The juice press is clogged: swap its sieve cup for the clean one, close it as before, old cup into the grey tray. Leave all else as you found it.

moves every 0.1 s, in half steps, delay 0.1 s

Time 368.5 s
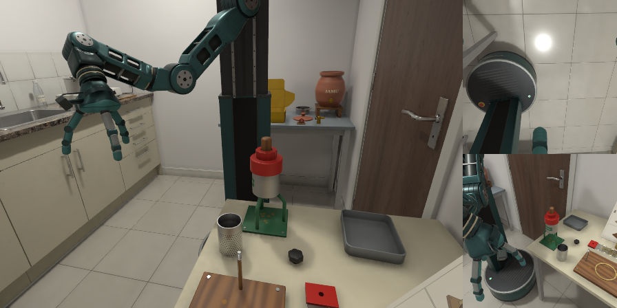C522 R419549396493600493429500570148t500416653i573542653m427542653e460514450

hold
R500494500
R500480500e500482500
R500462500e500464500
R500450500e500452500
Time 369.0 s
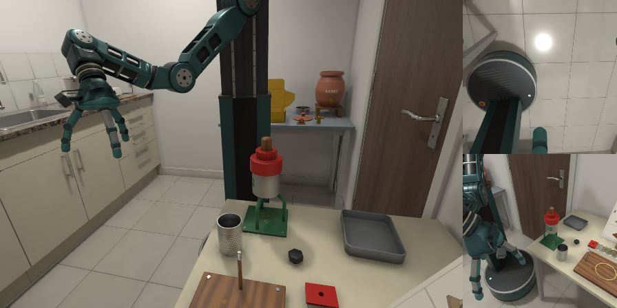C522 R419545396493600493429500570148t500416653i573542653m427542653e460510450

R500448500e498452498
R500450500e500454498
R500460500e500458500
R500476500e505466503
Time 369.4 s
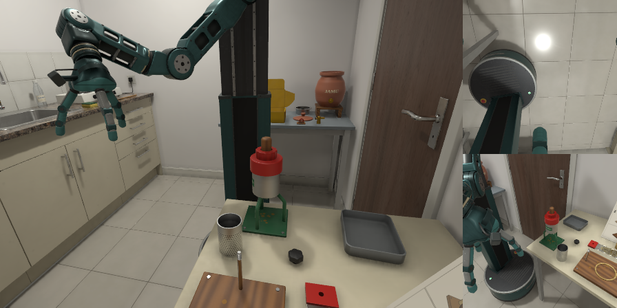C522 R419535396493600493429500570148t500416653i573542653m427542653e460501450

hold
hold
hold
hold
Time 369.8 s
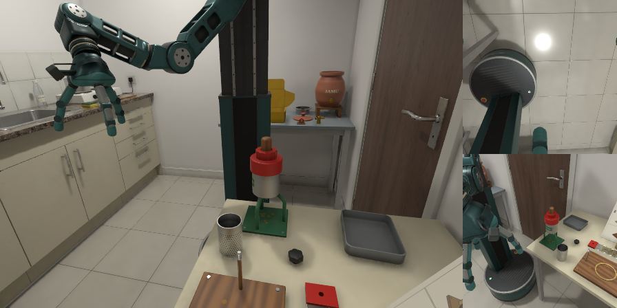C522 R419534396493600493429500570148t500416653i573542653m427542653e460499450

hold
R516498501494500503500t500505500i495497500m505497500
R537498504487498508500t500511500i491495500m509495500
R568498507480496514500t500511500i490494500m510494500
R588496507472494517500t500509500i491495500m509495500
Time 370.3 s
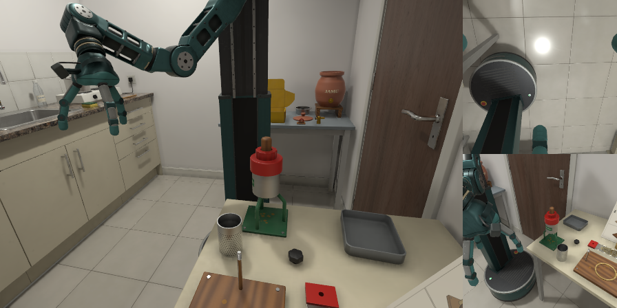C522 R423534396490599488428501570135t500424653i566538653m434538653e467506454

R607496510469492518500t500506500i491495500m509495500
R617494510467490518500t500505500i491495500m509495500
R621492510470490517500t500505500i491495500m509495500
R621494510474490515500t500507500i491495500m509495500
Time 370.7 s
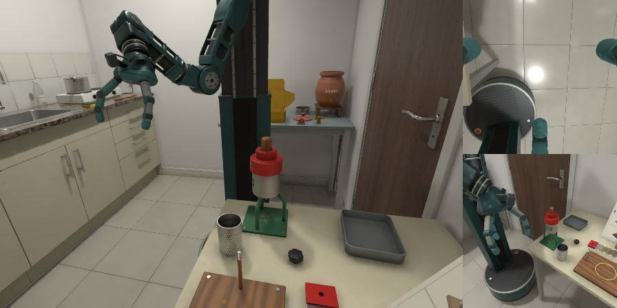C522 R448532398478590463423507564110t500433653i553531653m447531653e487521466

R621494508479488508500t500508500i490494500m509495500
R619494508484484503500t500508500i490494500m510494500
R619494506489480498500t500508500i490494500m510494500
R619496506495478495500t500508500i496498500m504498500
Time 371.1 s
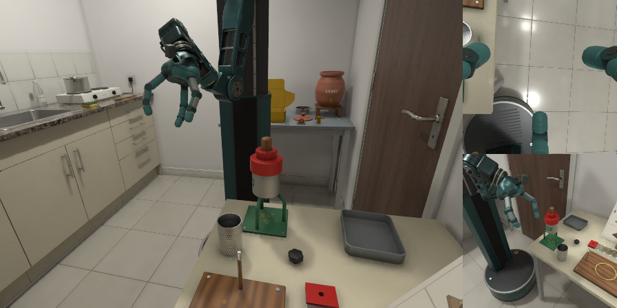C522 R470531399478584451418510556089t500442653i543525653m456525653e502527477

R619498506499478492500t500508500i496498500m504497500
R617498506498476490500t500509500
R619498508498476490500t500503499i494497499m506497499
R619500508498474490500t500514497i480489494m520489494
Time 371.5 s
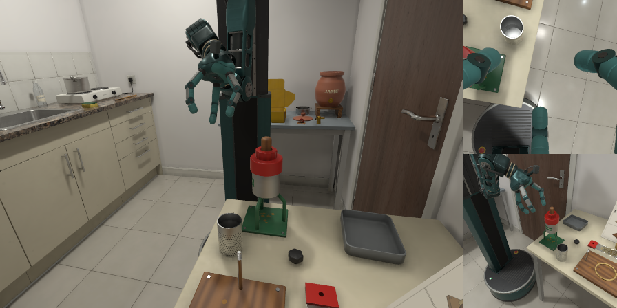C522 R495531400490584447411516542074t500453653i538522653m462522653e509528483

R613500507499474492500t500504500i500500499m500500499
R602500505499476492500i505503501m495503501
R580500503499482494500
R553502503499488494500
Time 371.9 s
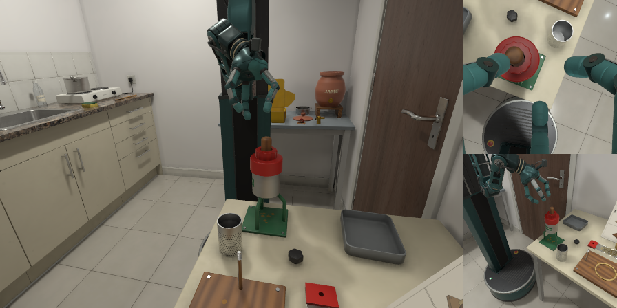C522 R517531402503584446406520527065t500458652i535520652m465520652e511528487

R527500502t500499500
hold
hold
hold
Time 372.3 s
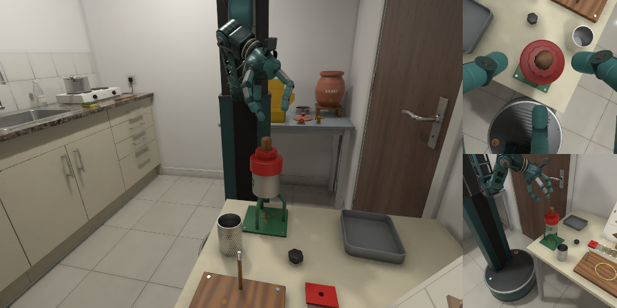C522 R523531402506584446405522523069t500457653i537521652m463521652e512528488

R499504496506504497500
R499506492511512494500
R498510488516520489500
R498512486520526488500
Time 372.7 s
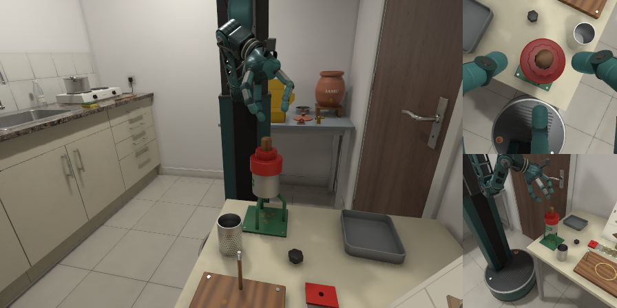C522 R522531401506586450407524529069t500457653i537521652m463521652e511528485

R498514486522530488500
R498512486522532488500
R498514488523532490500
R498512486523532490500
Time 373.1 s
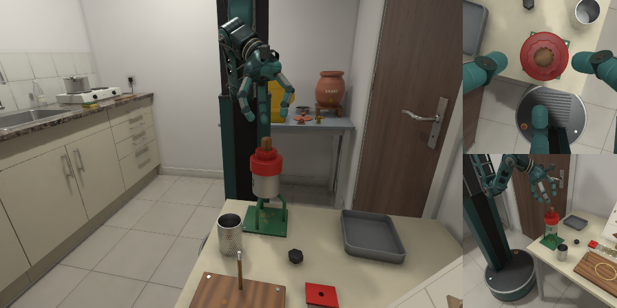C522 R522534399504593463418525552069t500457653i537521652m463521652e511528479

R498514486523532492500
R498514486521532494500
R498514486522532496500
R498514486522532496500
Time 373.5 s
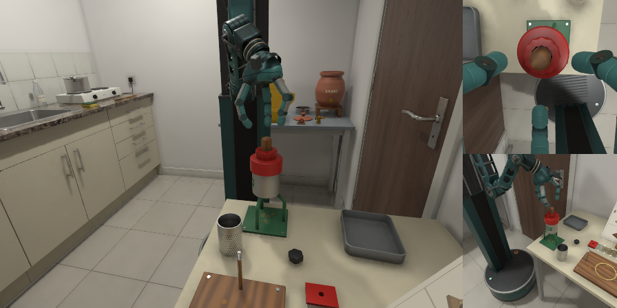C522 R521538396502598479436517575069t500457653i537521652m463521652e511527472

R498514486522532496500
R498514486520534499500
R498522486520532501500
R500534488518528501500
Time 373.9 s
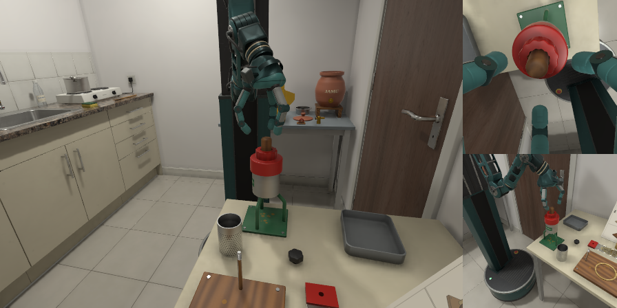C522 R521541394501600492453507588069t500457653i537521652m463521652e512525465

R499554492512520500500
R499566496504510501500
R498560500
R500542500500500500500
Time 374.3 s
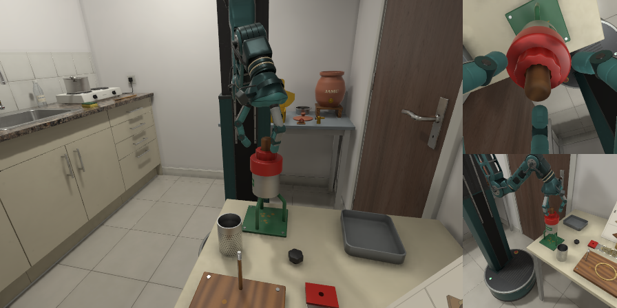C522 R521552393500600500464500593069t500457653i537521652m463521652e513526468

R500522500
hold
hold
R500502500t500503500i498499500m502499501
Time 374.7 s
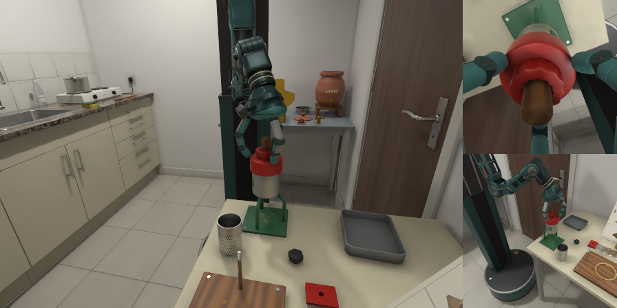C522 R521556393500600501464500593069t500457653i537521652m463521652e512526469

R502502502t500509500i493496500m507496501
Rt500512500i490494500m510494501
R504502501t500512500i490494500m510494500
R502502502t500498500i500500499m511494500
Rt500505497i491495497m506497497
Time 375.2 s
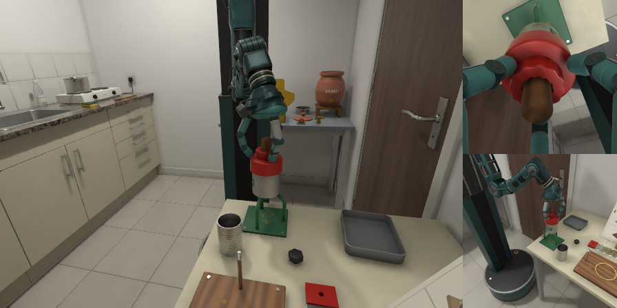C522 R521555393500600500464500593054t500466653i533519653m470517653e513526469

Rt500507497m505497497
R500502500498494500500t500512497i489493497m507496497
R500500500500458500500i492495498m508495498
R500500500500420500500t500511497i491495497m510494497
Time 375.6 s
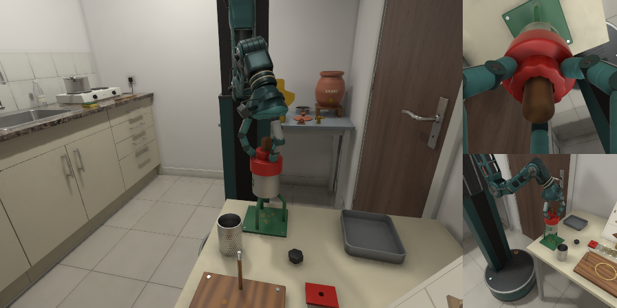C522 R521556393500600500460500592047t500467652i527516651m472516652e512526469

R498500502500398500500t500511497i490494497m511493496
R498500502500392500500t500511497i489494496m512493496
R498500502500390500500t500512497i488493496m513492496
R498500502500396500500t500513496i487492495m513492495
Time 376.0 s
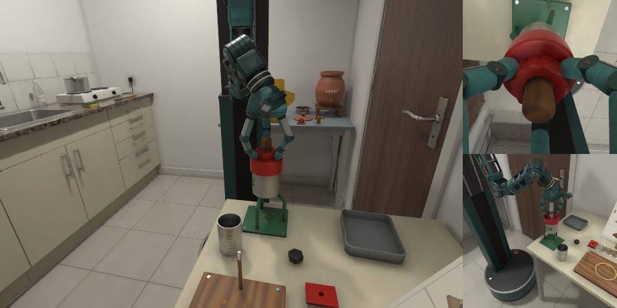C522 R521555393500600499407500537046t500468652i527515651m473516652e510523461

R498500502500432500500t500514495i486491494m514491494
Rt500515495i484491494m515490494
Rt500516495i483490493m516490494
Rt500517494m517489493
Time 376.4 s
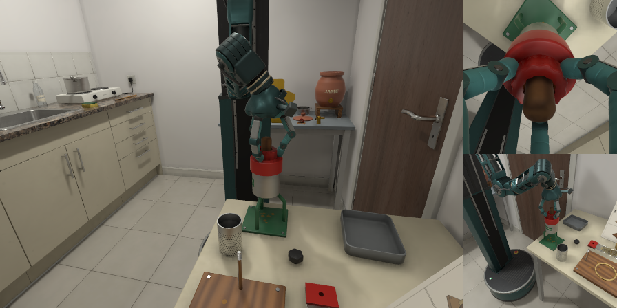C522 R521555393500600499400500507046t500469652i526515651m473516652e509522456

Rt500513496i486492495m514492495
R498500502t500504499i495497499m505497499
R500498502t500499500i501500500m499500500
Rt500499500m499501500
R502498500t500498500i501501500m498501500
Rt500498500i502501500m498501500
R502498500500506500500t500494500i505503500m495503500
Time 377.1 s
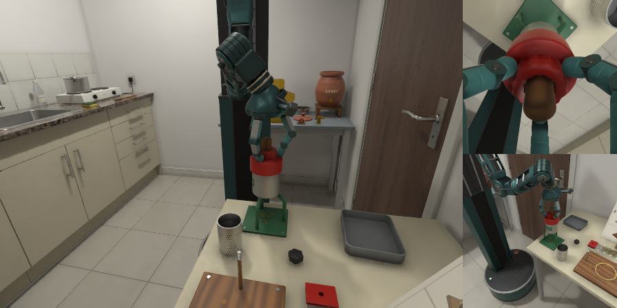C522 R522555393500600500400500508052t500465653i529517652m470517652e509522456

R500500500500540500500t500489500i510506500m490505500
R500500500500580500500t500485500i514508500m486508500
R500500502500602500500t500484500i515509501m485509501
R500498502500606500500
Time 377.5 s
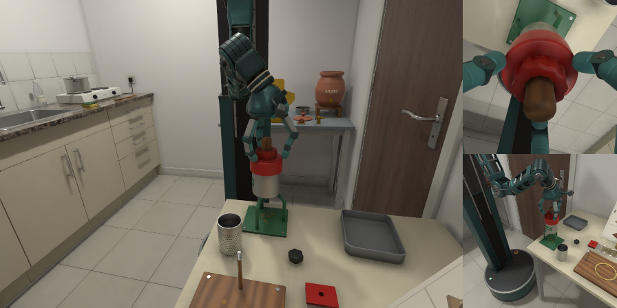C522 R522555393500600500414500551082t500450653i542525652m457525652e510524462

R500500502500604500500t500494500m494503500
R502500500498598500500
R502500498498564500500
hold
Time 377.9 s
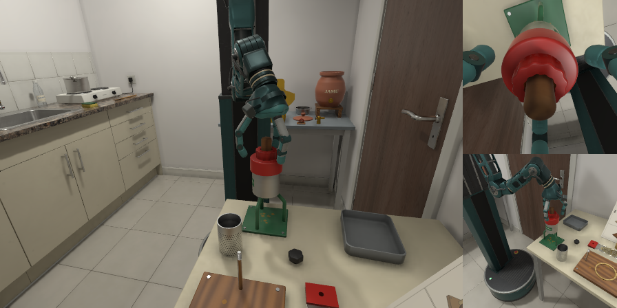C522 R522555393500600500461500592095t500444653i548528653m451528653e513526469

R500500500500504500500
hold
hold
R462500525
R435500548
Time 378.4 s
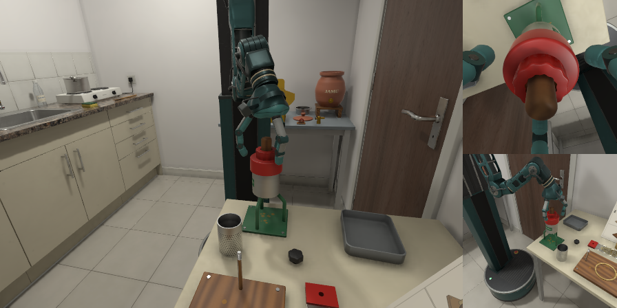C522 R521555393500600500463500593095t500444653i548528653m451528653e512526470

R484500551
R561498534
R597500510
R584500484t500508500
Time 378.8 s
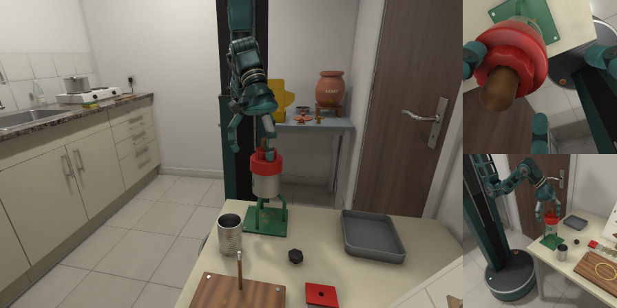C522 R522555401500600500463500593098t500439652i548528653m451528653e513527476

R540498438
R494498408t500501500
R456496408t500499500
R439498439t500499500i495497500
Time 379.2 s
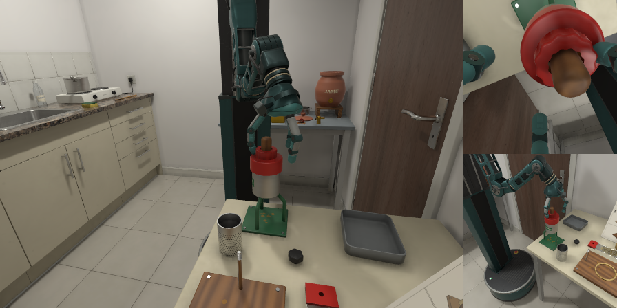C522 R528554389499600500463500593098t500444652i552530653m451528653e514524463

R425500503
R424498556
R445498582
R481498580m506496500
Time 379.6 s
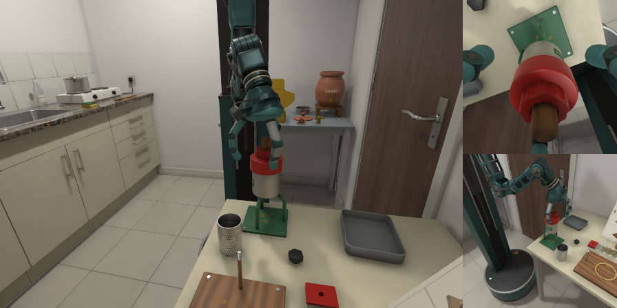C522 R513554393500600500463500593097t500444652i549528653m450529652e510526469

R539500562m502499500
R584502540
R599502509
R578500481t500508500
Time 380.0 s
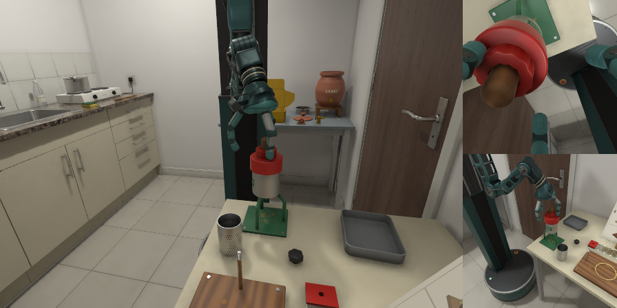C522 R522554401500600500463500593098t500440652i549528653m451528652e513527476

R538496435t500503500
R496498405t500501500
R459498412i499499500
R440500447t500499500i494497500
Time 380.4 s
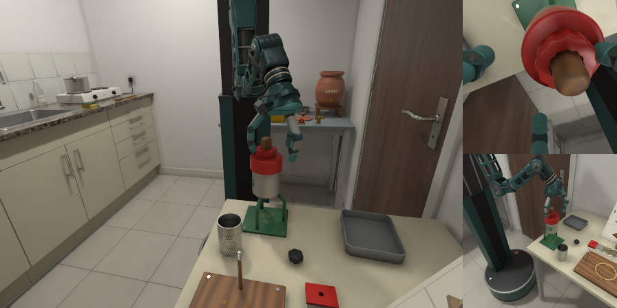C522 R528554389499600500463500593098t500444652i552530653m451528652e514524462

R422500507i498499500
R420498554
R444498578
R487498577m506497500
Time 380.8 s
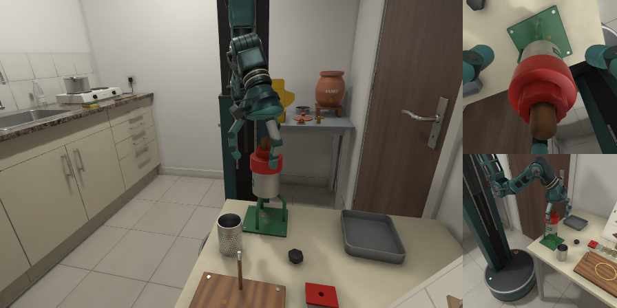C522 R513554393500600500463500593097t500443652i548528653m450529652e510526468

R545500563m502499500
R585502544
R595502510t500504500
R571500476t500509500
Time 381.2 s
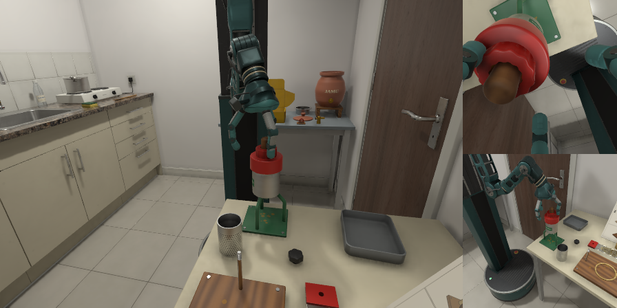C522 R523554402500600500463500593098t500440652i548528653m451528652e513527476

R534496427t500503500
R500498403t500500501
R464498417t500499500
R440500456
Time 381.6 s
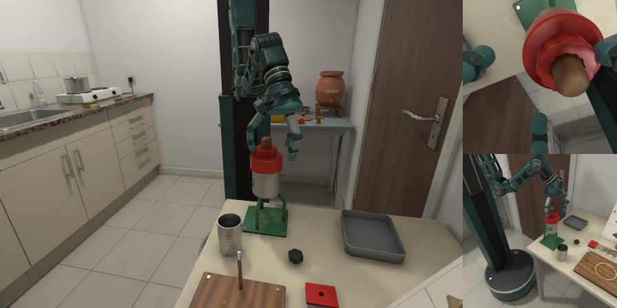C522 R527553386500600500463500593097t500444653i550529652m452528652e515524462

R417500512
R413496551
R446498574
R496498574
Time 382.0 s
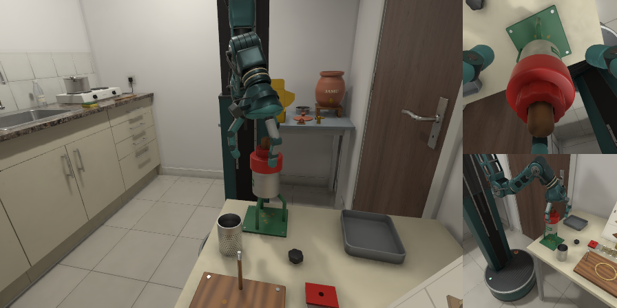C522 R512553393500600499463501593097t500444652i549528653m450529652e510526468

R552502566
R581500549
R562502508
R515500467t500509501
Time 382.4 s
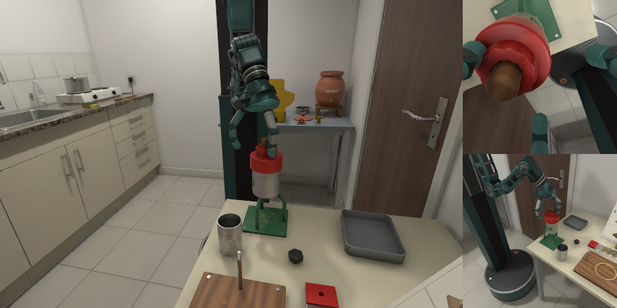C522 R523553401499600500463500593097t500442652i549528653m451528652e513527476

R487498449t500503500
R485500460t500501500
R490502479t500499500
R499500492
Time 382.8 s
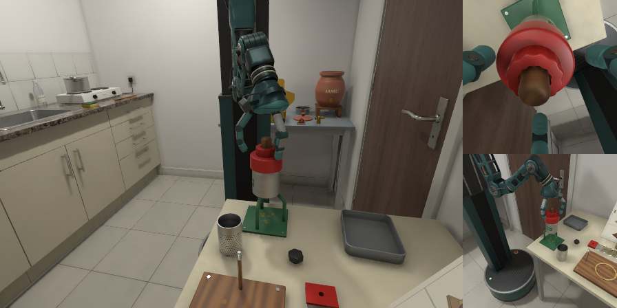C522 R521553394500600500463500593095t500445652i549528653m451528652e513526469

hold
hold
hold
hold
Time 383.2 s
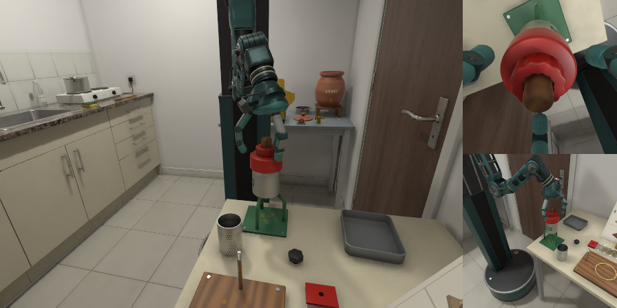C522 R522553394500600500463500593095t500444652i549528653m451528652e513526469

hold
R498502498
hold
hold
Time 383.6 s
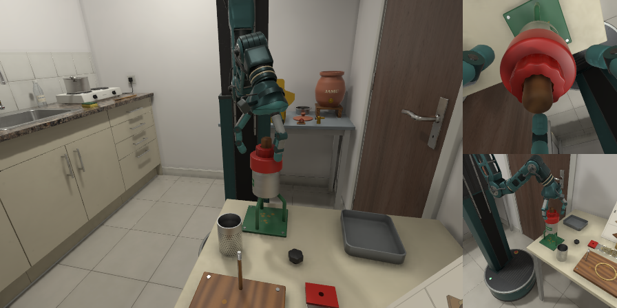C522 R521553394500600500463500593095t500444652i549528653m451528652e513526469

hold
hold
R500500500500502500500t500505500i495497500m505497500
R502500500500504500500t500511500i490494500m510494500
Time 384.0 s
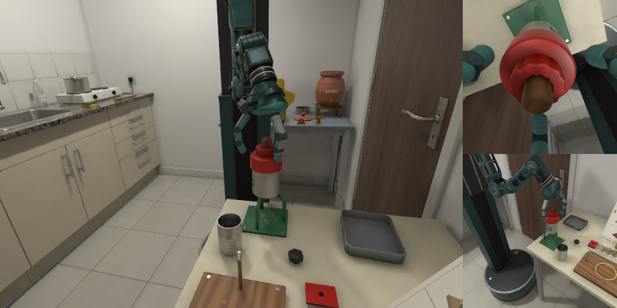C522 R521553394500600500463500593095t500444652i548528653m452528652e513526469

R502500500500506500500t500512500i490494500m511494500
R502500500500508500500t500512500i490494500m510494500
R500500500500508500500t500512500i490494500m510494500
R500500500500506500500t500512500i489494500m510494500
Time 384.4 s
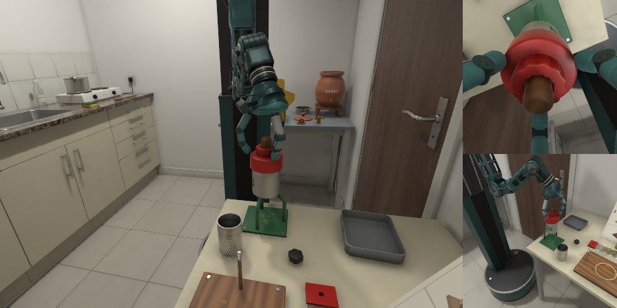C522 R521553393500600500467500595067t500459653i537521653m463521652e513526469

R500500500500506500500t500512500i489494500m510494500
R500500500500506500500t500503499i496498499m504498499
Rt500512495i485492494m515492494
Rt500524489i472484484m529484484
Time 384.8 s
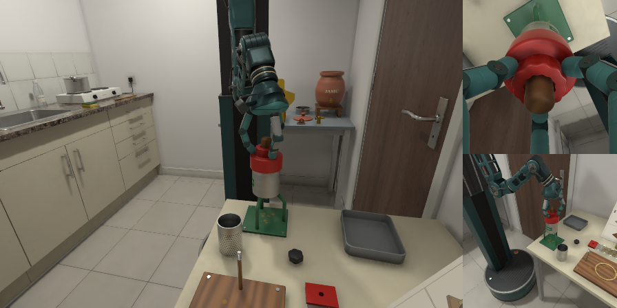C522 R521553393500600500471500596049t500467653i528516653m472516652e513526469

Rt500532484i463479475m537479476
Ri464479476m536479477
Ri465479477
R500498502500496500500
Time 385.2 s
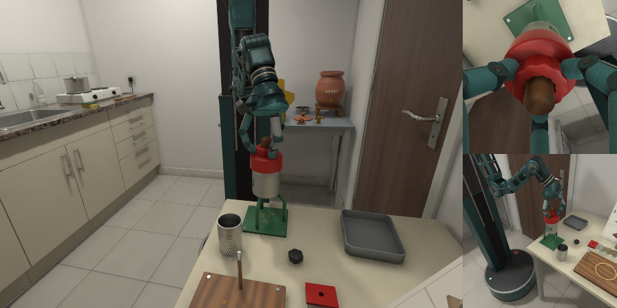C522 R521554393500600500471500596044t500469651i526515651m473515651e513526469

R500496502500468500500
R498494502500438500500
R498494502500420500500
R500492502500416500500
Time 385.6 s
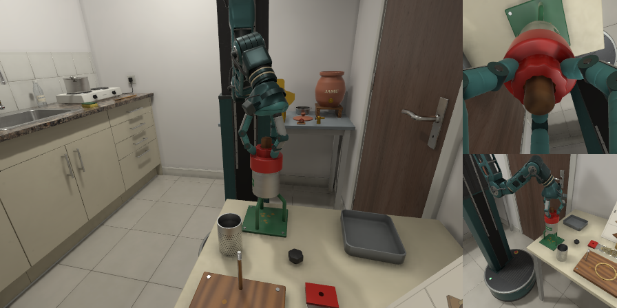C522 R521553393500600500435500576044t500469651i526515651m474515651e512525467

R500492502500414500500
R498490502500414500500
R498490502500416500500
R500492502500422500500
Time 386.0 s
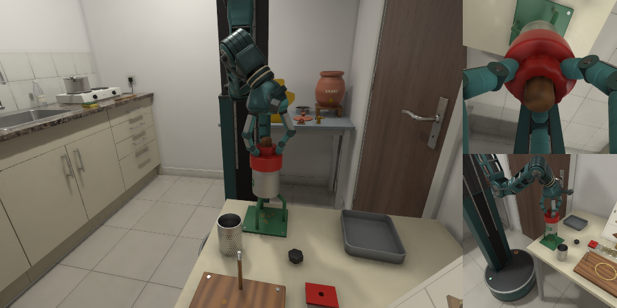C522 R521552394500600499405500533044t500469651i526515651m474515651e510523459

R502498500502450500500
hold
hold
R500498500
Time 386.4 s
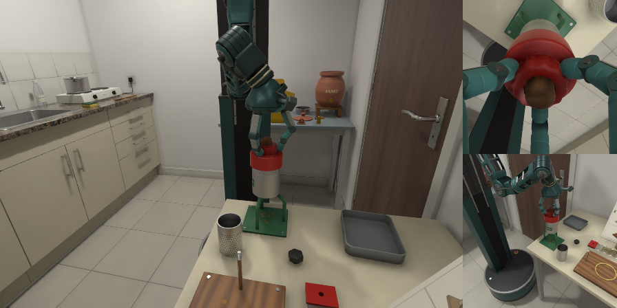C522 R521552393500600500401500511044t500469651i526515651m474515651e509521455

hold
hold
hold
R500498500
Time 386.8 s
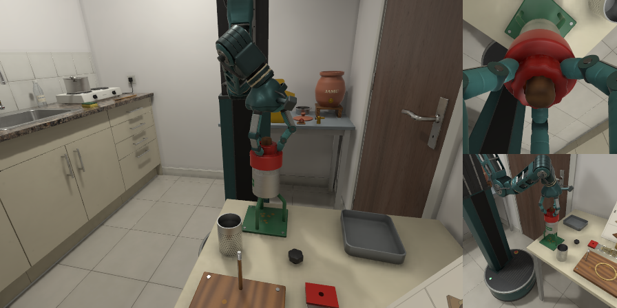C522 R521552394500600500401500511044t500469651i526515651m474515651e509521455

hold
hold
hold
R500492500500508500500
R500482500500516500500
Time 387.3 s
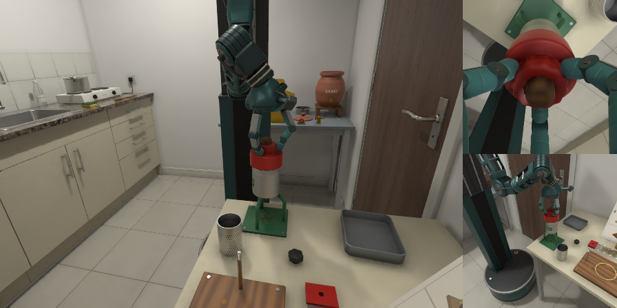C522 R521551394500600500401500513044t500469651i526515651m474515651e509521455

R502472500498526500500
R502466502498534500500
R500462502500540500500
R498460500500540500500
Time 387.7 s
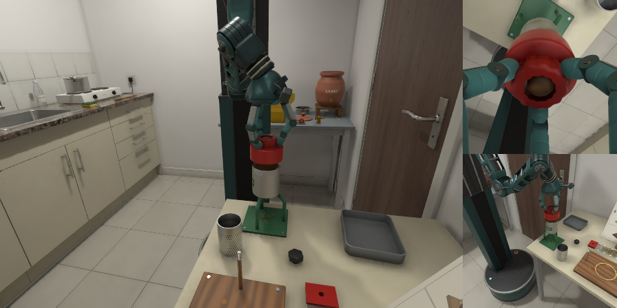C522 R522546394500600499405500531044t500469651i526515651m474515651e509522456

R500458500500540500500
R500460500500540500500i465478477m535479477
R500460500500540500500i465478477m535479477
R500462500500538500500i465478477m535479477
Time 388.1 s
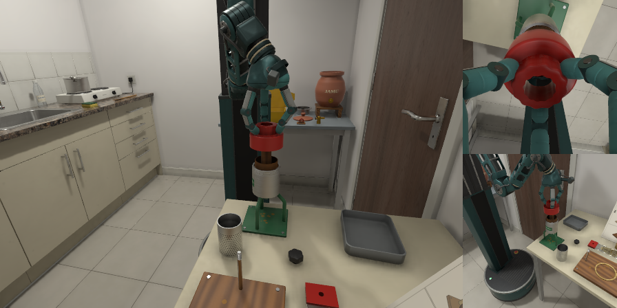C522 R521538394500600500418500557044t500469651i526515651m474515651e510521455

R504464497500532500500i465478477m535479477
R506472497500522500500i465478477m535479477
R514482489500506500500i465478477m535479477
R526490483500490500500i465478477m535478477
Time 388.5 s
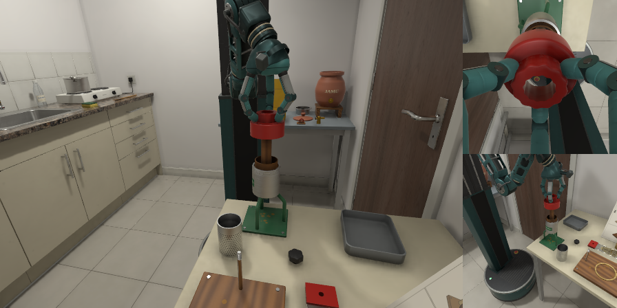C522 R522531393500600500431500572044t500469651i526515651m474515651e511520452

R538496475500476500500i465478477m535478477
R547504468500468500500i465478477m535478477
R560520459500472500500i465478477m535478477
R569540454500482500500i465478477m535478477
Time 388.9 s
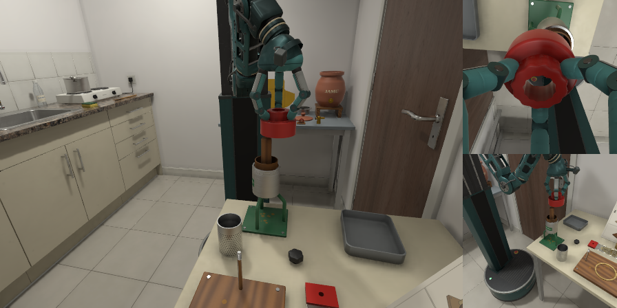C522 R532532386500600500418500558044t500469651i526515651m474515651e515517447

R571562453500500500500i466478477m535478477
R569576454498516498500i466478477m535478477
R564586457498526498500i466478477m535478477
R556592462498530500500i466478477m535478477
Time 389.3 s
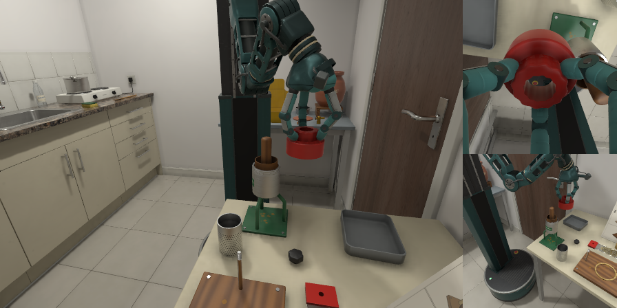C522 R546546377500600501423500563044t500469651i526515651m474515651e521516446

R546600470498526500500i466478477m535478477
R532608476498520498500i466478477m535478477
R518614487498512498500i466478477m535478477
R507616495i466478477m535478477
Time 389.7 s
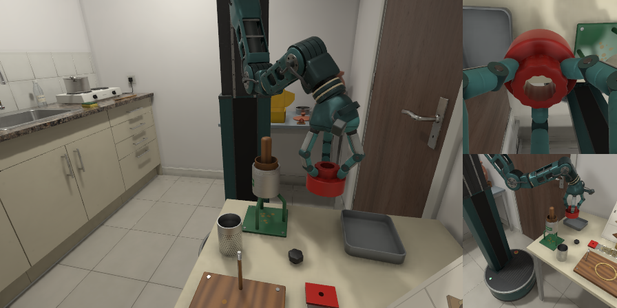C522 R554565372500600501432499573044t500469651i526515651m474515651e524517448

R502616500498504500500i466478477m535478477
R498612500i466478477m535478477
R498592498i466478477m535478477
R498568498498500498500i466478477m535478477
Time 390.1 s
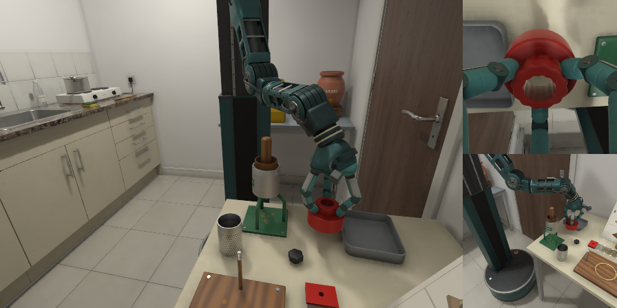C522 R554588372499600501433499574044t500469651i526515651m474515651e525516446

R498544498i466478478m535478477
R498528500i466478478m535478477
R498514500i466478478m535478477
Ri466478478m535478477
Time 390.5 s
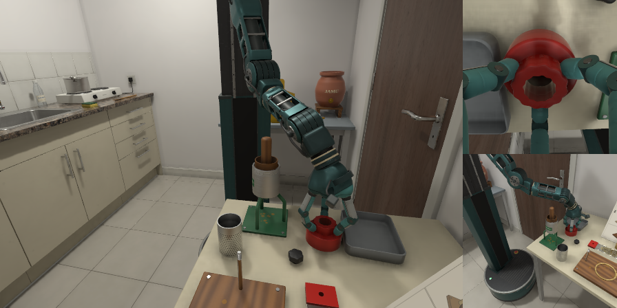C522 R554596372500600500433500574044t500469651i526515651m474515651e525514444

Ri466478478m535478477
Ri466478478m534478477
Ri466478478m534478477
Ri466478478m534478477
Rt500516494i481487491m519488491
Rt500501500i499500500m501500500
Rt500499500i501500500m499500500
Rt500499500i501501500m499500500
Rt500499500i501501500m499501500
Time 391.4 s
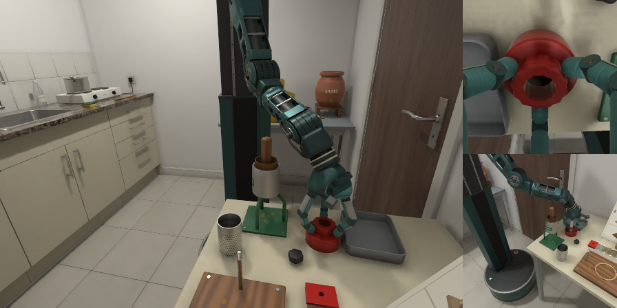C522 R554596372500600500433500574050t500467652i529517652m471517651e525514444

Rt500498500i502501500m499501500
R502490500t500495500i505503500m496503500
R502468500t500494501i506503501m494503501
R500436500t500496501
R500408500i502501501m498501501
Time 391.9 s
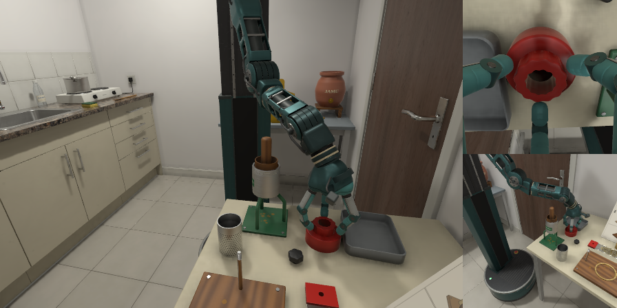C522 R554590372500600500433500574061t500461652i534520652m466519652e524516447

R498390502
R498384502498500500500
R491386506494502499500
R484388511485504496500
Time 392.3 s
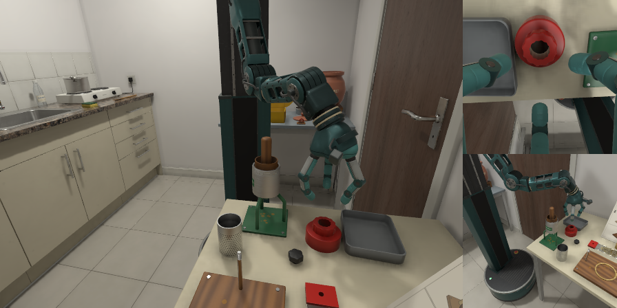C522 R553567372500600497434503575062t500461653i534520653m466520653e523518450

R473400519474506492500
R466422526468506491500
R461438531464506490500
R460446529464506490500
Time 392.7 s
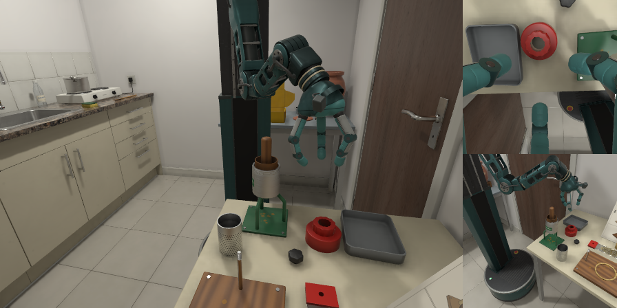C522 R546548377507596473438526574062t500461653i534520653m466520653e518524463

R460448529463506488500
R462448527463506488500
R464452526466508490500
R467460522474506492500
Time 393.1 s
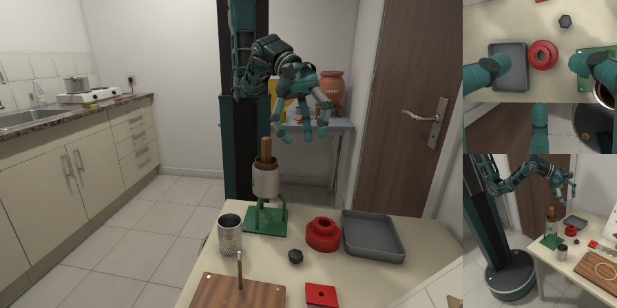C522 R539538382512586450444548568062t500461653i534520653m466520653e513528479

R473472519487504496500
R476484514502504500500
R476494512519506503500
R472500513531508503500
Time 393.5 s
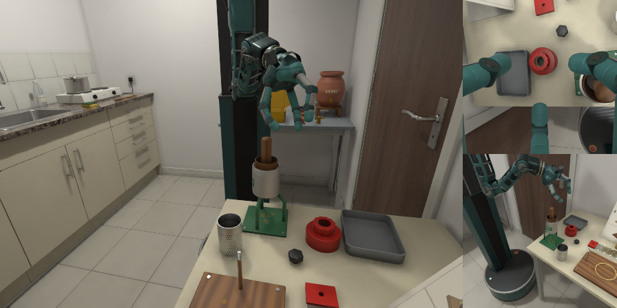C522 R534535385511586451446547570062t500461653i534520653m466520653e513528482

R468504516538508506500
R467506520539508505500
R467506520540508507500
R469508518540508507500
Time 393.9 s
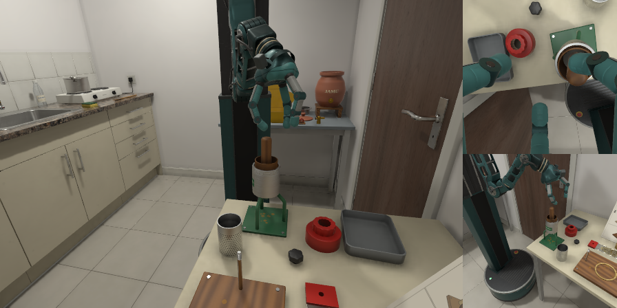C522 R527536390506597475449524583062t500461653i534520653m466520653e513526470

R472512515538508508500
R474520515534506506500
R480538512525504506500
R489558506
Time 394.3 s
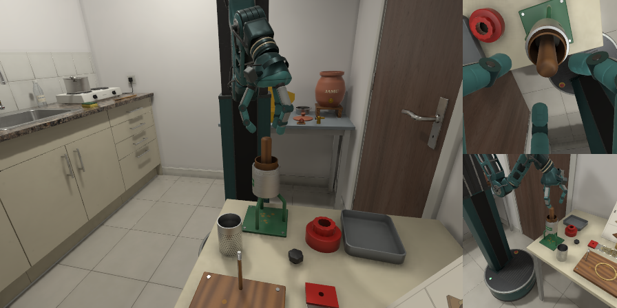C522 R522541393501600498453502588062t500461653i534520653m466520653e512524462

R496564503504502501500
R500552502
R500530500
R500512500
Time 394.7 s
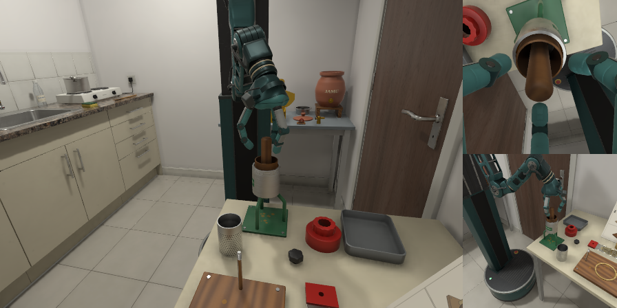C522 R522551394500600500453500589062t500461653i534520653m466520653e512525467

hold
R500500500
hold
Rt500506500i495497500m505497500
Rt500512500i490494500m510494500
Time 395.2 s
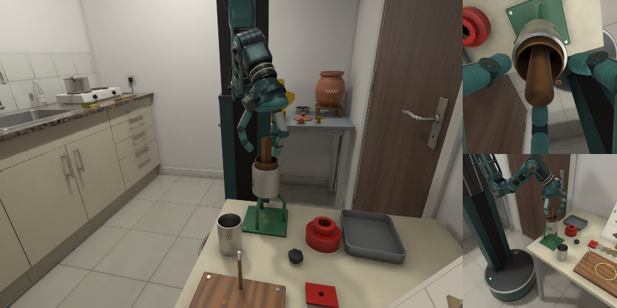C522 R522551394500600500453500589060t500462653i534519653m467519653e512525467

Rt500512500i489494500m511494500
Rt500513500i489494500m511494500
Rt500513500i489494500m511494500
Rt500511500i489494500m511494500
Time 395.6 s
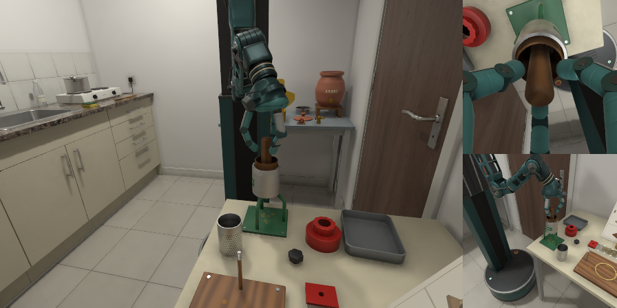C522 R522551394500600500453500588029t500479653i521512653m480512653e512525467

R500500500t500508496i489493495m511494495
Rt500518490i476486485m523486485
Rt500528482i465480472m534480472
Rt500529481i464479470m535480471
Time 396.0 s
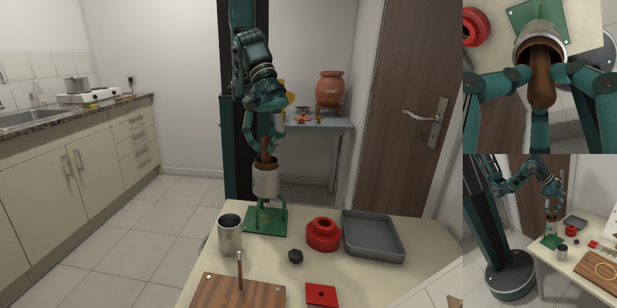C522 R522551393500600500453500588019t500484651i516510652m485509652e512525467

R500488500i464479469
R500468500m535480471
R500440500
R500414500
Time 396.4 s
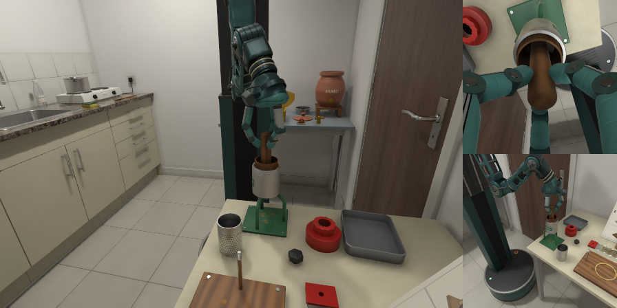C522 R522546394500600500453500588019t500484651i516509652m485509651e512525464

R497404496
R492408491502498500500
R478434475502494500500
R455468453500490500500
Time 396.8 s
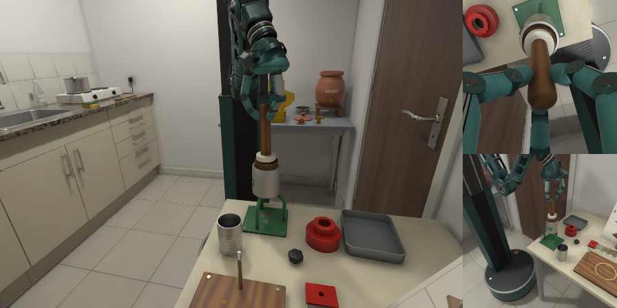C522 R520528391500600500452500588019t500484651i516509652m485509651e512519451

R438504435500488500500
R431532431500486500500
R434554432500486500500
R441570439500486500500
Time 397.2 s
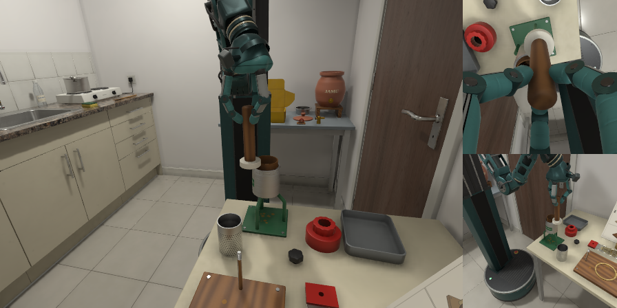C522 R507533378500600500444500583019t500484651i516509652m485509651e505515444

R450580448498488500500
R458586456498488500500
R470580467498492500500
R483564481
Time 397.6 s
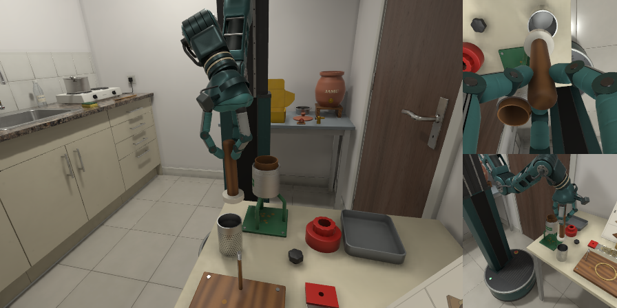C522 R498549369501600501438500578019t500484651i516509652m485509651e501514442

R495540493498498502500
R500518500
hold
hold
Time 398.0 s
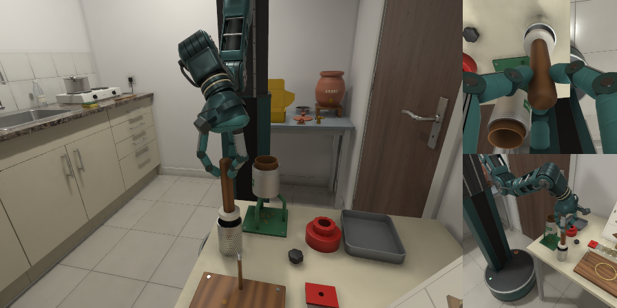C522 R497554368500600500437499578019t500484651i516509652m485509651e501514443

hold
R498510498
R498520498
R498528500
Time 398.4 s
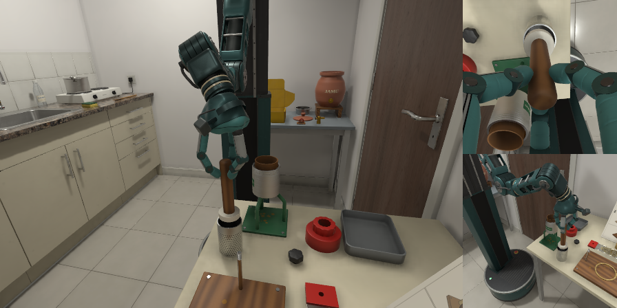C522 R497556368500600500437500578019t500484651i516509652m485509651e501514443

R500532500
R500550500
R500568500t500528483i464478469
R500578500
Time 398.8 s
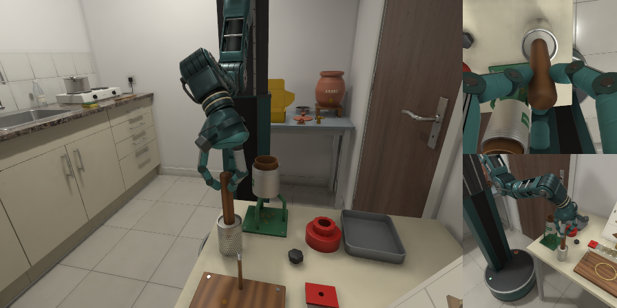C522 R497566368500600501437499578019t500484651i516509652m485509651e501515445

R500572500
R500554500
R500534500
R500514500
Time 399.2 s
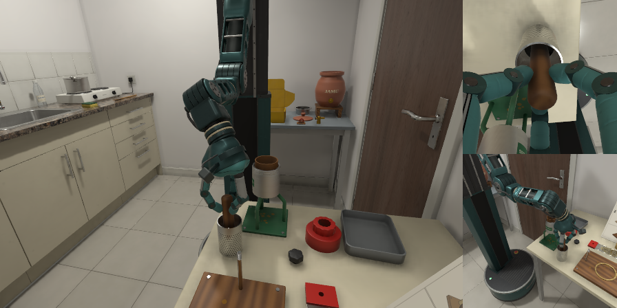C522 R497578368500600501437499578018t500484651i516509652m485509651e501515445

hold
hold
hold
Rt500522488i471482479m528484480
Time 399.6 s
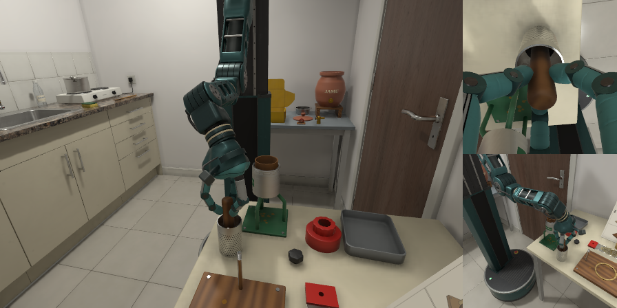C522 R497578367500600500437500578018t500484651i516509652m485509651e501515445

Rt500508497i489493495m511494495
Rt500499500i500500501m500500501
Rt500499500i501500500m499500500
Rt500499499i501501499m499501499
R500500500t500499499i501501499m499501499
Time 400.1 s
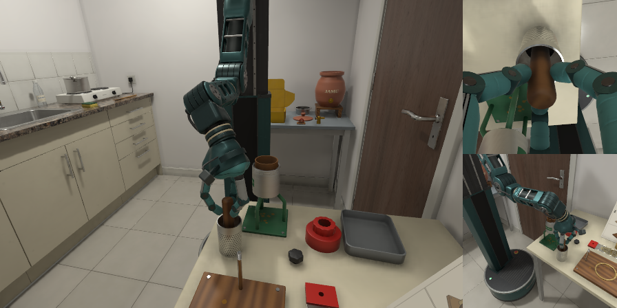C522 R497578367500600500437500578024t500481652i518511653m483510652e501515445

R500480500t500495500i504503500m495503500
R500454502498500498500t500486500i510506500m489506500
R505424507494500499500t500483501i514508500m486508501
R513406518490502500500t500482501i515509500m484509501
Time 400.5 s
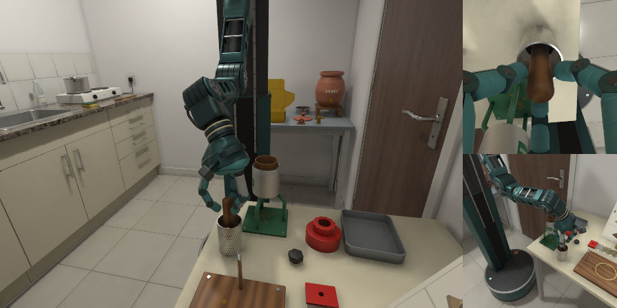C522 R497573368500600499437501578040t500472652i525514652m476514652e502516447

R530404531480502501500t500486500i513508500m487508500
R542418546472500503500t500491500m491505500
R548442555476498502500
R550464554486496500500
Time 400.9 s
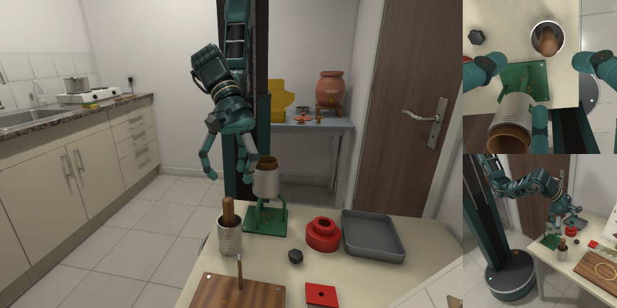C522 R503554374499599484437512577073t500455652i539523652m461523652e506523460

R556482557502496500500
R561492561518496499500
R561500561528500497500
R556506553528502497500
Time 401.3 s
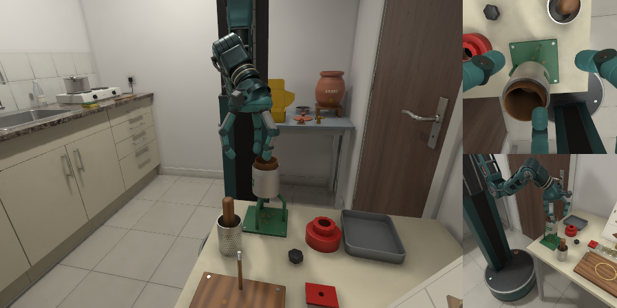C522 R516551388500599490436508576075t500454652i540523652m460523652e510525466

R539528536520502499500
R519546519512500500500
R506550509
R501538504
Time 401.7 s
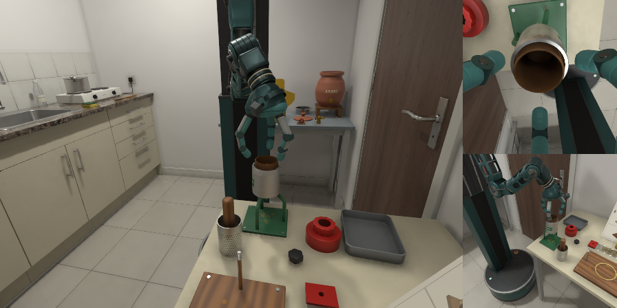C522 R522557393500600500436500577075t500454652i540523652m460523652e512526468

R500520500
hold
hold
hold
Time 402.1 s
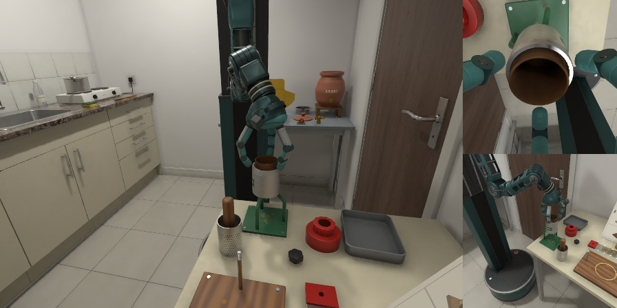C522 R522561394500600500436500577075t500454652i540523652m460523652e512526469

Rt500505500i495497500m505497500
Rt500511500i490494500m510494500
Rt500512500i490494500m510494500
Rt500511500i490494500m510494500
Rt500502499i496498499m504498499
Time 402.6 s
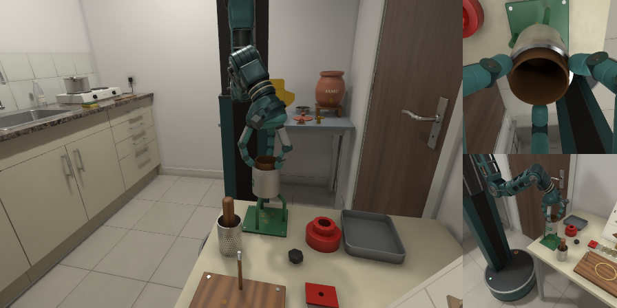C522 R522561394500600500436500577055t500465652i532518652m469518653e512526469

Rt500507497i488493496m511494496
Rt500514494i480489491m519489491
Rt500516494i480488491m519489491
R500486500t500515495
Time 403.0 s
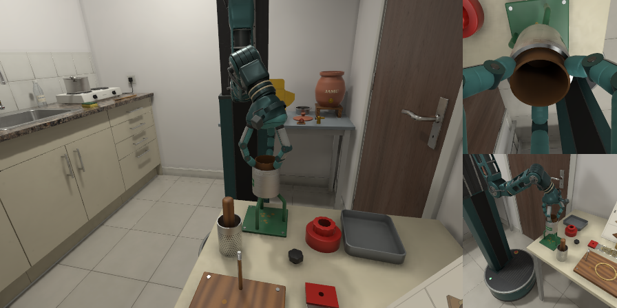C522 R522561394500600500436500577051t500466651i530517652m471517652e512526469

R500464500
R500432498
R500404498m518489493
R510402496
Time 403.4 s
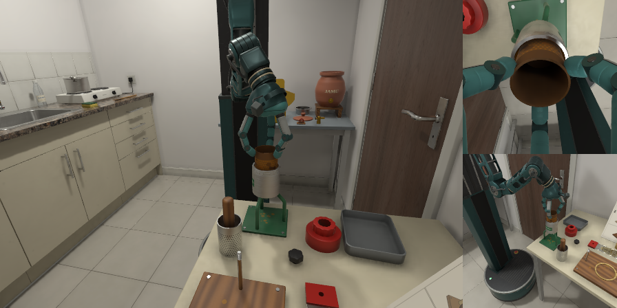C522 R522546393500600499436500577051t500466651i530517652m471517651e511525464

R527422491500498500500
R554460483502494500500
R582494472502492500500
R601520464500492500500
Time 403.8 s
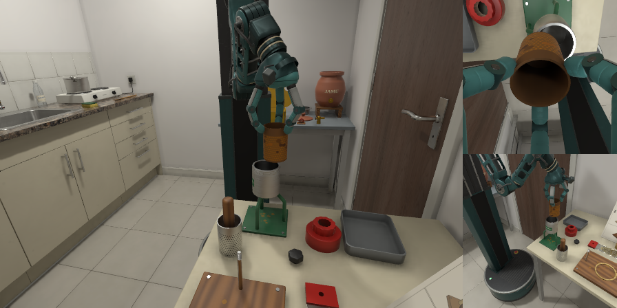C522 R534539389500600500433500574051t500466651i530517652m471517652e515521455

R609530461500494500500
R609534463500496500500
R609536461498496498500
R609540461498496498500
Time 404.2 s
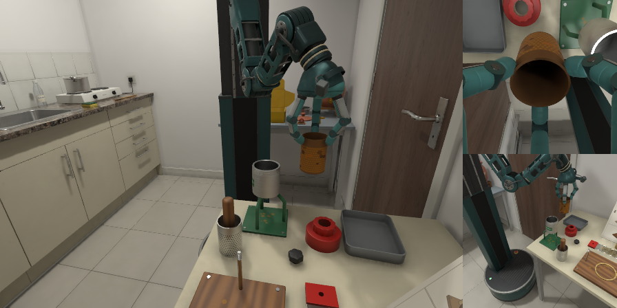C522 R554546382499600501431499572051t500466651i530517652m471517652e524518451

R607540461
R603546464
R598560467498498498500
R578578472
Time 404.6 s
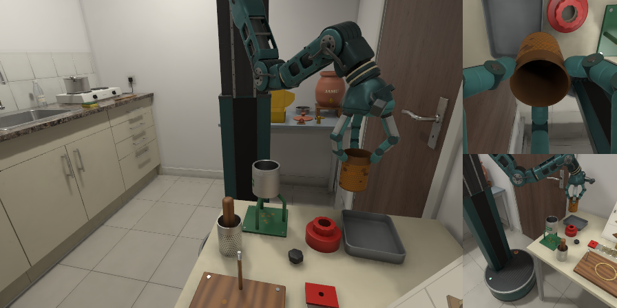C522 R577557375500600501429499571051t500466651i530517652m471517652e534513445

R552596481498498498500
R527596489
R507578495
R500548498
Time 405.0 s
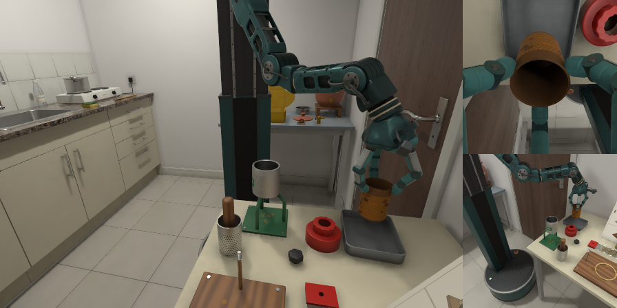C522 R582575372500600500429500570051t500466651i530517652m471517652e538509442

R496522501
hold
hold
R500500500
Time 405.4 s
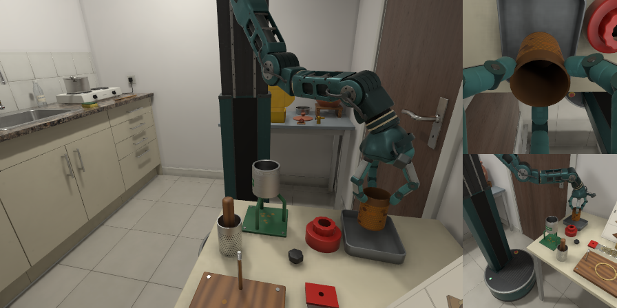C522 R582576373500600500429500571051t500466651i530517652m471517652e538510442

hold
hold
R500516500i481487492
R500532500i481487492
R500542500i481487492
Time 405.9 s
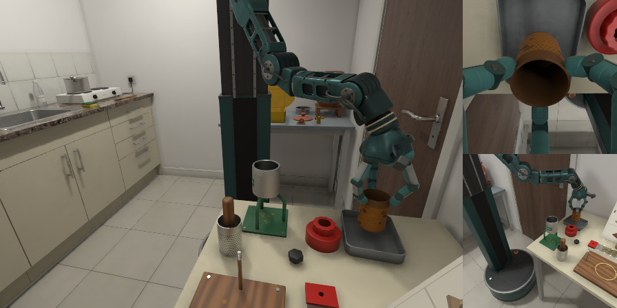C522 R582580373500600500429500570051t500466651i530517652m471517652e538509442

R500538498i481487492
R500530500i481487492
R498522500i481487492
Ri481487492
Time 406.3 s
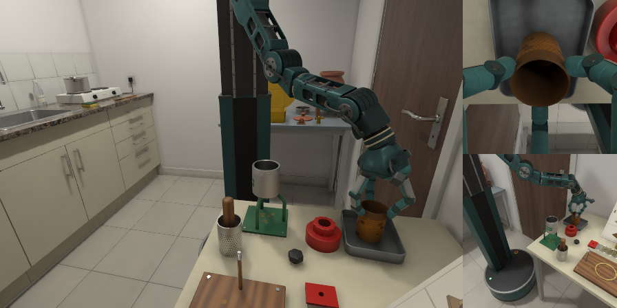C522 R582586372500600500429500571051t500466651i530517652m471517651e539507440

R500502500i481487492
Ri481487492
Ri481487492
Rt500511497i485490494m514492495
Rt500504499i495497499m505497499
R500500500500498500500t500499500i501500500m499500500
Rt500499500
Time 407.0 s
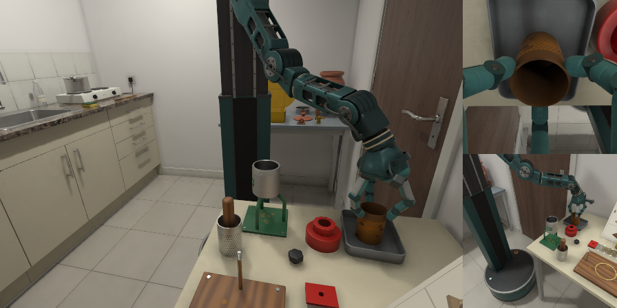C522 R582586372500600500429500570054t500465652i531518652m470517652e539507440

R500502500500500500500t500498500i501501500m499501500
Rt500498500i502501500m498501500
R500496500t500494500i505503500m495503500
R500476498t500491500i508504500m492505500
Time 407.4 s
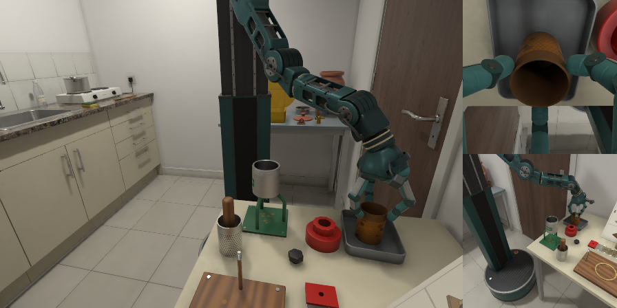C522 R582586372500600500429500570060t500462652i534519652m467519652e539507440

R496454499
R480434499491502497500
R462424502483502497500t500498501
R441434502475502494500
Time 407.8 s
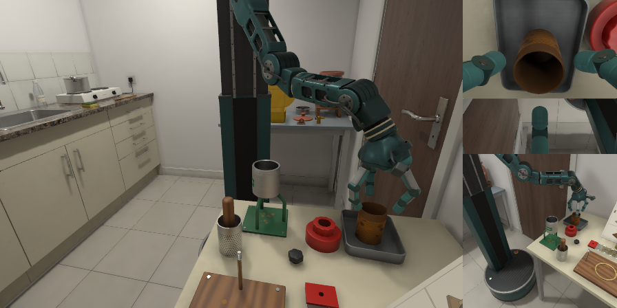C522 R579574372502600494429505571074t500454652i540523652m461523652e534513446

R425450501468502493500
R415466500464502490500
R413468499460502491500
R411468499460502491500
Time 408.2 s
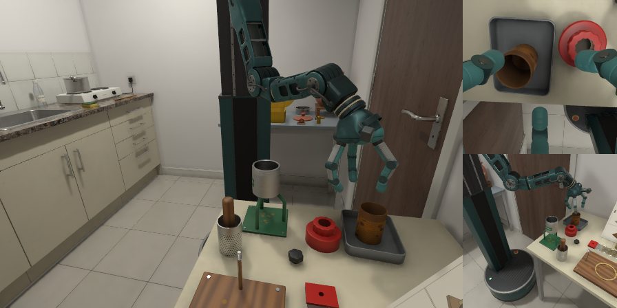C522 R565566372507596473431524568075t500454653i540523652m461523652e523523462

R409468499460502493500
R406466498462502492500
R404466498462504492500
R410468497469504495500
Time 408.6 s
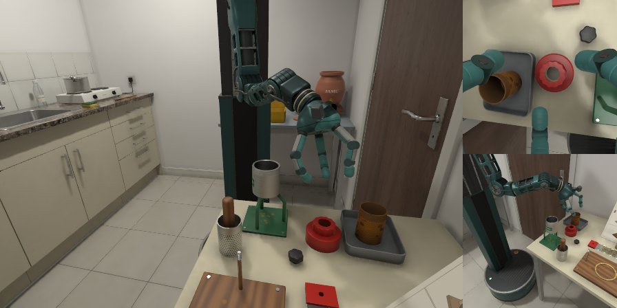C522 R545558370513583445435548558075t500454653i540523652m461523652e514527477

R418472496480504499500
R422478493495506505500
R420486493512508510500
R421496491526508510500
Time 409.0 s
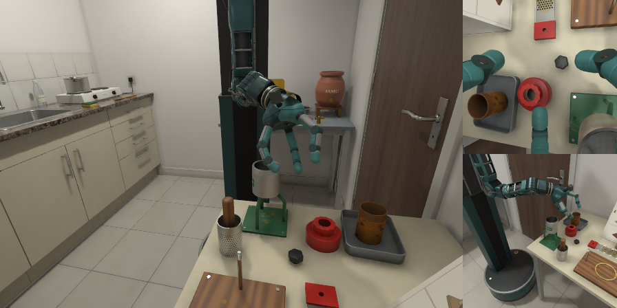C522 R530553370510579439436552556075t500454653i540523652m461523652e512528479

R425508490534506508500
R432520491540506507500
R436526493541504505500
R440530494541504503500
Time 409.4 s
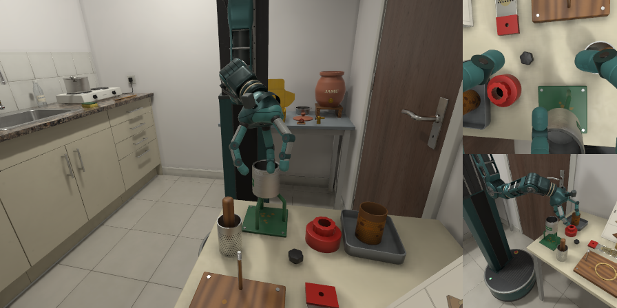C522 R513556368503593462436530571075t500454653i540523652m461523652e509525466

R440534494539502503500
R442534494539502503500
R446532493537502502500
R456526493531502503500
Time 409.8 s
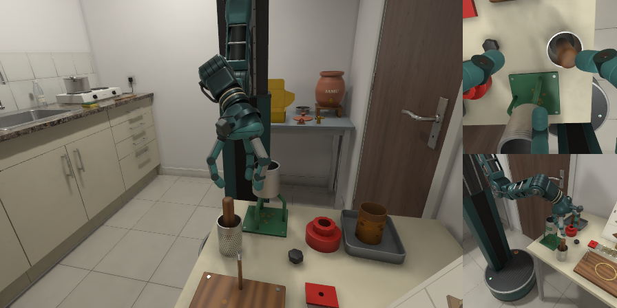C522 R503563368501599486437511576075t500454653i540523652m461523652e504519451

R469520495523500502500
R484510499512500500500
hold
hold
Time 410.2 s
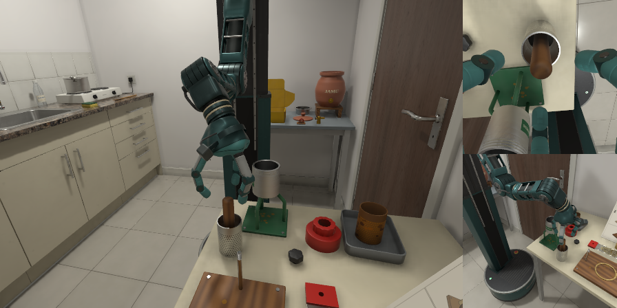C522 R497566368500600500437500578075t500454653i540523652m461523652e501516445

hold
R502526500
R500556500
R500582500
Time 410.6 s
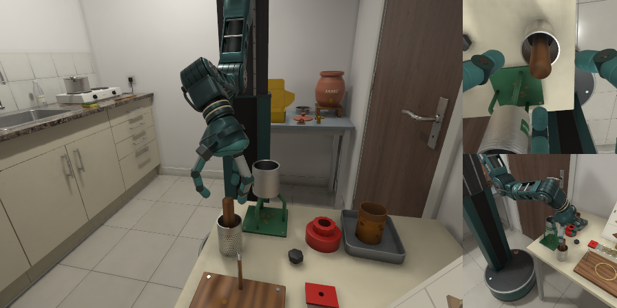C522 R497570368500600500437500578075t500454653i540523652m461523652e501516446

R500588500
R500574500
R500548500
R500522498
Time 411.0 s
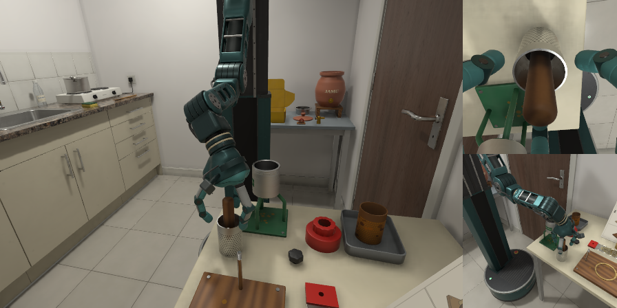C522 R497586368500600500437500578075t500454653i540523652m461523652e501515444

hold
hold
hold
Rt500506500i495497501m504498501
Rt500511500i491495501m509495501
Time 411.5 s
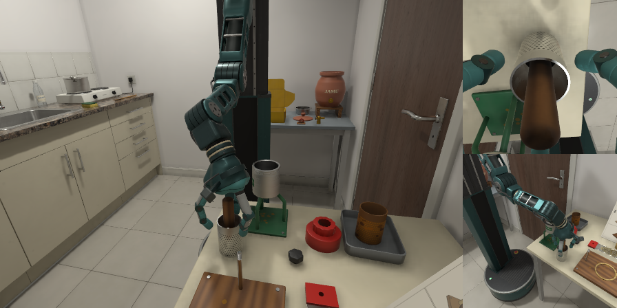C522 R497587368500600500437500578073t500455653i539523652m461522652e501515444

Rt500512499i490494500m510494500
Rt500511500i490494500m510494500
Rt500505499i494496498m506497498
Rt500510497i487492495m512493496
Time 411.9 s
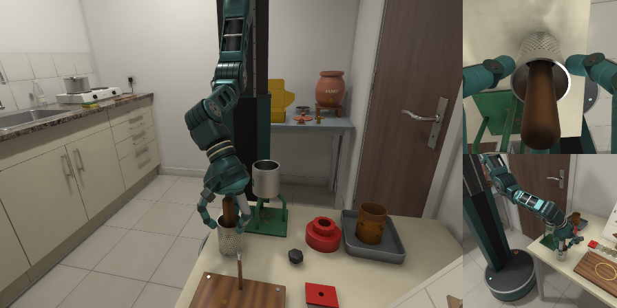C522 R497587368500600500437501578054t500465653i531518653m470518653e501515444

Rt500517493i479488490m520488491
Ri478487490m521488491
R500488500i479488491
R500470500
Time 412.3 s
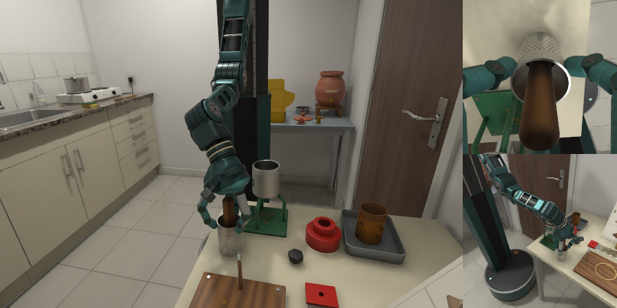C522 R497586368500600500437500578051t500466652i530517652m471517652e501515444

R500444500
R500416500m520489492
R500400502
R503394506
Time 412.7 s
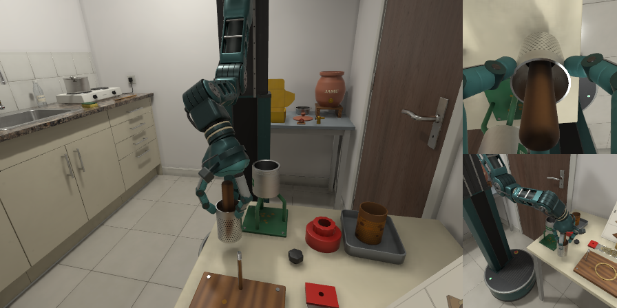C522 R497572368500600499437501578051t500466652i530517652m471517652e501516446

R510396510502502500500
R519396519502506500500
R532404531502508502500
R544416545500510500500
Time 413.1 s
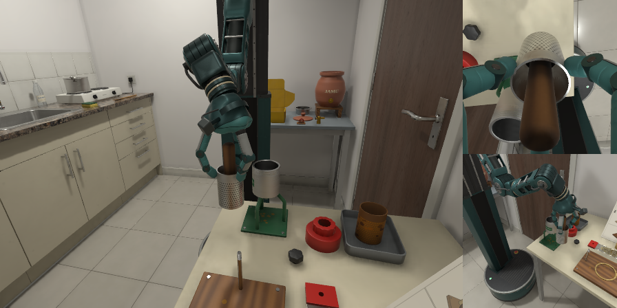C522 R501551372500600500440500580051t500466652i530517652m471517652e503516446

R554430556500514500500
R562444565502516500500
R566462568502514500500
R569484569502514500500
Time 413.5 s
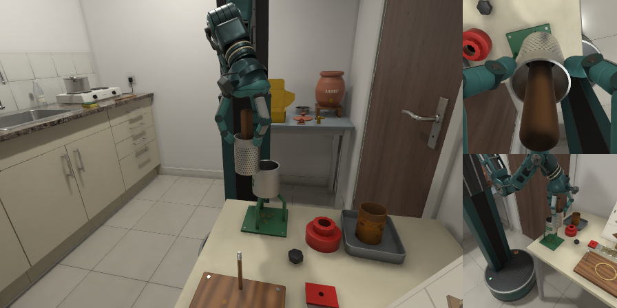C522 R512539384500600499448500585051t500466652i530517652m471517652e508520453

R559500559502512500500
R540512542500508500500
R520514523500504500500
R508510509
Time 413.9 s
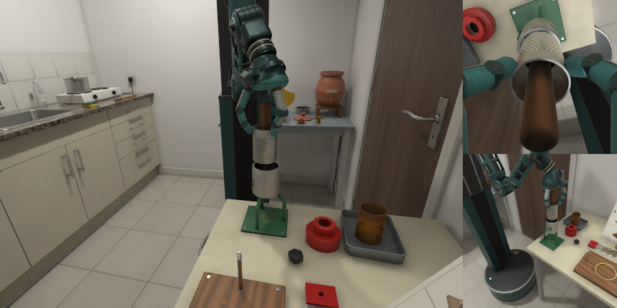C522 R522541394500600499453500588051t500466652i530517652m471517652e512524461

hold
hold
hold
R502506498
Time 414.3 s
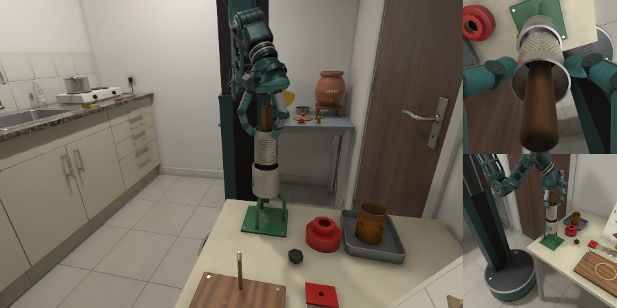C522 R522541393500600500453500588051t500466652i530517652m471517652e512524461

R502516498
R502526498
R500532500
R500546500
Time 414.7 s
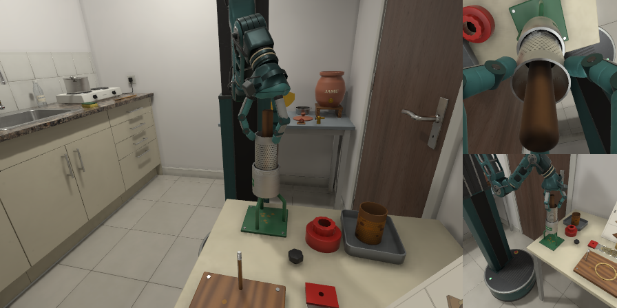C522 R522546393500600500453500588051t500466652i530517652m471517652e513524464

R500562500
R500564502
R498554500
R500538500
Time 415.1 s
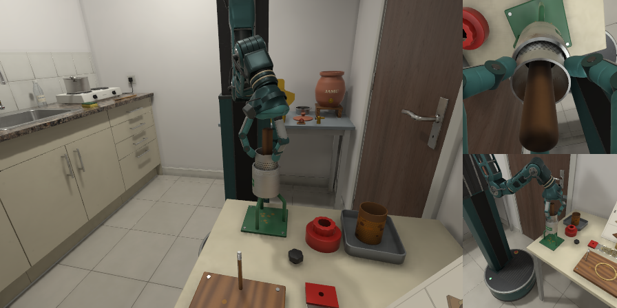C522 R522559393500600500453500588051t500466652i530517652m471517652e512526469

R500526500
R500512500
hold
hold
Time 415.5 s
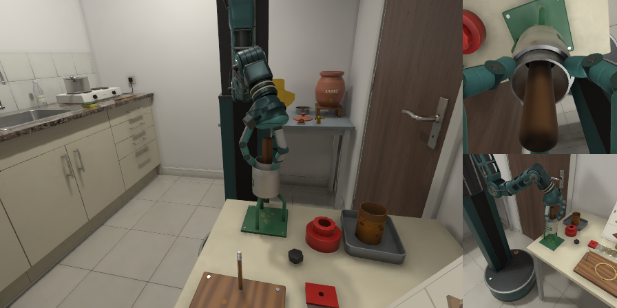C522 R522561393500600500453500588051t500466652i530517652m471517652e512526471

Rt500509498i489493497m510494497
R500502500500498500500t500501500i499500500m501500500
Rt500499500i501500500m499500500
R500502500500500500500t500499500i501501500m499501500
Rt500498500i501501500m498501500
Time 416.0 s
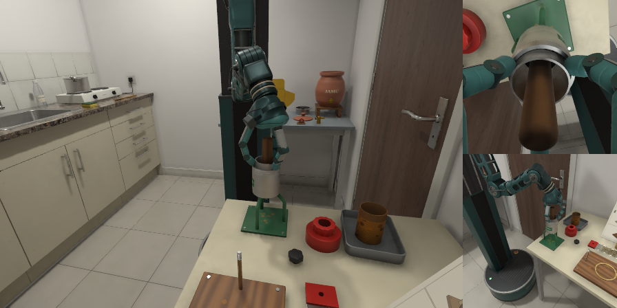C522 R522561393500600500453500588056t500464652i532518652m469518652e512526471

R500500500t500498499i502501500m498501500
R500480500t500494499i505503500m494504500
R500454500t500495500i506504500m493504500
R500422500i504502501m496503501
R500404500
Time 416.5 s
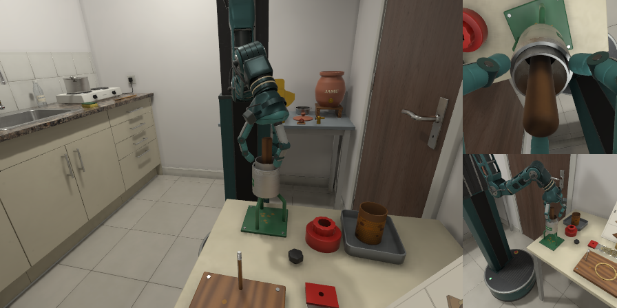C522 R522555393500600500453500588067t500458652i536521652m464521652e512525467

R506408497491500497500
R513428492483498497500i499500500
R523458490475494494500
R528478485466492494500
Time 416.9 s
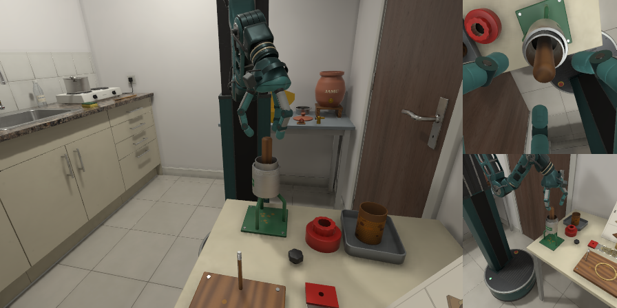C522 R524537391502599489452511587069t500458652i537521653m463521653e513524464

R532492484462492494500
R534494484462492494500
R533496482462492494500
R535496478467490496500
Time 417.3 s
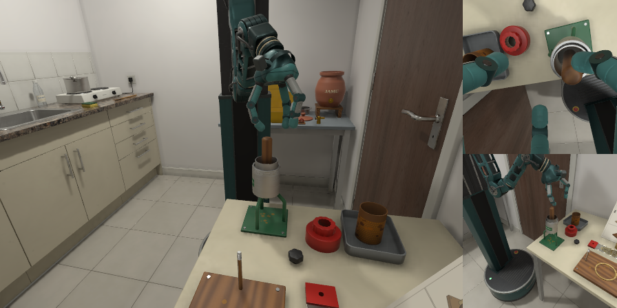C522 R530536388507594467448532579068t500458652i537521653m463521653e513527475

R535502478479492497500
R536512476494492501500
R540530473511492504500
R545544468523492506500
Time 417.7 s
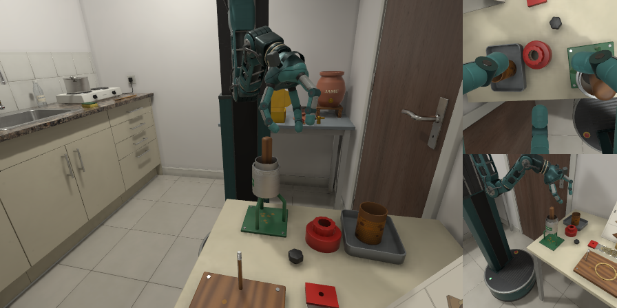C522 R538537383510590457444541572068t500458652i537521653m463521653e514527474

R547556466532492509500
R547560464536492510500
R545566466537492512500
R543572468536492510500
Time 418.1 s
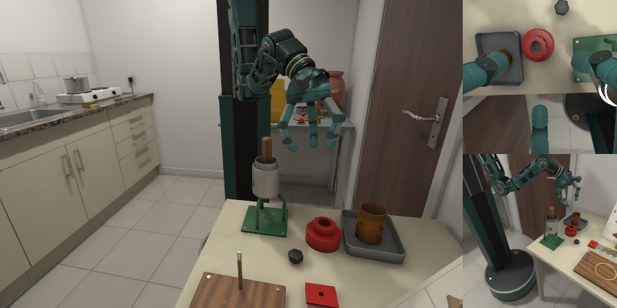C522 R547549376505598479438520576068t500458652i537521653m463521653e520522458

R536586476530492507500
R527600481523494504500
R515610491513498504500
R506608497
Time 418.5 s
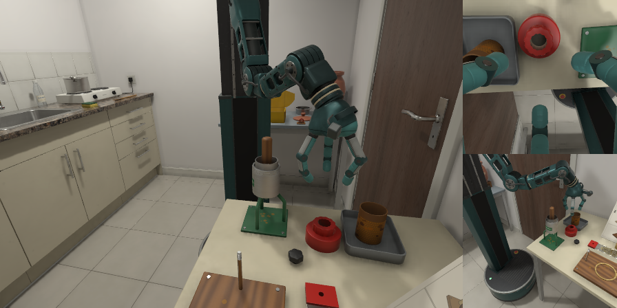C522 R554570372500600500434500575068t500458652i537521653m463521653e524517448

R500588502500500500500
R498562502
R498530500
hold
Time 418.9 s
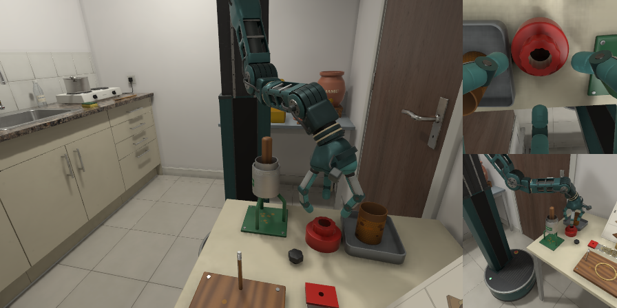C522 R554584372500600500433499575068t500458652i537521653m463521653e524517448

R500502500
R500500500
R500502500
R500516500
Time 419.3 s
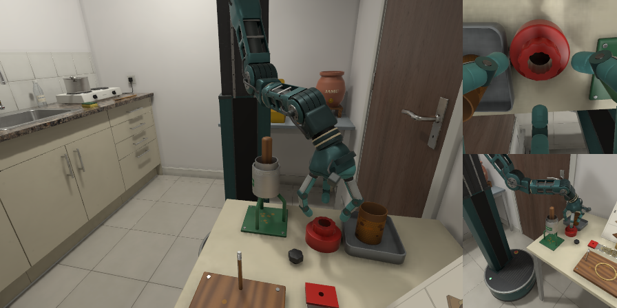C522 R554584372500600500434500575068t500458652i537521653m463521653e524517448

R500532500
R500544500
R498548498
R498542498
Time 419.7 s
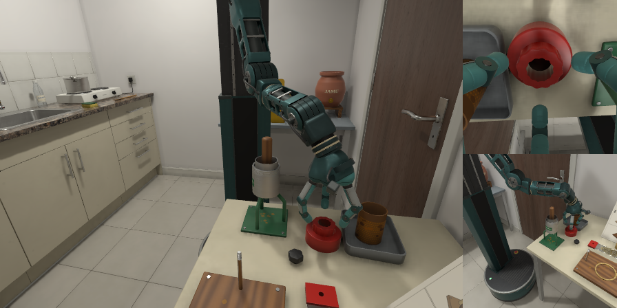C522 R554591372500600500433500575068t500458652i537521653m463521653e525516446

R500530500
R500514500
hold
R500500500
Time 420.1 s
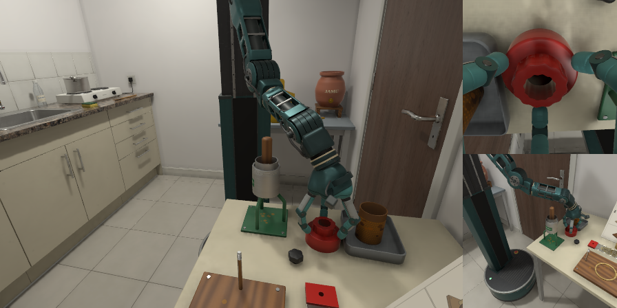C522 R554596372500600500433500575068t500458652i537521653m463521653e525514444

hold
Rt500502501i497498500m503498500
Rt500508501i492496500m508496500
Rt500512500i489494500m511494500
Rt500513500i500500499m501500500
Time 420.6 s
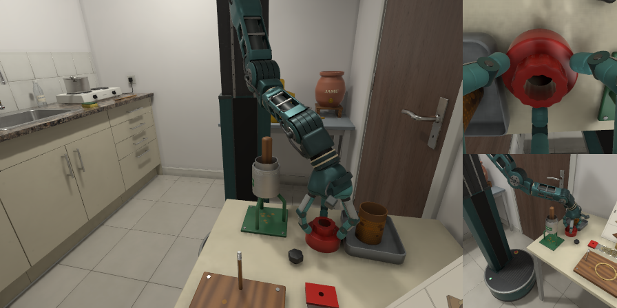C522 R554596372500600500434500575060t500463653i533519653m466519653e525514444

Rt500508497i488493496m512493496
Rt500519491i473484487m528484487
Rt500528485i463479478m541476476
Rt500528485m542476474
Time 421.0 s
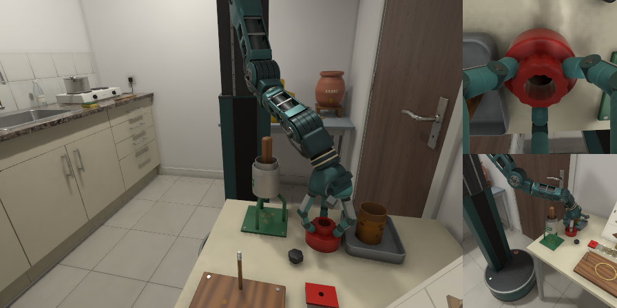C522 R554596372500600500434500575051t500469651i527516651m466519653e525514444

R500498500t500527487
R500480500
R500456500
R500426500
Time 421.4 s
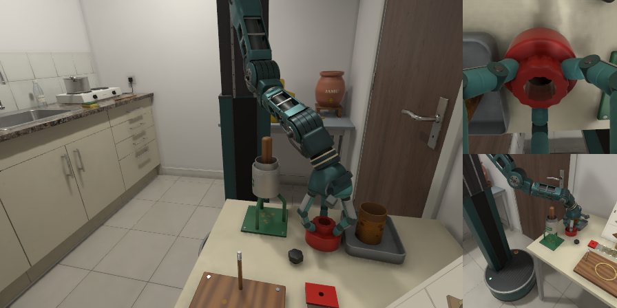C522 R554594372500600500434500575050t500469651i527515650m466519653e524516446

R500402500
R498390500
R498388502
R491390506500498500500
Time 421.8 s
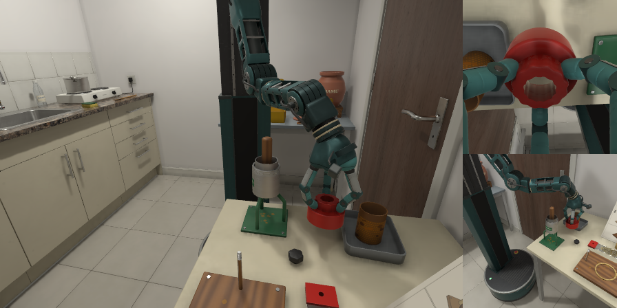C522 R554574372500600499434500575050t500469651i527515650m466519653e524517449

R484392511
R471396519502496500500
R460400525502496500500
R449406533502494500500
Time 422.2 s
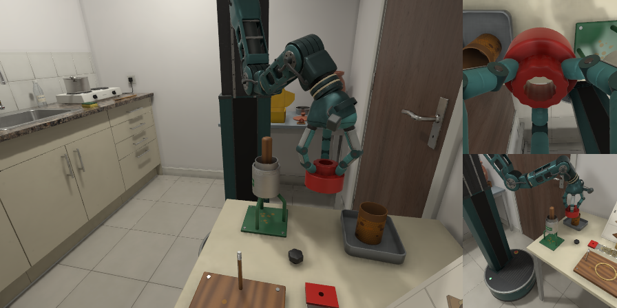C522 R550552375500600499432501573050t500469651i527515650m466519653e522517448

R442414538502494502500m542475473
R434422544
R429432547
R423452550500504500500
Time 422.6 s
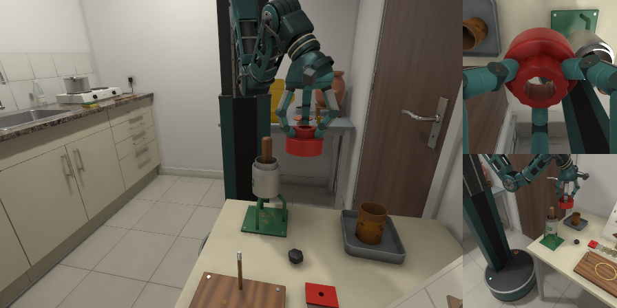C522 R536533384500600499430500572050t500469651i527515650m466519653e517518448

R422474552500506500500
R436500541502502500500
R456518528502494500500
R478526514502488502500
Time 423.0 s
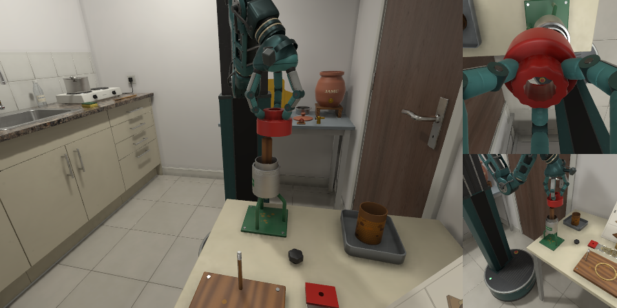C522 R523531392501600499431501573050t500469651i527515650m466519653e511520453

R492524503500486502500
R500516500t500526488i467482481m542474473
R502506500500496500500i467482480m542474472
Ri466482480m542474472
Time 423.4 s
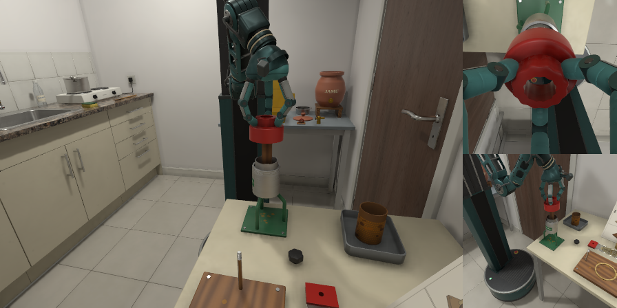C522 R522535394500600500426500568050t500469651i527515650m466519653e511521455

Ri466482480m542474472
R500502500i466482480m542474472
R500516498500498500500i466482480m542474472
R498532500500494500500i466482480m542474472
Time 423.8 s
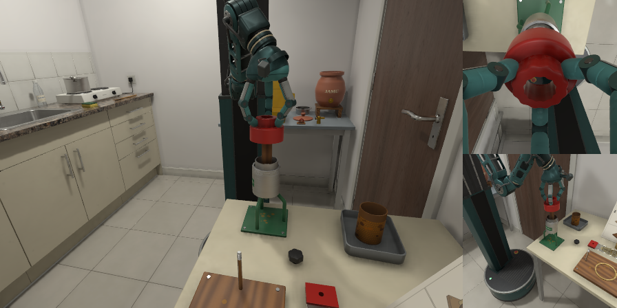C522 R522536394500600500426500567050t500469651i527515650m466519653e511522456

R498534500500482500500i466482480m542474472
R498526500500470500500i466482480m542474472
R500520500500464500500i466482480m542474472
R500518500500460500500i466482480m542474472
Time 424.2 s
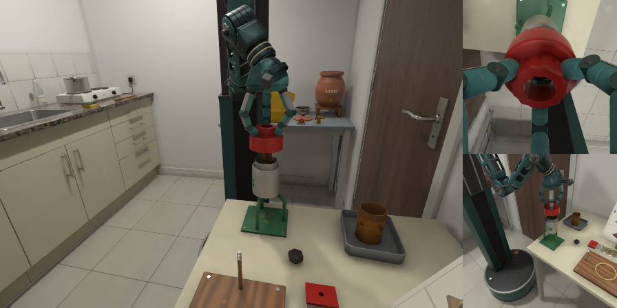C522 R521542394500600500417500555050t500469651i527515650m466519653e510522457

R500520500500460500500i466482481m542474472
R500520500500460500500i466482481m542474472
R500528500500462500500i466482481m542474472
R500534500500466500500i466482481m542474472
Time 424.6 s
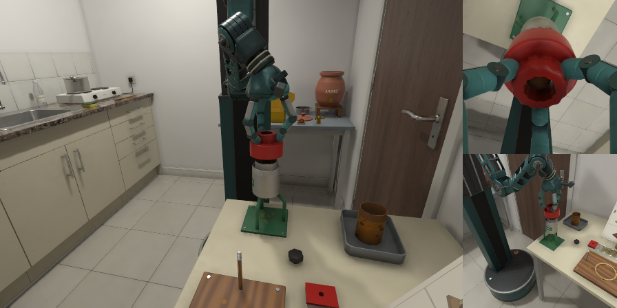C522 R522547393500600499404500527050t500469651i527515650m466519653e509522456

R498532500502476500500t500525489i466482481m542473472
R498526500500486500500i466482481m542473472
R500520500500494500500i466482481m542473472
R500520502i466483481m542473472
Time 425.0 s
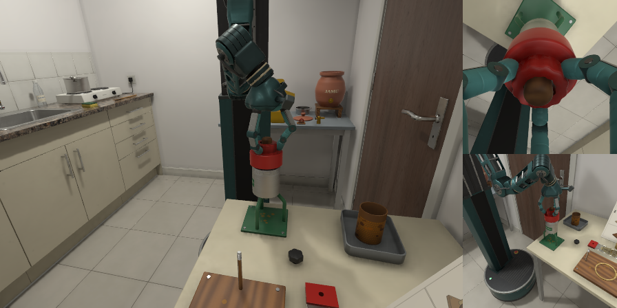C522 R521552393500600500401500515050t500469651i527515650m466519653e509522456

R500516502i466482481m542473472
R500508500500500500500t500526488i467482480m534480478
hold
Rm533481480
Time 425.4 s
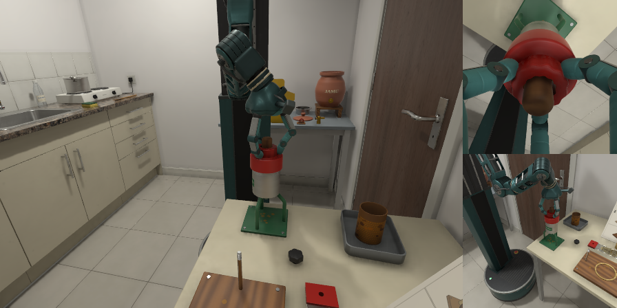C522 R521554393500600500401500514044t500469651i526515650m474515650e509522457

hold
R498504502500506502500
R498504502500540502500
R498504502502580500500
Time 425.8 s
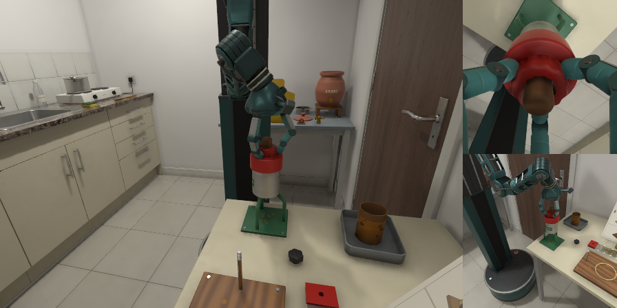C522 R521554393500600499403500523044t500469651i526515650m474515650e509522458

R498504502502604500500
R498504502500610500500
R498502502500610502500
R498502502500606500500
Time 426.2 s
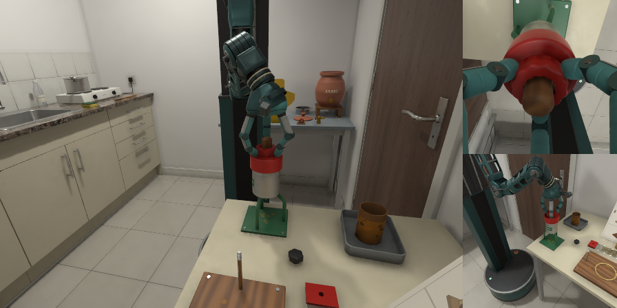C522 R521554393500600500443500582044t500469651i526515650m474515650e512525467

R500502500500574500500
Ri467480479m532481480
Ri467480479
Ri468479479
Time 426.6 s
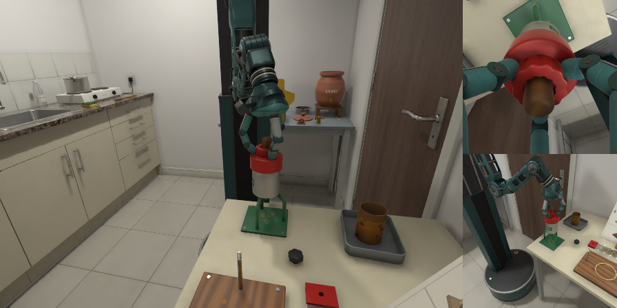C522 R522554393500600500472500596044t500469651i526515650m474515650e513526469

Rt500521491i473483485m526484486
R500500500t500508497i489493496m511493496
R500498500t500499500i500500501m500500501
R500496500t500499500i501500500m499500500
R502494500t500499500i501501500m499501500
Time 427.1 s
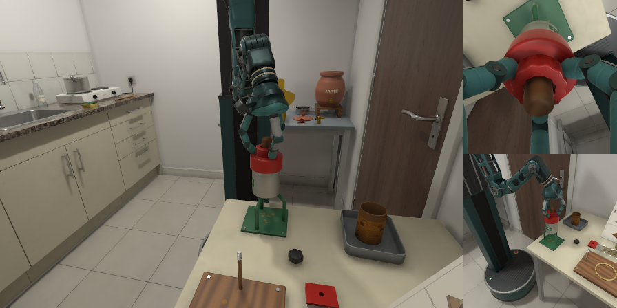C522 R522554393500600500472500596049t500467651i528516651m472516651e513526469

Rt500499499i501501499m499501499
R502496500500496500500t500495500i504502500m496502500
R500498500500466500500t500489501i511506501m490506501
R500500500500430500500t500484501i516509501m485509501
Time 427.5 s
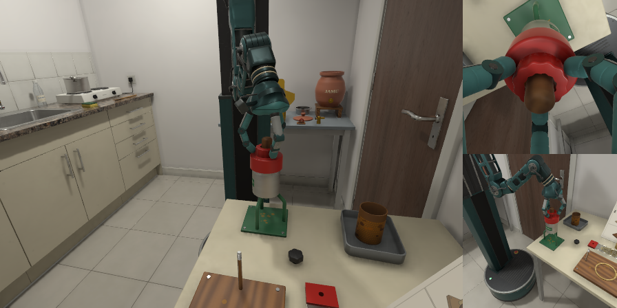C522 R522553394500600500458500591065t500459652i535520652m465520652e513526468

R498500500500406500500t500483501i516509501m484509501
R500500498500400500500
R500500498500400500500m494504500
R500500498500406498500t500498500
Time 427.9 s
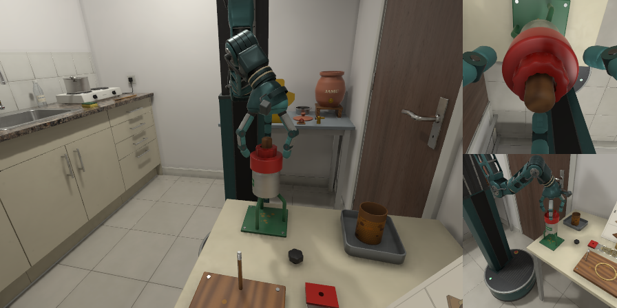C522 R522553393499600500410500543094t500445652i548528652m452527652e510524462

R500498500500436498500t500499500
hold
R500500500
hold
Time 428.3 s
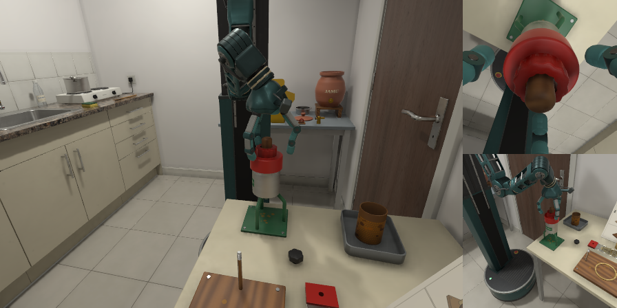C522 R522553393500600500403500524095t500444652i548528652m452528652e509522458

R496500503
R476500526
R452502549
R448502507
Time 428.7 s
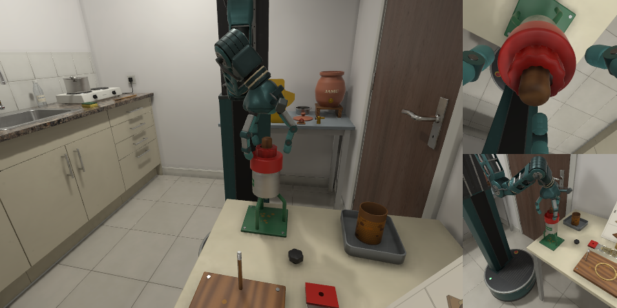C522 R516553399500600500403500525095t500444652i548528652m452528652e508524462

R464502441
R497500409500500502500
R529500422t500507500
R573502465t500503500
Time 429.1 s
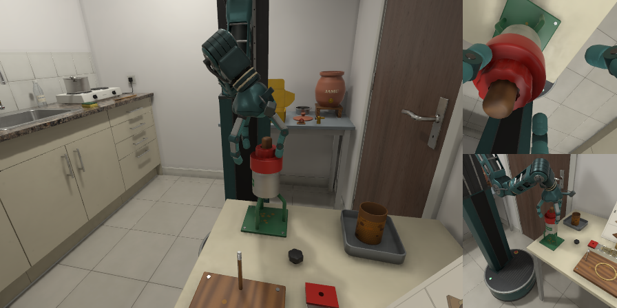C522 R517554384500600501403500524095t500444652i548528652m452528652e507519451

R597500510t500501500
R585498548
R550498567t500499500m508495501
R491502579m503498501
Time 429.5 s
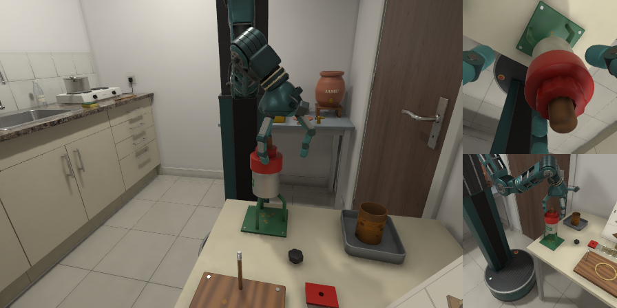C522 R531553395499600500403499524096t500444652i549528652m451528652e512522457

R442502577
R413504549
R417500510i493496501
R437498452
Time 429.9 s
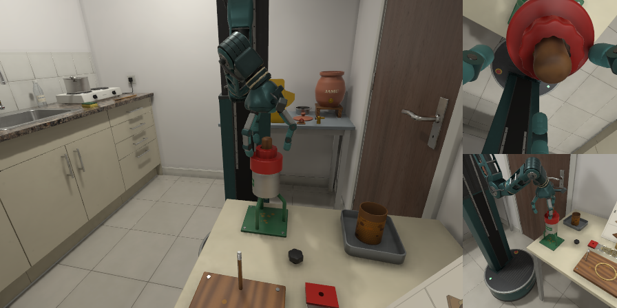C522 R515554401501600500403501524096t500443652i549528653m452528653e509525465

R464500409i499500500
R499502399
R531502422t500508501
R570502470
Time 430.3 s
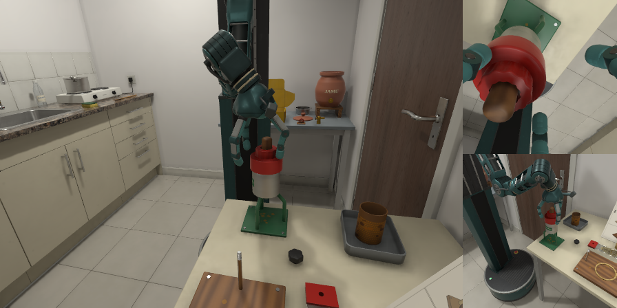C522 R518554384500600501403500524095t500444653i549528652m452528653e507519451

R596498514t500501500
R586498552m502499500
R552498568m507496500
R491502577
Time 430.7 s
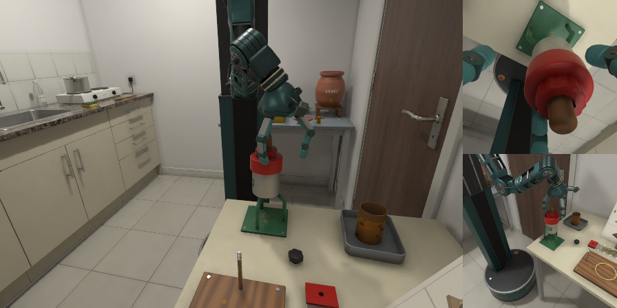C522 R531554395499600500403499524096t500444652i549528652m451528653e512522458

R442502575m501500500
R413504549
R417502510i493496500
R437500452
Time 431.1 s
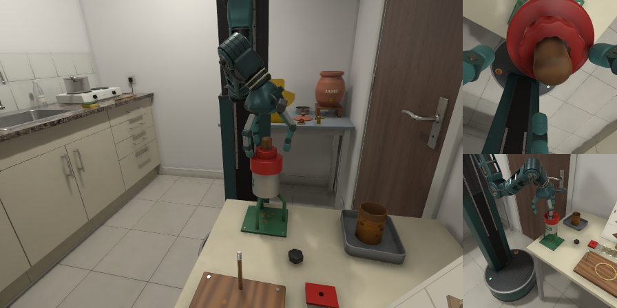C522 R515554401501600500403501524095t500444652i549528652m451528653e509525465

R464500411i499500500
R499500401
R529502422t500508500
R570502470
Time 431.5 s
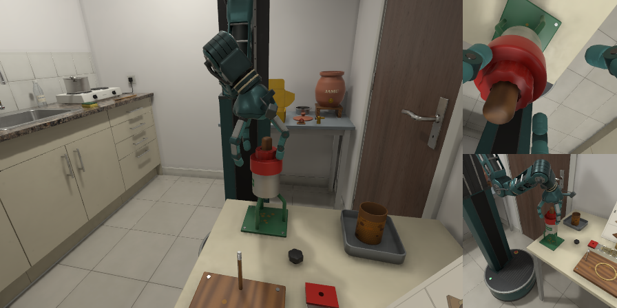C522 R516555385500600501403500524096t500444652i548528652m451528653e507519451

R594498514t500501500
R586496550t500499500
R552498566t500499500m507496500
R491504577
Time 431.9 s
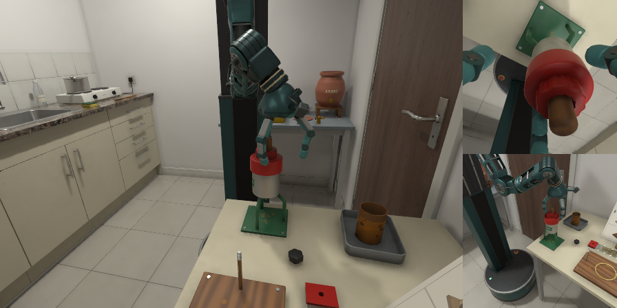C522 R531554395499600500403499524096t500444652i549528652m451528652e512522458

R440504575m501500500
R413502549
R417500512i493496501
R439500454i498499500
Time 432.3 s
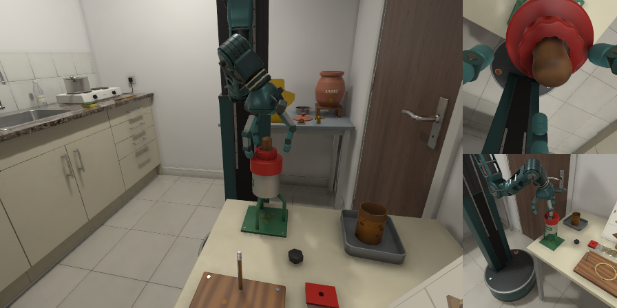C522 R515555401501600500403501525096t500443652i549528652m451528652e509525466

R464502409
R499500399
R531502420t500508501
R570502470
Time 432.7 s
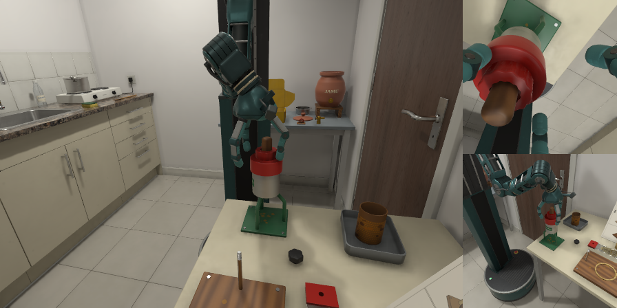C522 R516555385500600501403500524096t500443652i549528652m451528652e507519451

R591498513t500501500
R558498541
R503498544m507496500
R467502534
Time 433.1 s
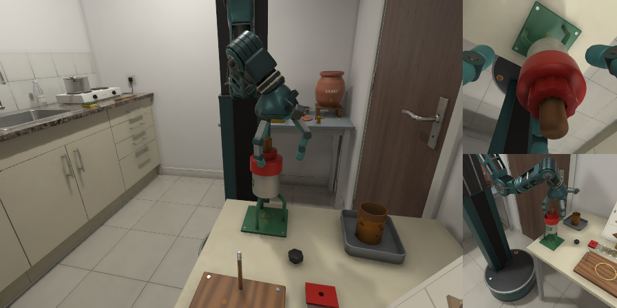C522 R525555392499600500403500524096t500444652i549528652m451528652e511522456

R467502520
R479500510
Rt500499500m499500500
hold
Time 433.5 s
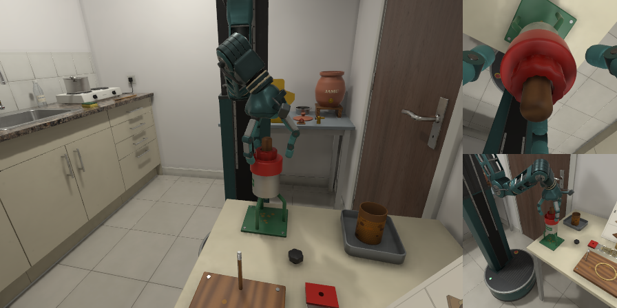C522 R521555393500600500403500525095t500444652i549528652m452528652e509523458

R504500501
hold
hold
R496502499
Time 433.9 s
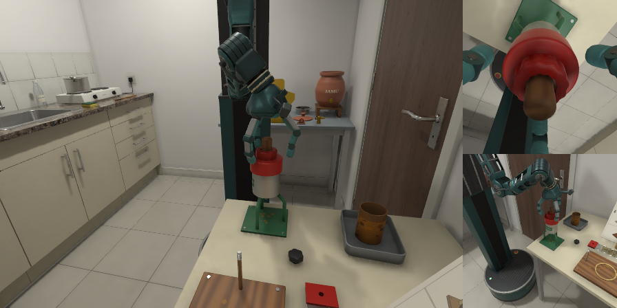C522 R521555393500600500403500524096t500444652i549528652m451528652e509523458

R496502499
hold
hold
Rt500502500i498499500m502499500
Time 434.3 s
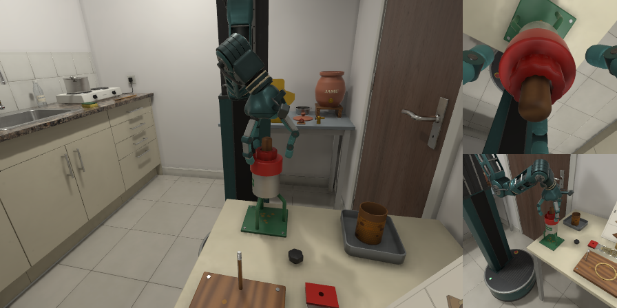C522 R521555393500600500403500524096t500444652i549528652m451528652e509523458

R502500500t500508500i493496500m507496500
R502500502t500512500i489494500m511494500
R502500502t500512500i489494500m511494500
Rt500512500i490494500m510494500
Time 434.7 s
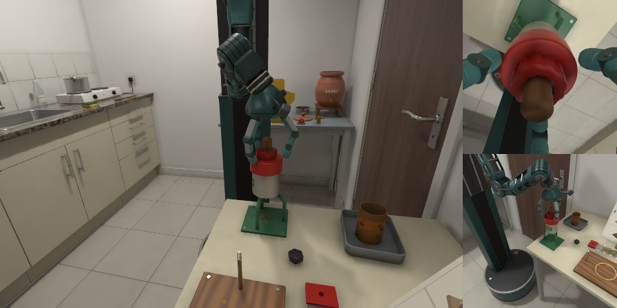C522 R521555393500600500403500525074t500455652i539523652m460523652e509523459

R502500500t500512500i490494500m510494500
Rt500512500i490494500m510494500
Ri499500500m501500500
Rt500502499i492495498m508496498
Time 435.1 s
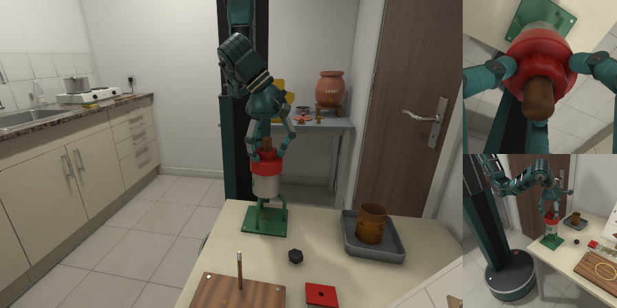C522 R521555393500600500403500525059t500467653i535520653m465520653e509523458

hold
Rt500506497i489494497m511494497
Rt500507498i492495498m508495498
Rt500508499i492495498m508495498
R500498500500506500500t500508498i491495497m509495497
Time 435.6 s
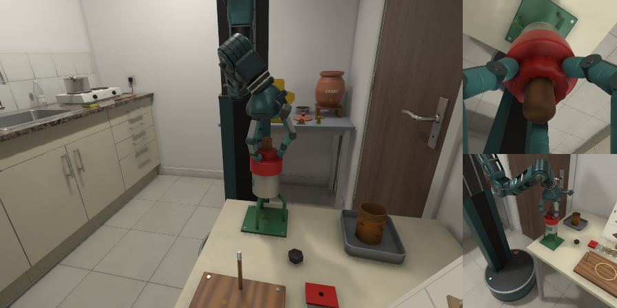C522 R522555393500600500403500525048t500468652i528516652m472516651e509523458

R500498500500540500500t500509498i490494497m510494497
R498500500500578500500t500510497i488493496m511493496
R498500502500600500500m513493496
R500500502498598500500t500511496i487492495m513492495
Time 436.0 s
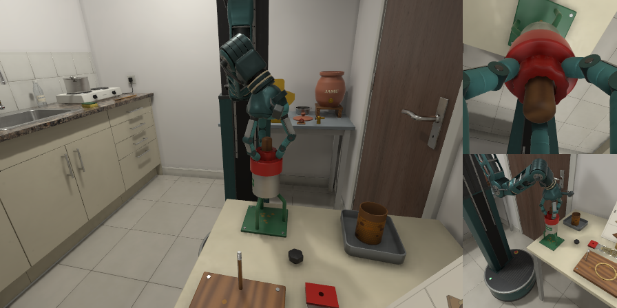C522 R522555393500600501417500556046t500469652i527516651m472516651e511525464

R500500500498566500500t500512496i486492495m514492495
Rt500513495i484491494m515491494
R498500502t500513495i482489492m517490493
Rt500513495i481489492m519489492
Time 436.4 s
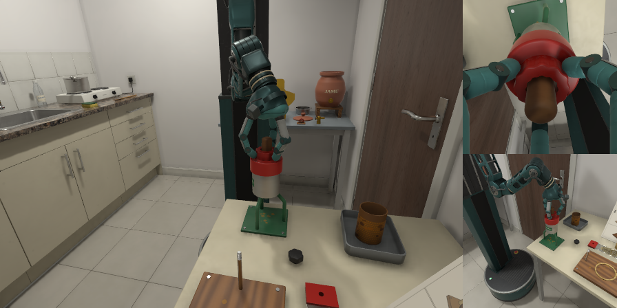C522 R522555393500600500443500582047t500470652i528516652m471516652e512525468

R499500504500508500500t500514495i480489492m520488492
R499500504500536500500t500515494i479488491m521488491
R499500504500562500500m522487490
R501500504500552500500t500517494i478487490m523487490
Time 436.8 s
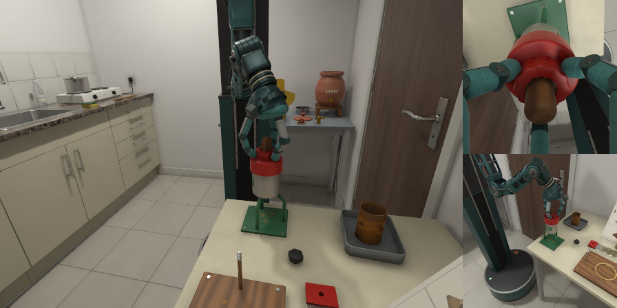C522 R522555393500600500461500592045t500470652i528516652m473516651e513526469

Rt500518493i477487489m522487490
R498500500t500519492i476486488m522487489
Rt500520492i475485488m523487489
Rt500521491i474485487m524486488
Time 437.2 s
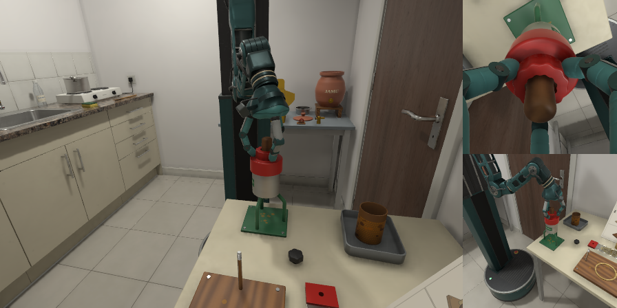C522 R522555393500600499468501595045t500470652i528516651m473515651e513526470

Ri473484486m525485487
Rt500511496i486492495m513492495
Rt500499500i499500500m500500501
Ri501500500m499500500
Rt500499500i501501500m499501500
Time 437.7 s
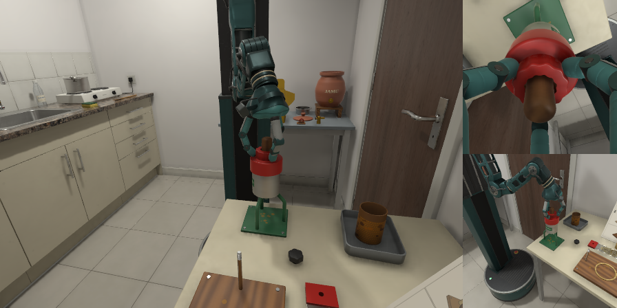C522 R522555393500600500469500595048t500468652i529516652m472516652e513526470

Rt500499500i502501500m499501500
Rt500498500i502501500m498501500
R500488500t500490500i507504500m492505500
R500466502t500485500i512507500m487507500
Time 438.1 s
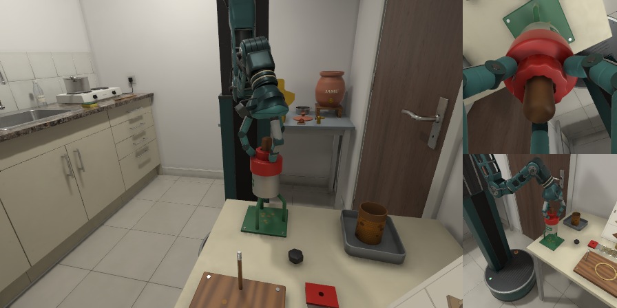C522 R521555393500600500471500596056t500464652i532518652m469518652e513526470

R500440500500498500500t500482500i516509500m484509500
R500418500498494500500t500483500i517510500m484509500
R500420502492486499500t500485500i515508500m486508500
R499444506486476500500t500490500
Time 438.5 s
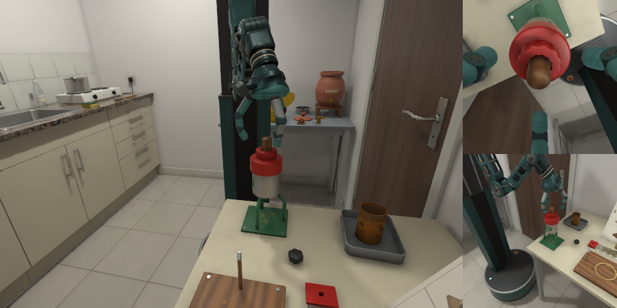C522 R522540393500600497466503594099t500442652i550529652m450529652e513524463

R499468508484468501500m495503500
R500478510482466501500
R500480510482466501500
R499482508480466503500
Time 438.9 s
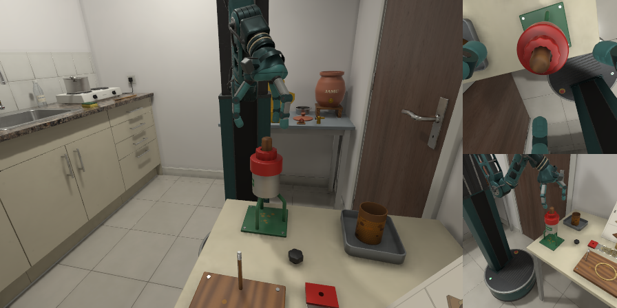C522 R522535395502599484446514583109t500437652i555532652m446531652e512525467

R499482506481466505500
R499482506481466505500
R499482508481466507500
R499482508481466509500
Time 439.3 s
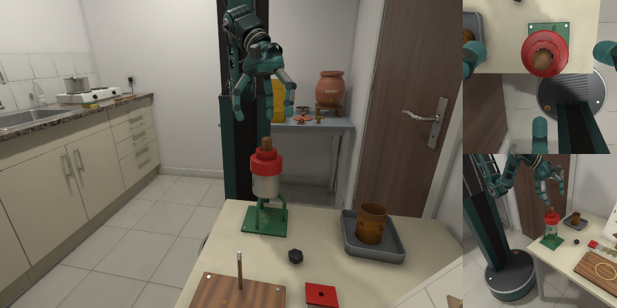C522 R521531396503596471427522565109t500437652i555532652m445531652e510526471

R499482508481466509500
R499482508481468509500
R497482509480468512500
R499482508480468512500
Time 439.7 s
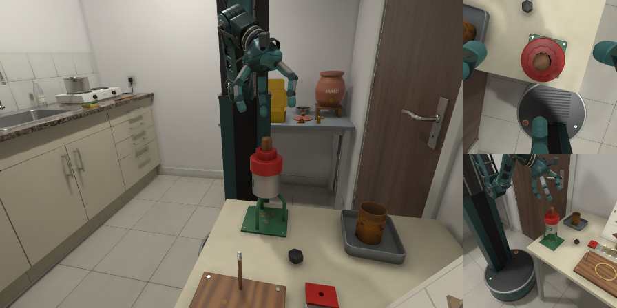C522 R521527397504591459412523542109t500437652i555532652m445531652e510527473

R499484506484474511500
R499488504488480510500
R499494504491486508500
R500498502496494503500
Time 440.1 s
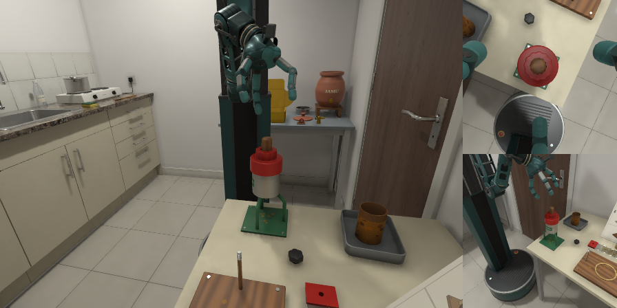C522 R521524398505587450406520526109t500437652i555532652m445531652e509527475

hold
hold
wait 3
R502500500
hold
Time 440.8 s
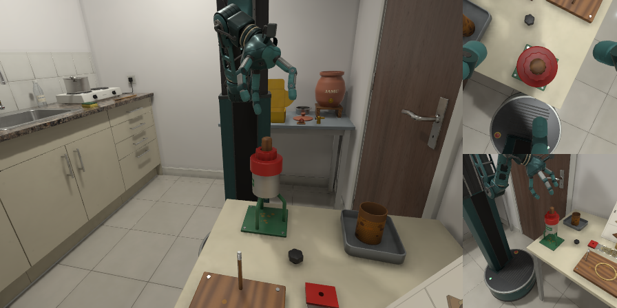C522 R521524398505587450405520526109t500437652i555532652m445531652e509527475

hold
hold
hold
hold
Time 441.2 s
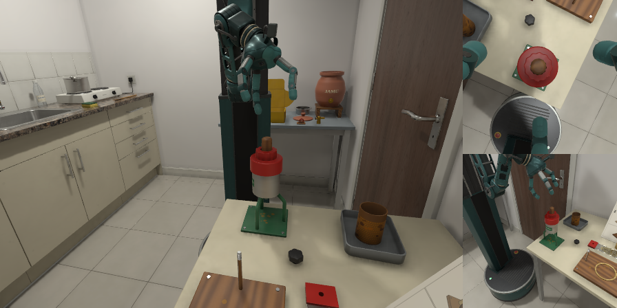C522 R521524398505587450406520526109t500437652i555532652m445531652e509527475

hold
hold
hold
hold
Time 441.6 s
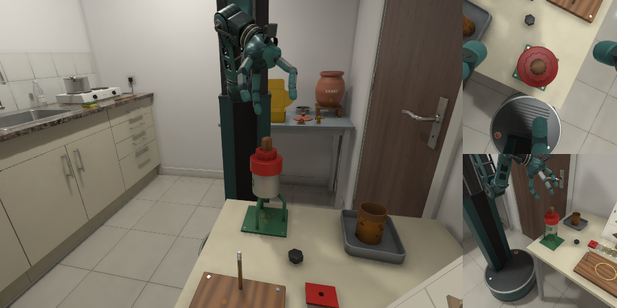C522 R521524398505587450406520526109t500437652i555532652m445531652e509527475

done
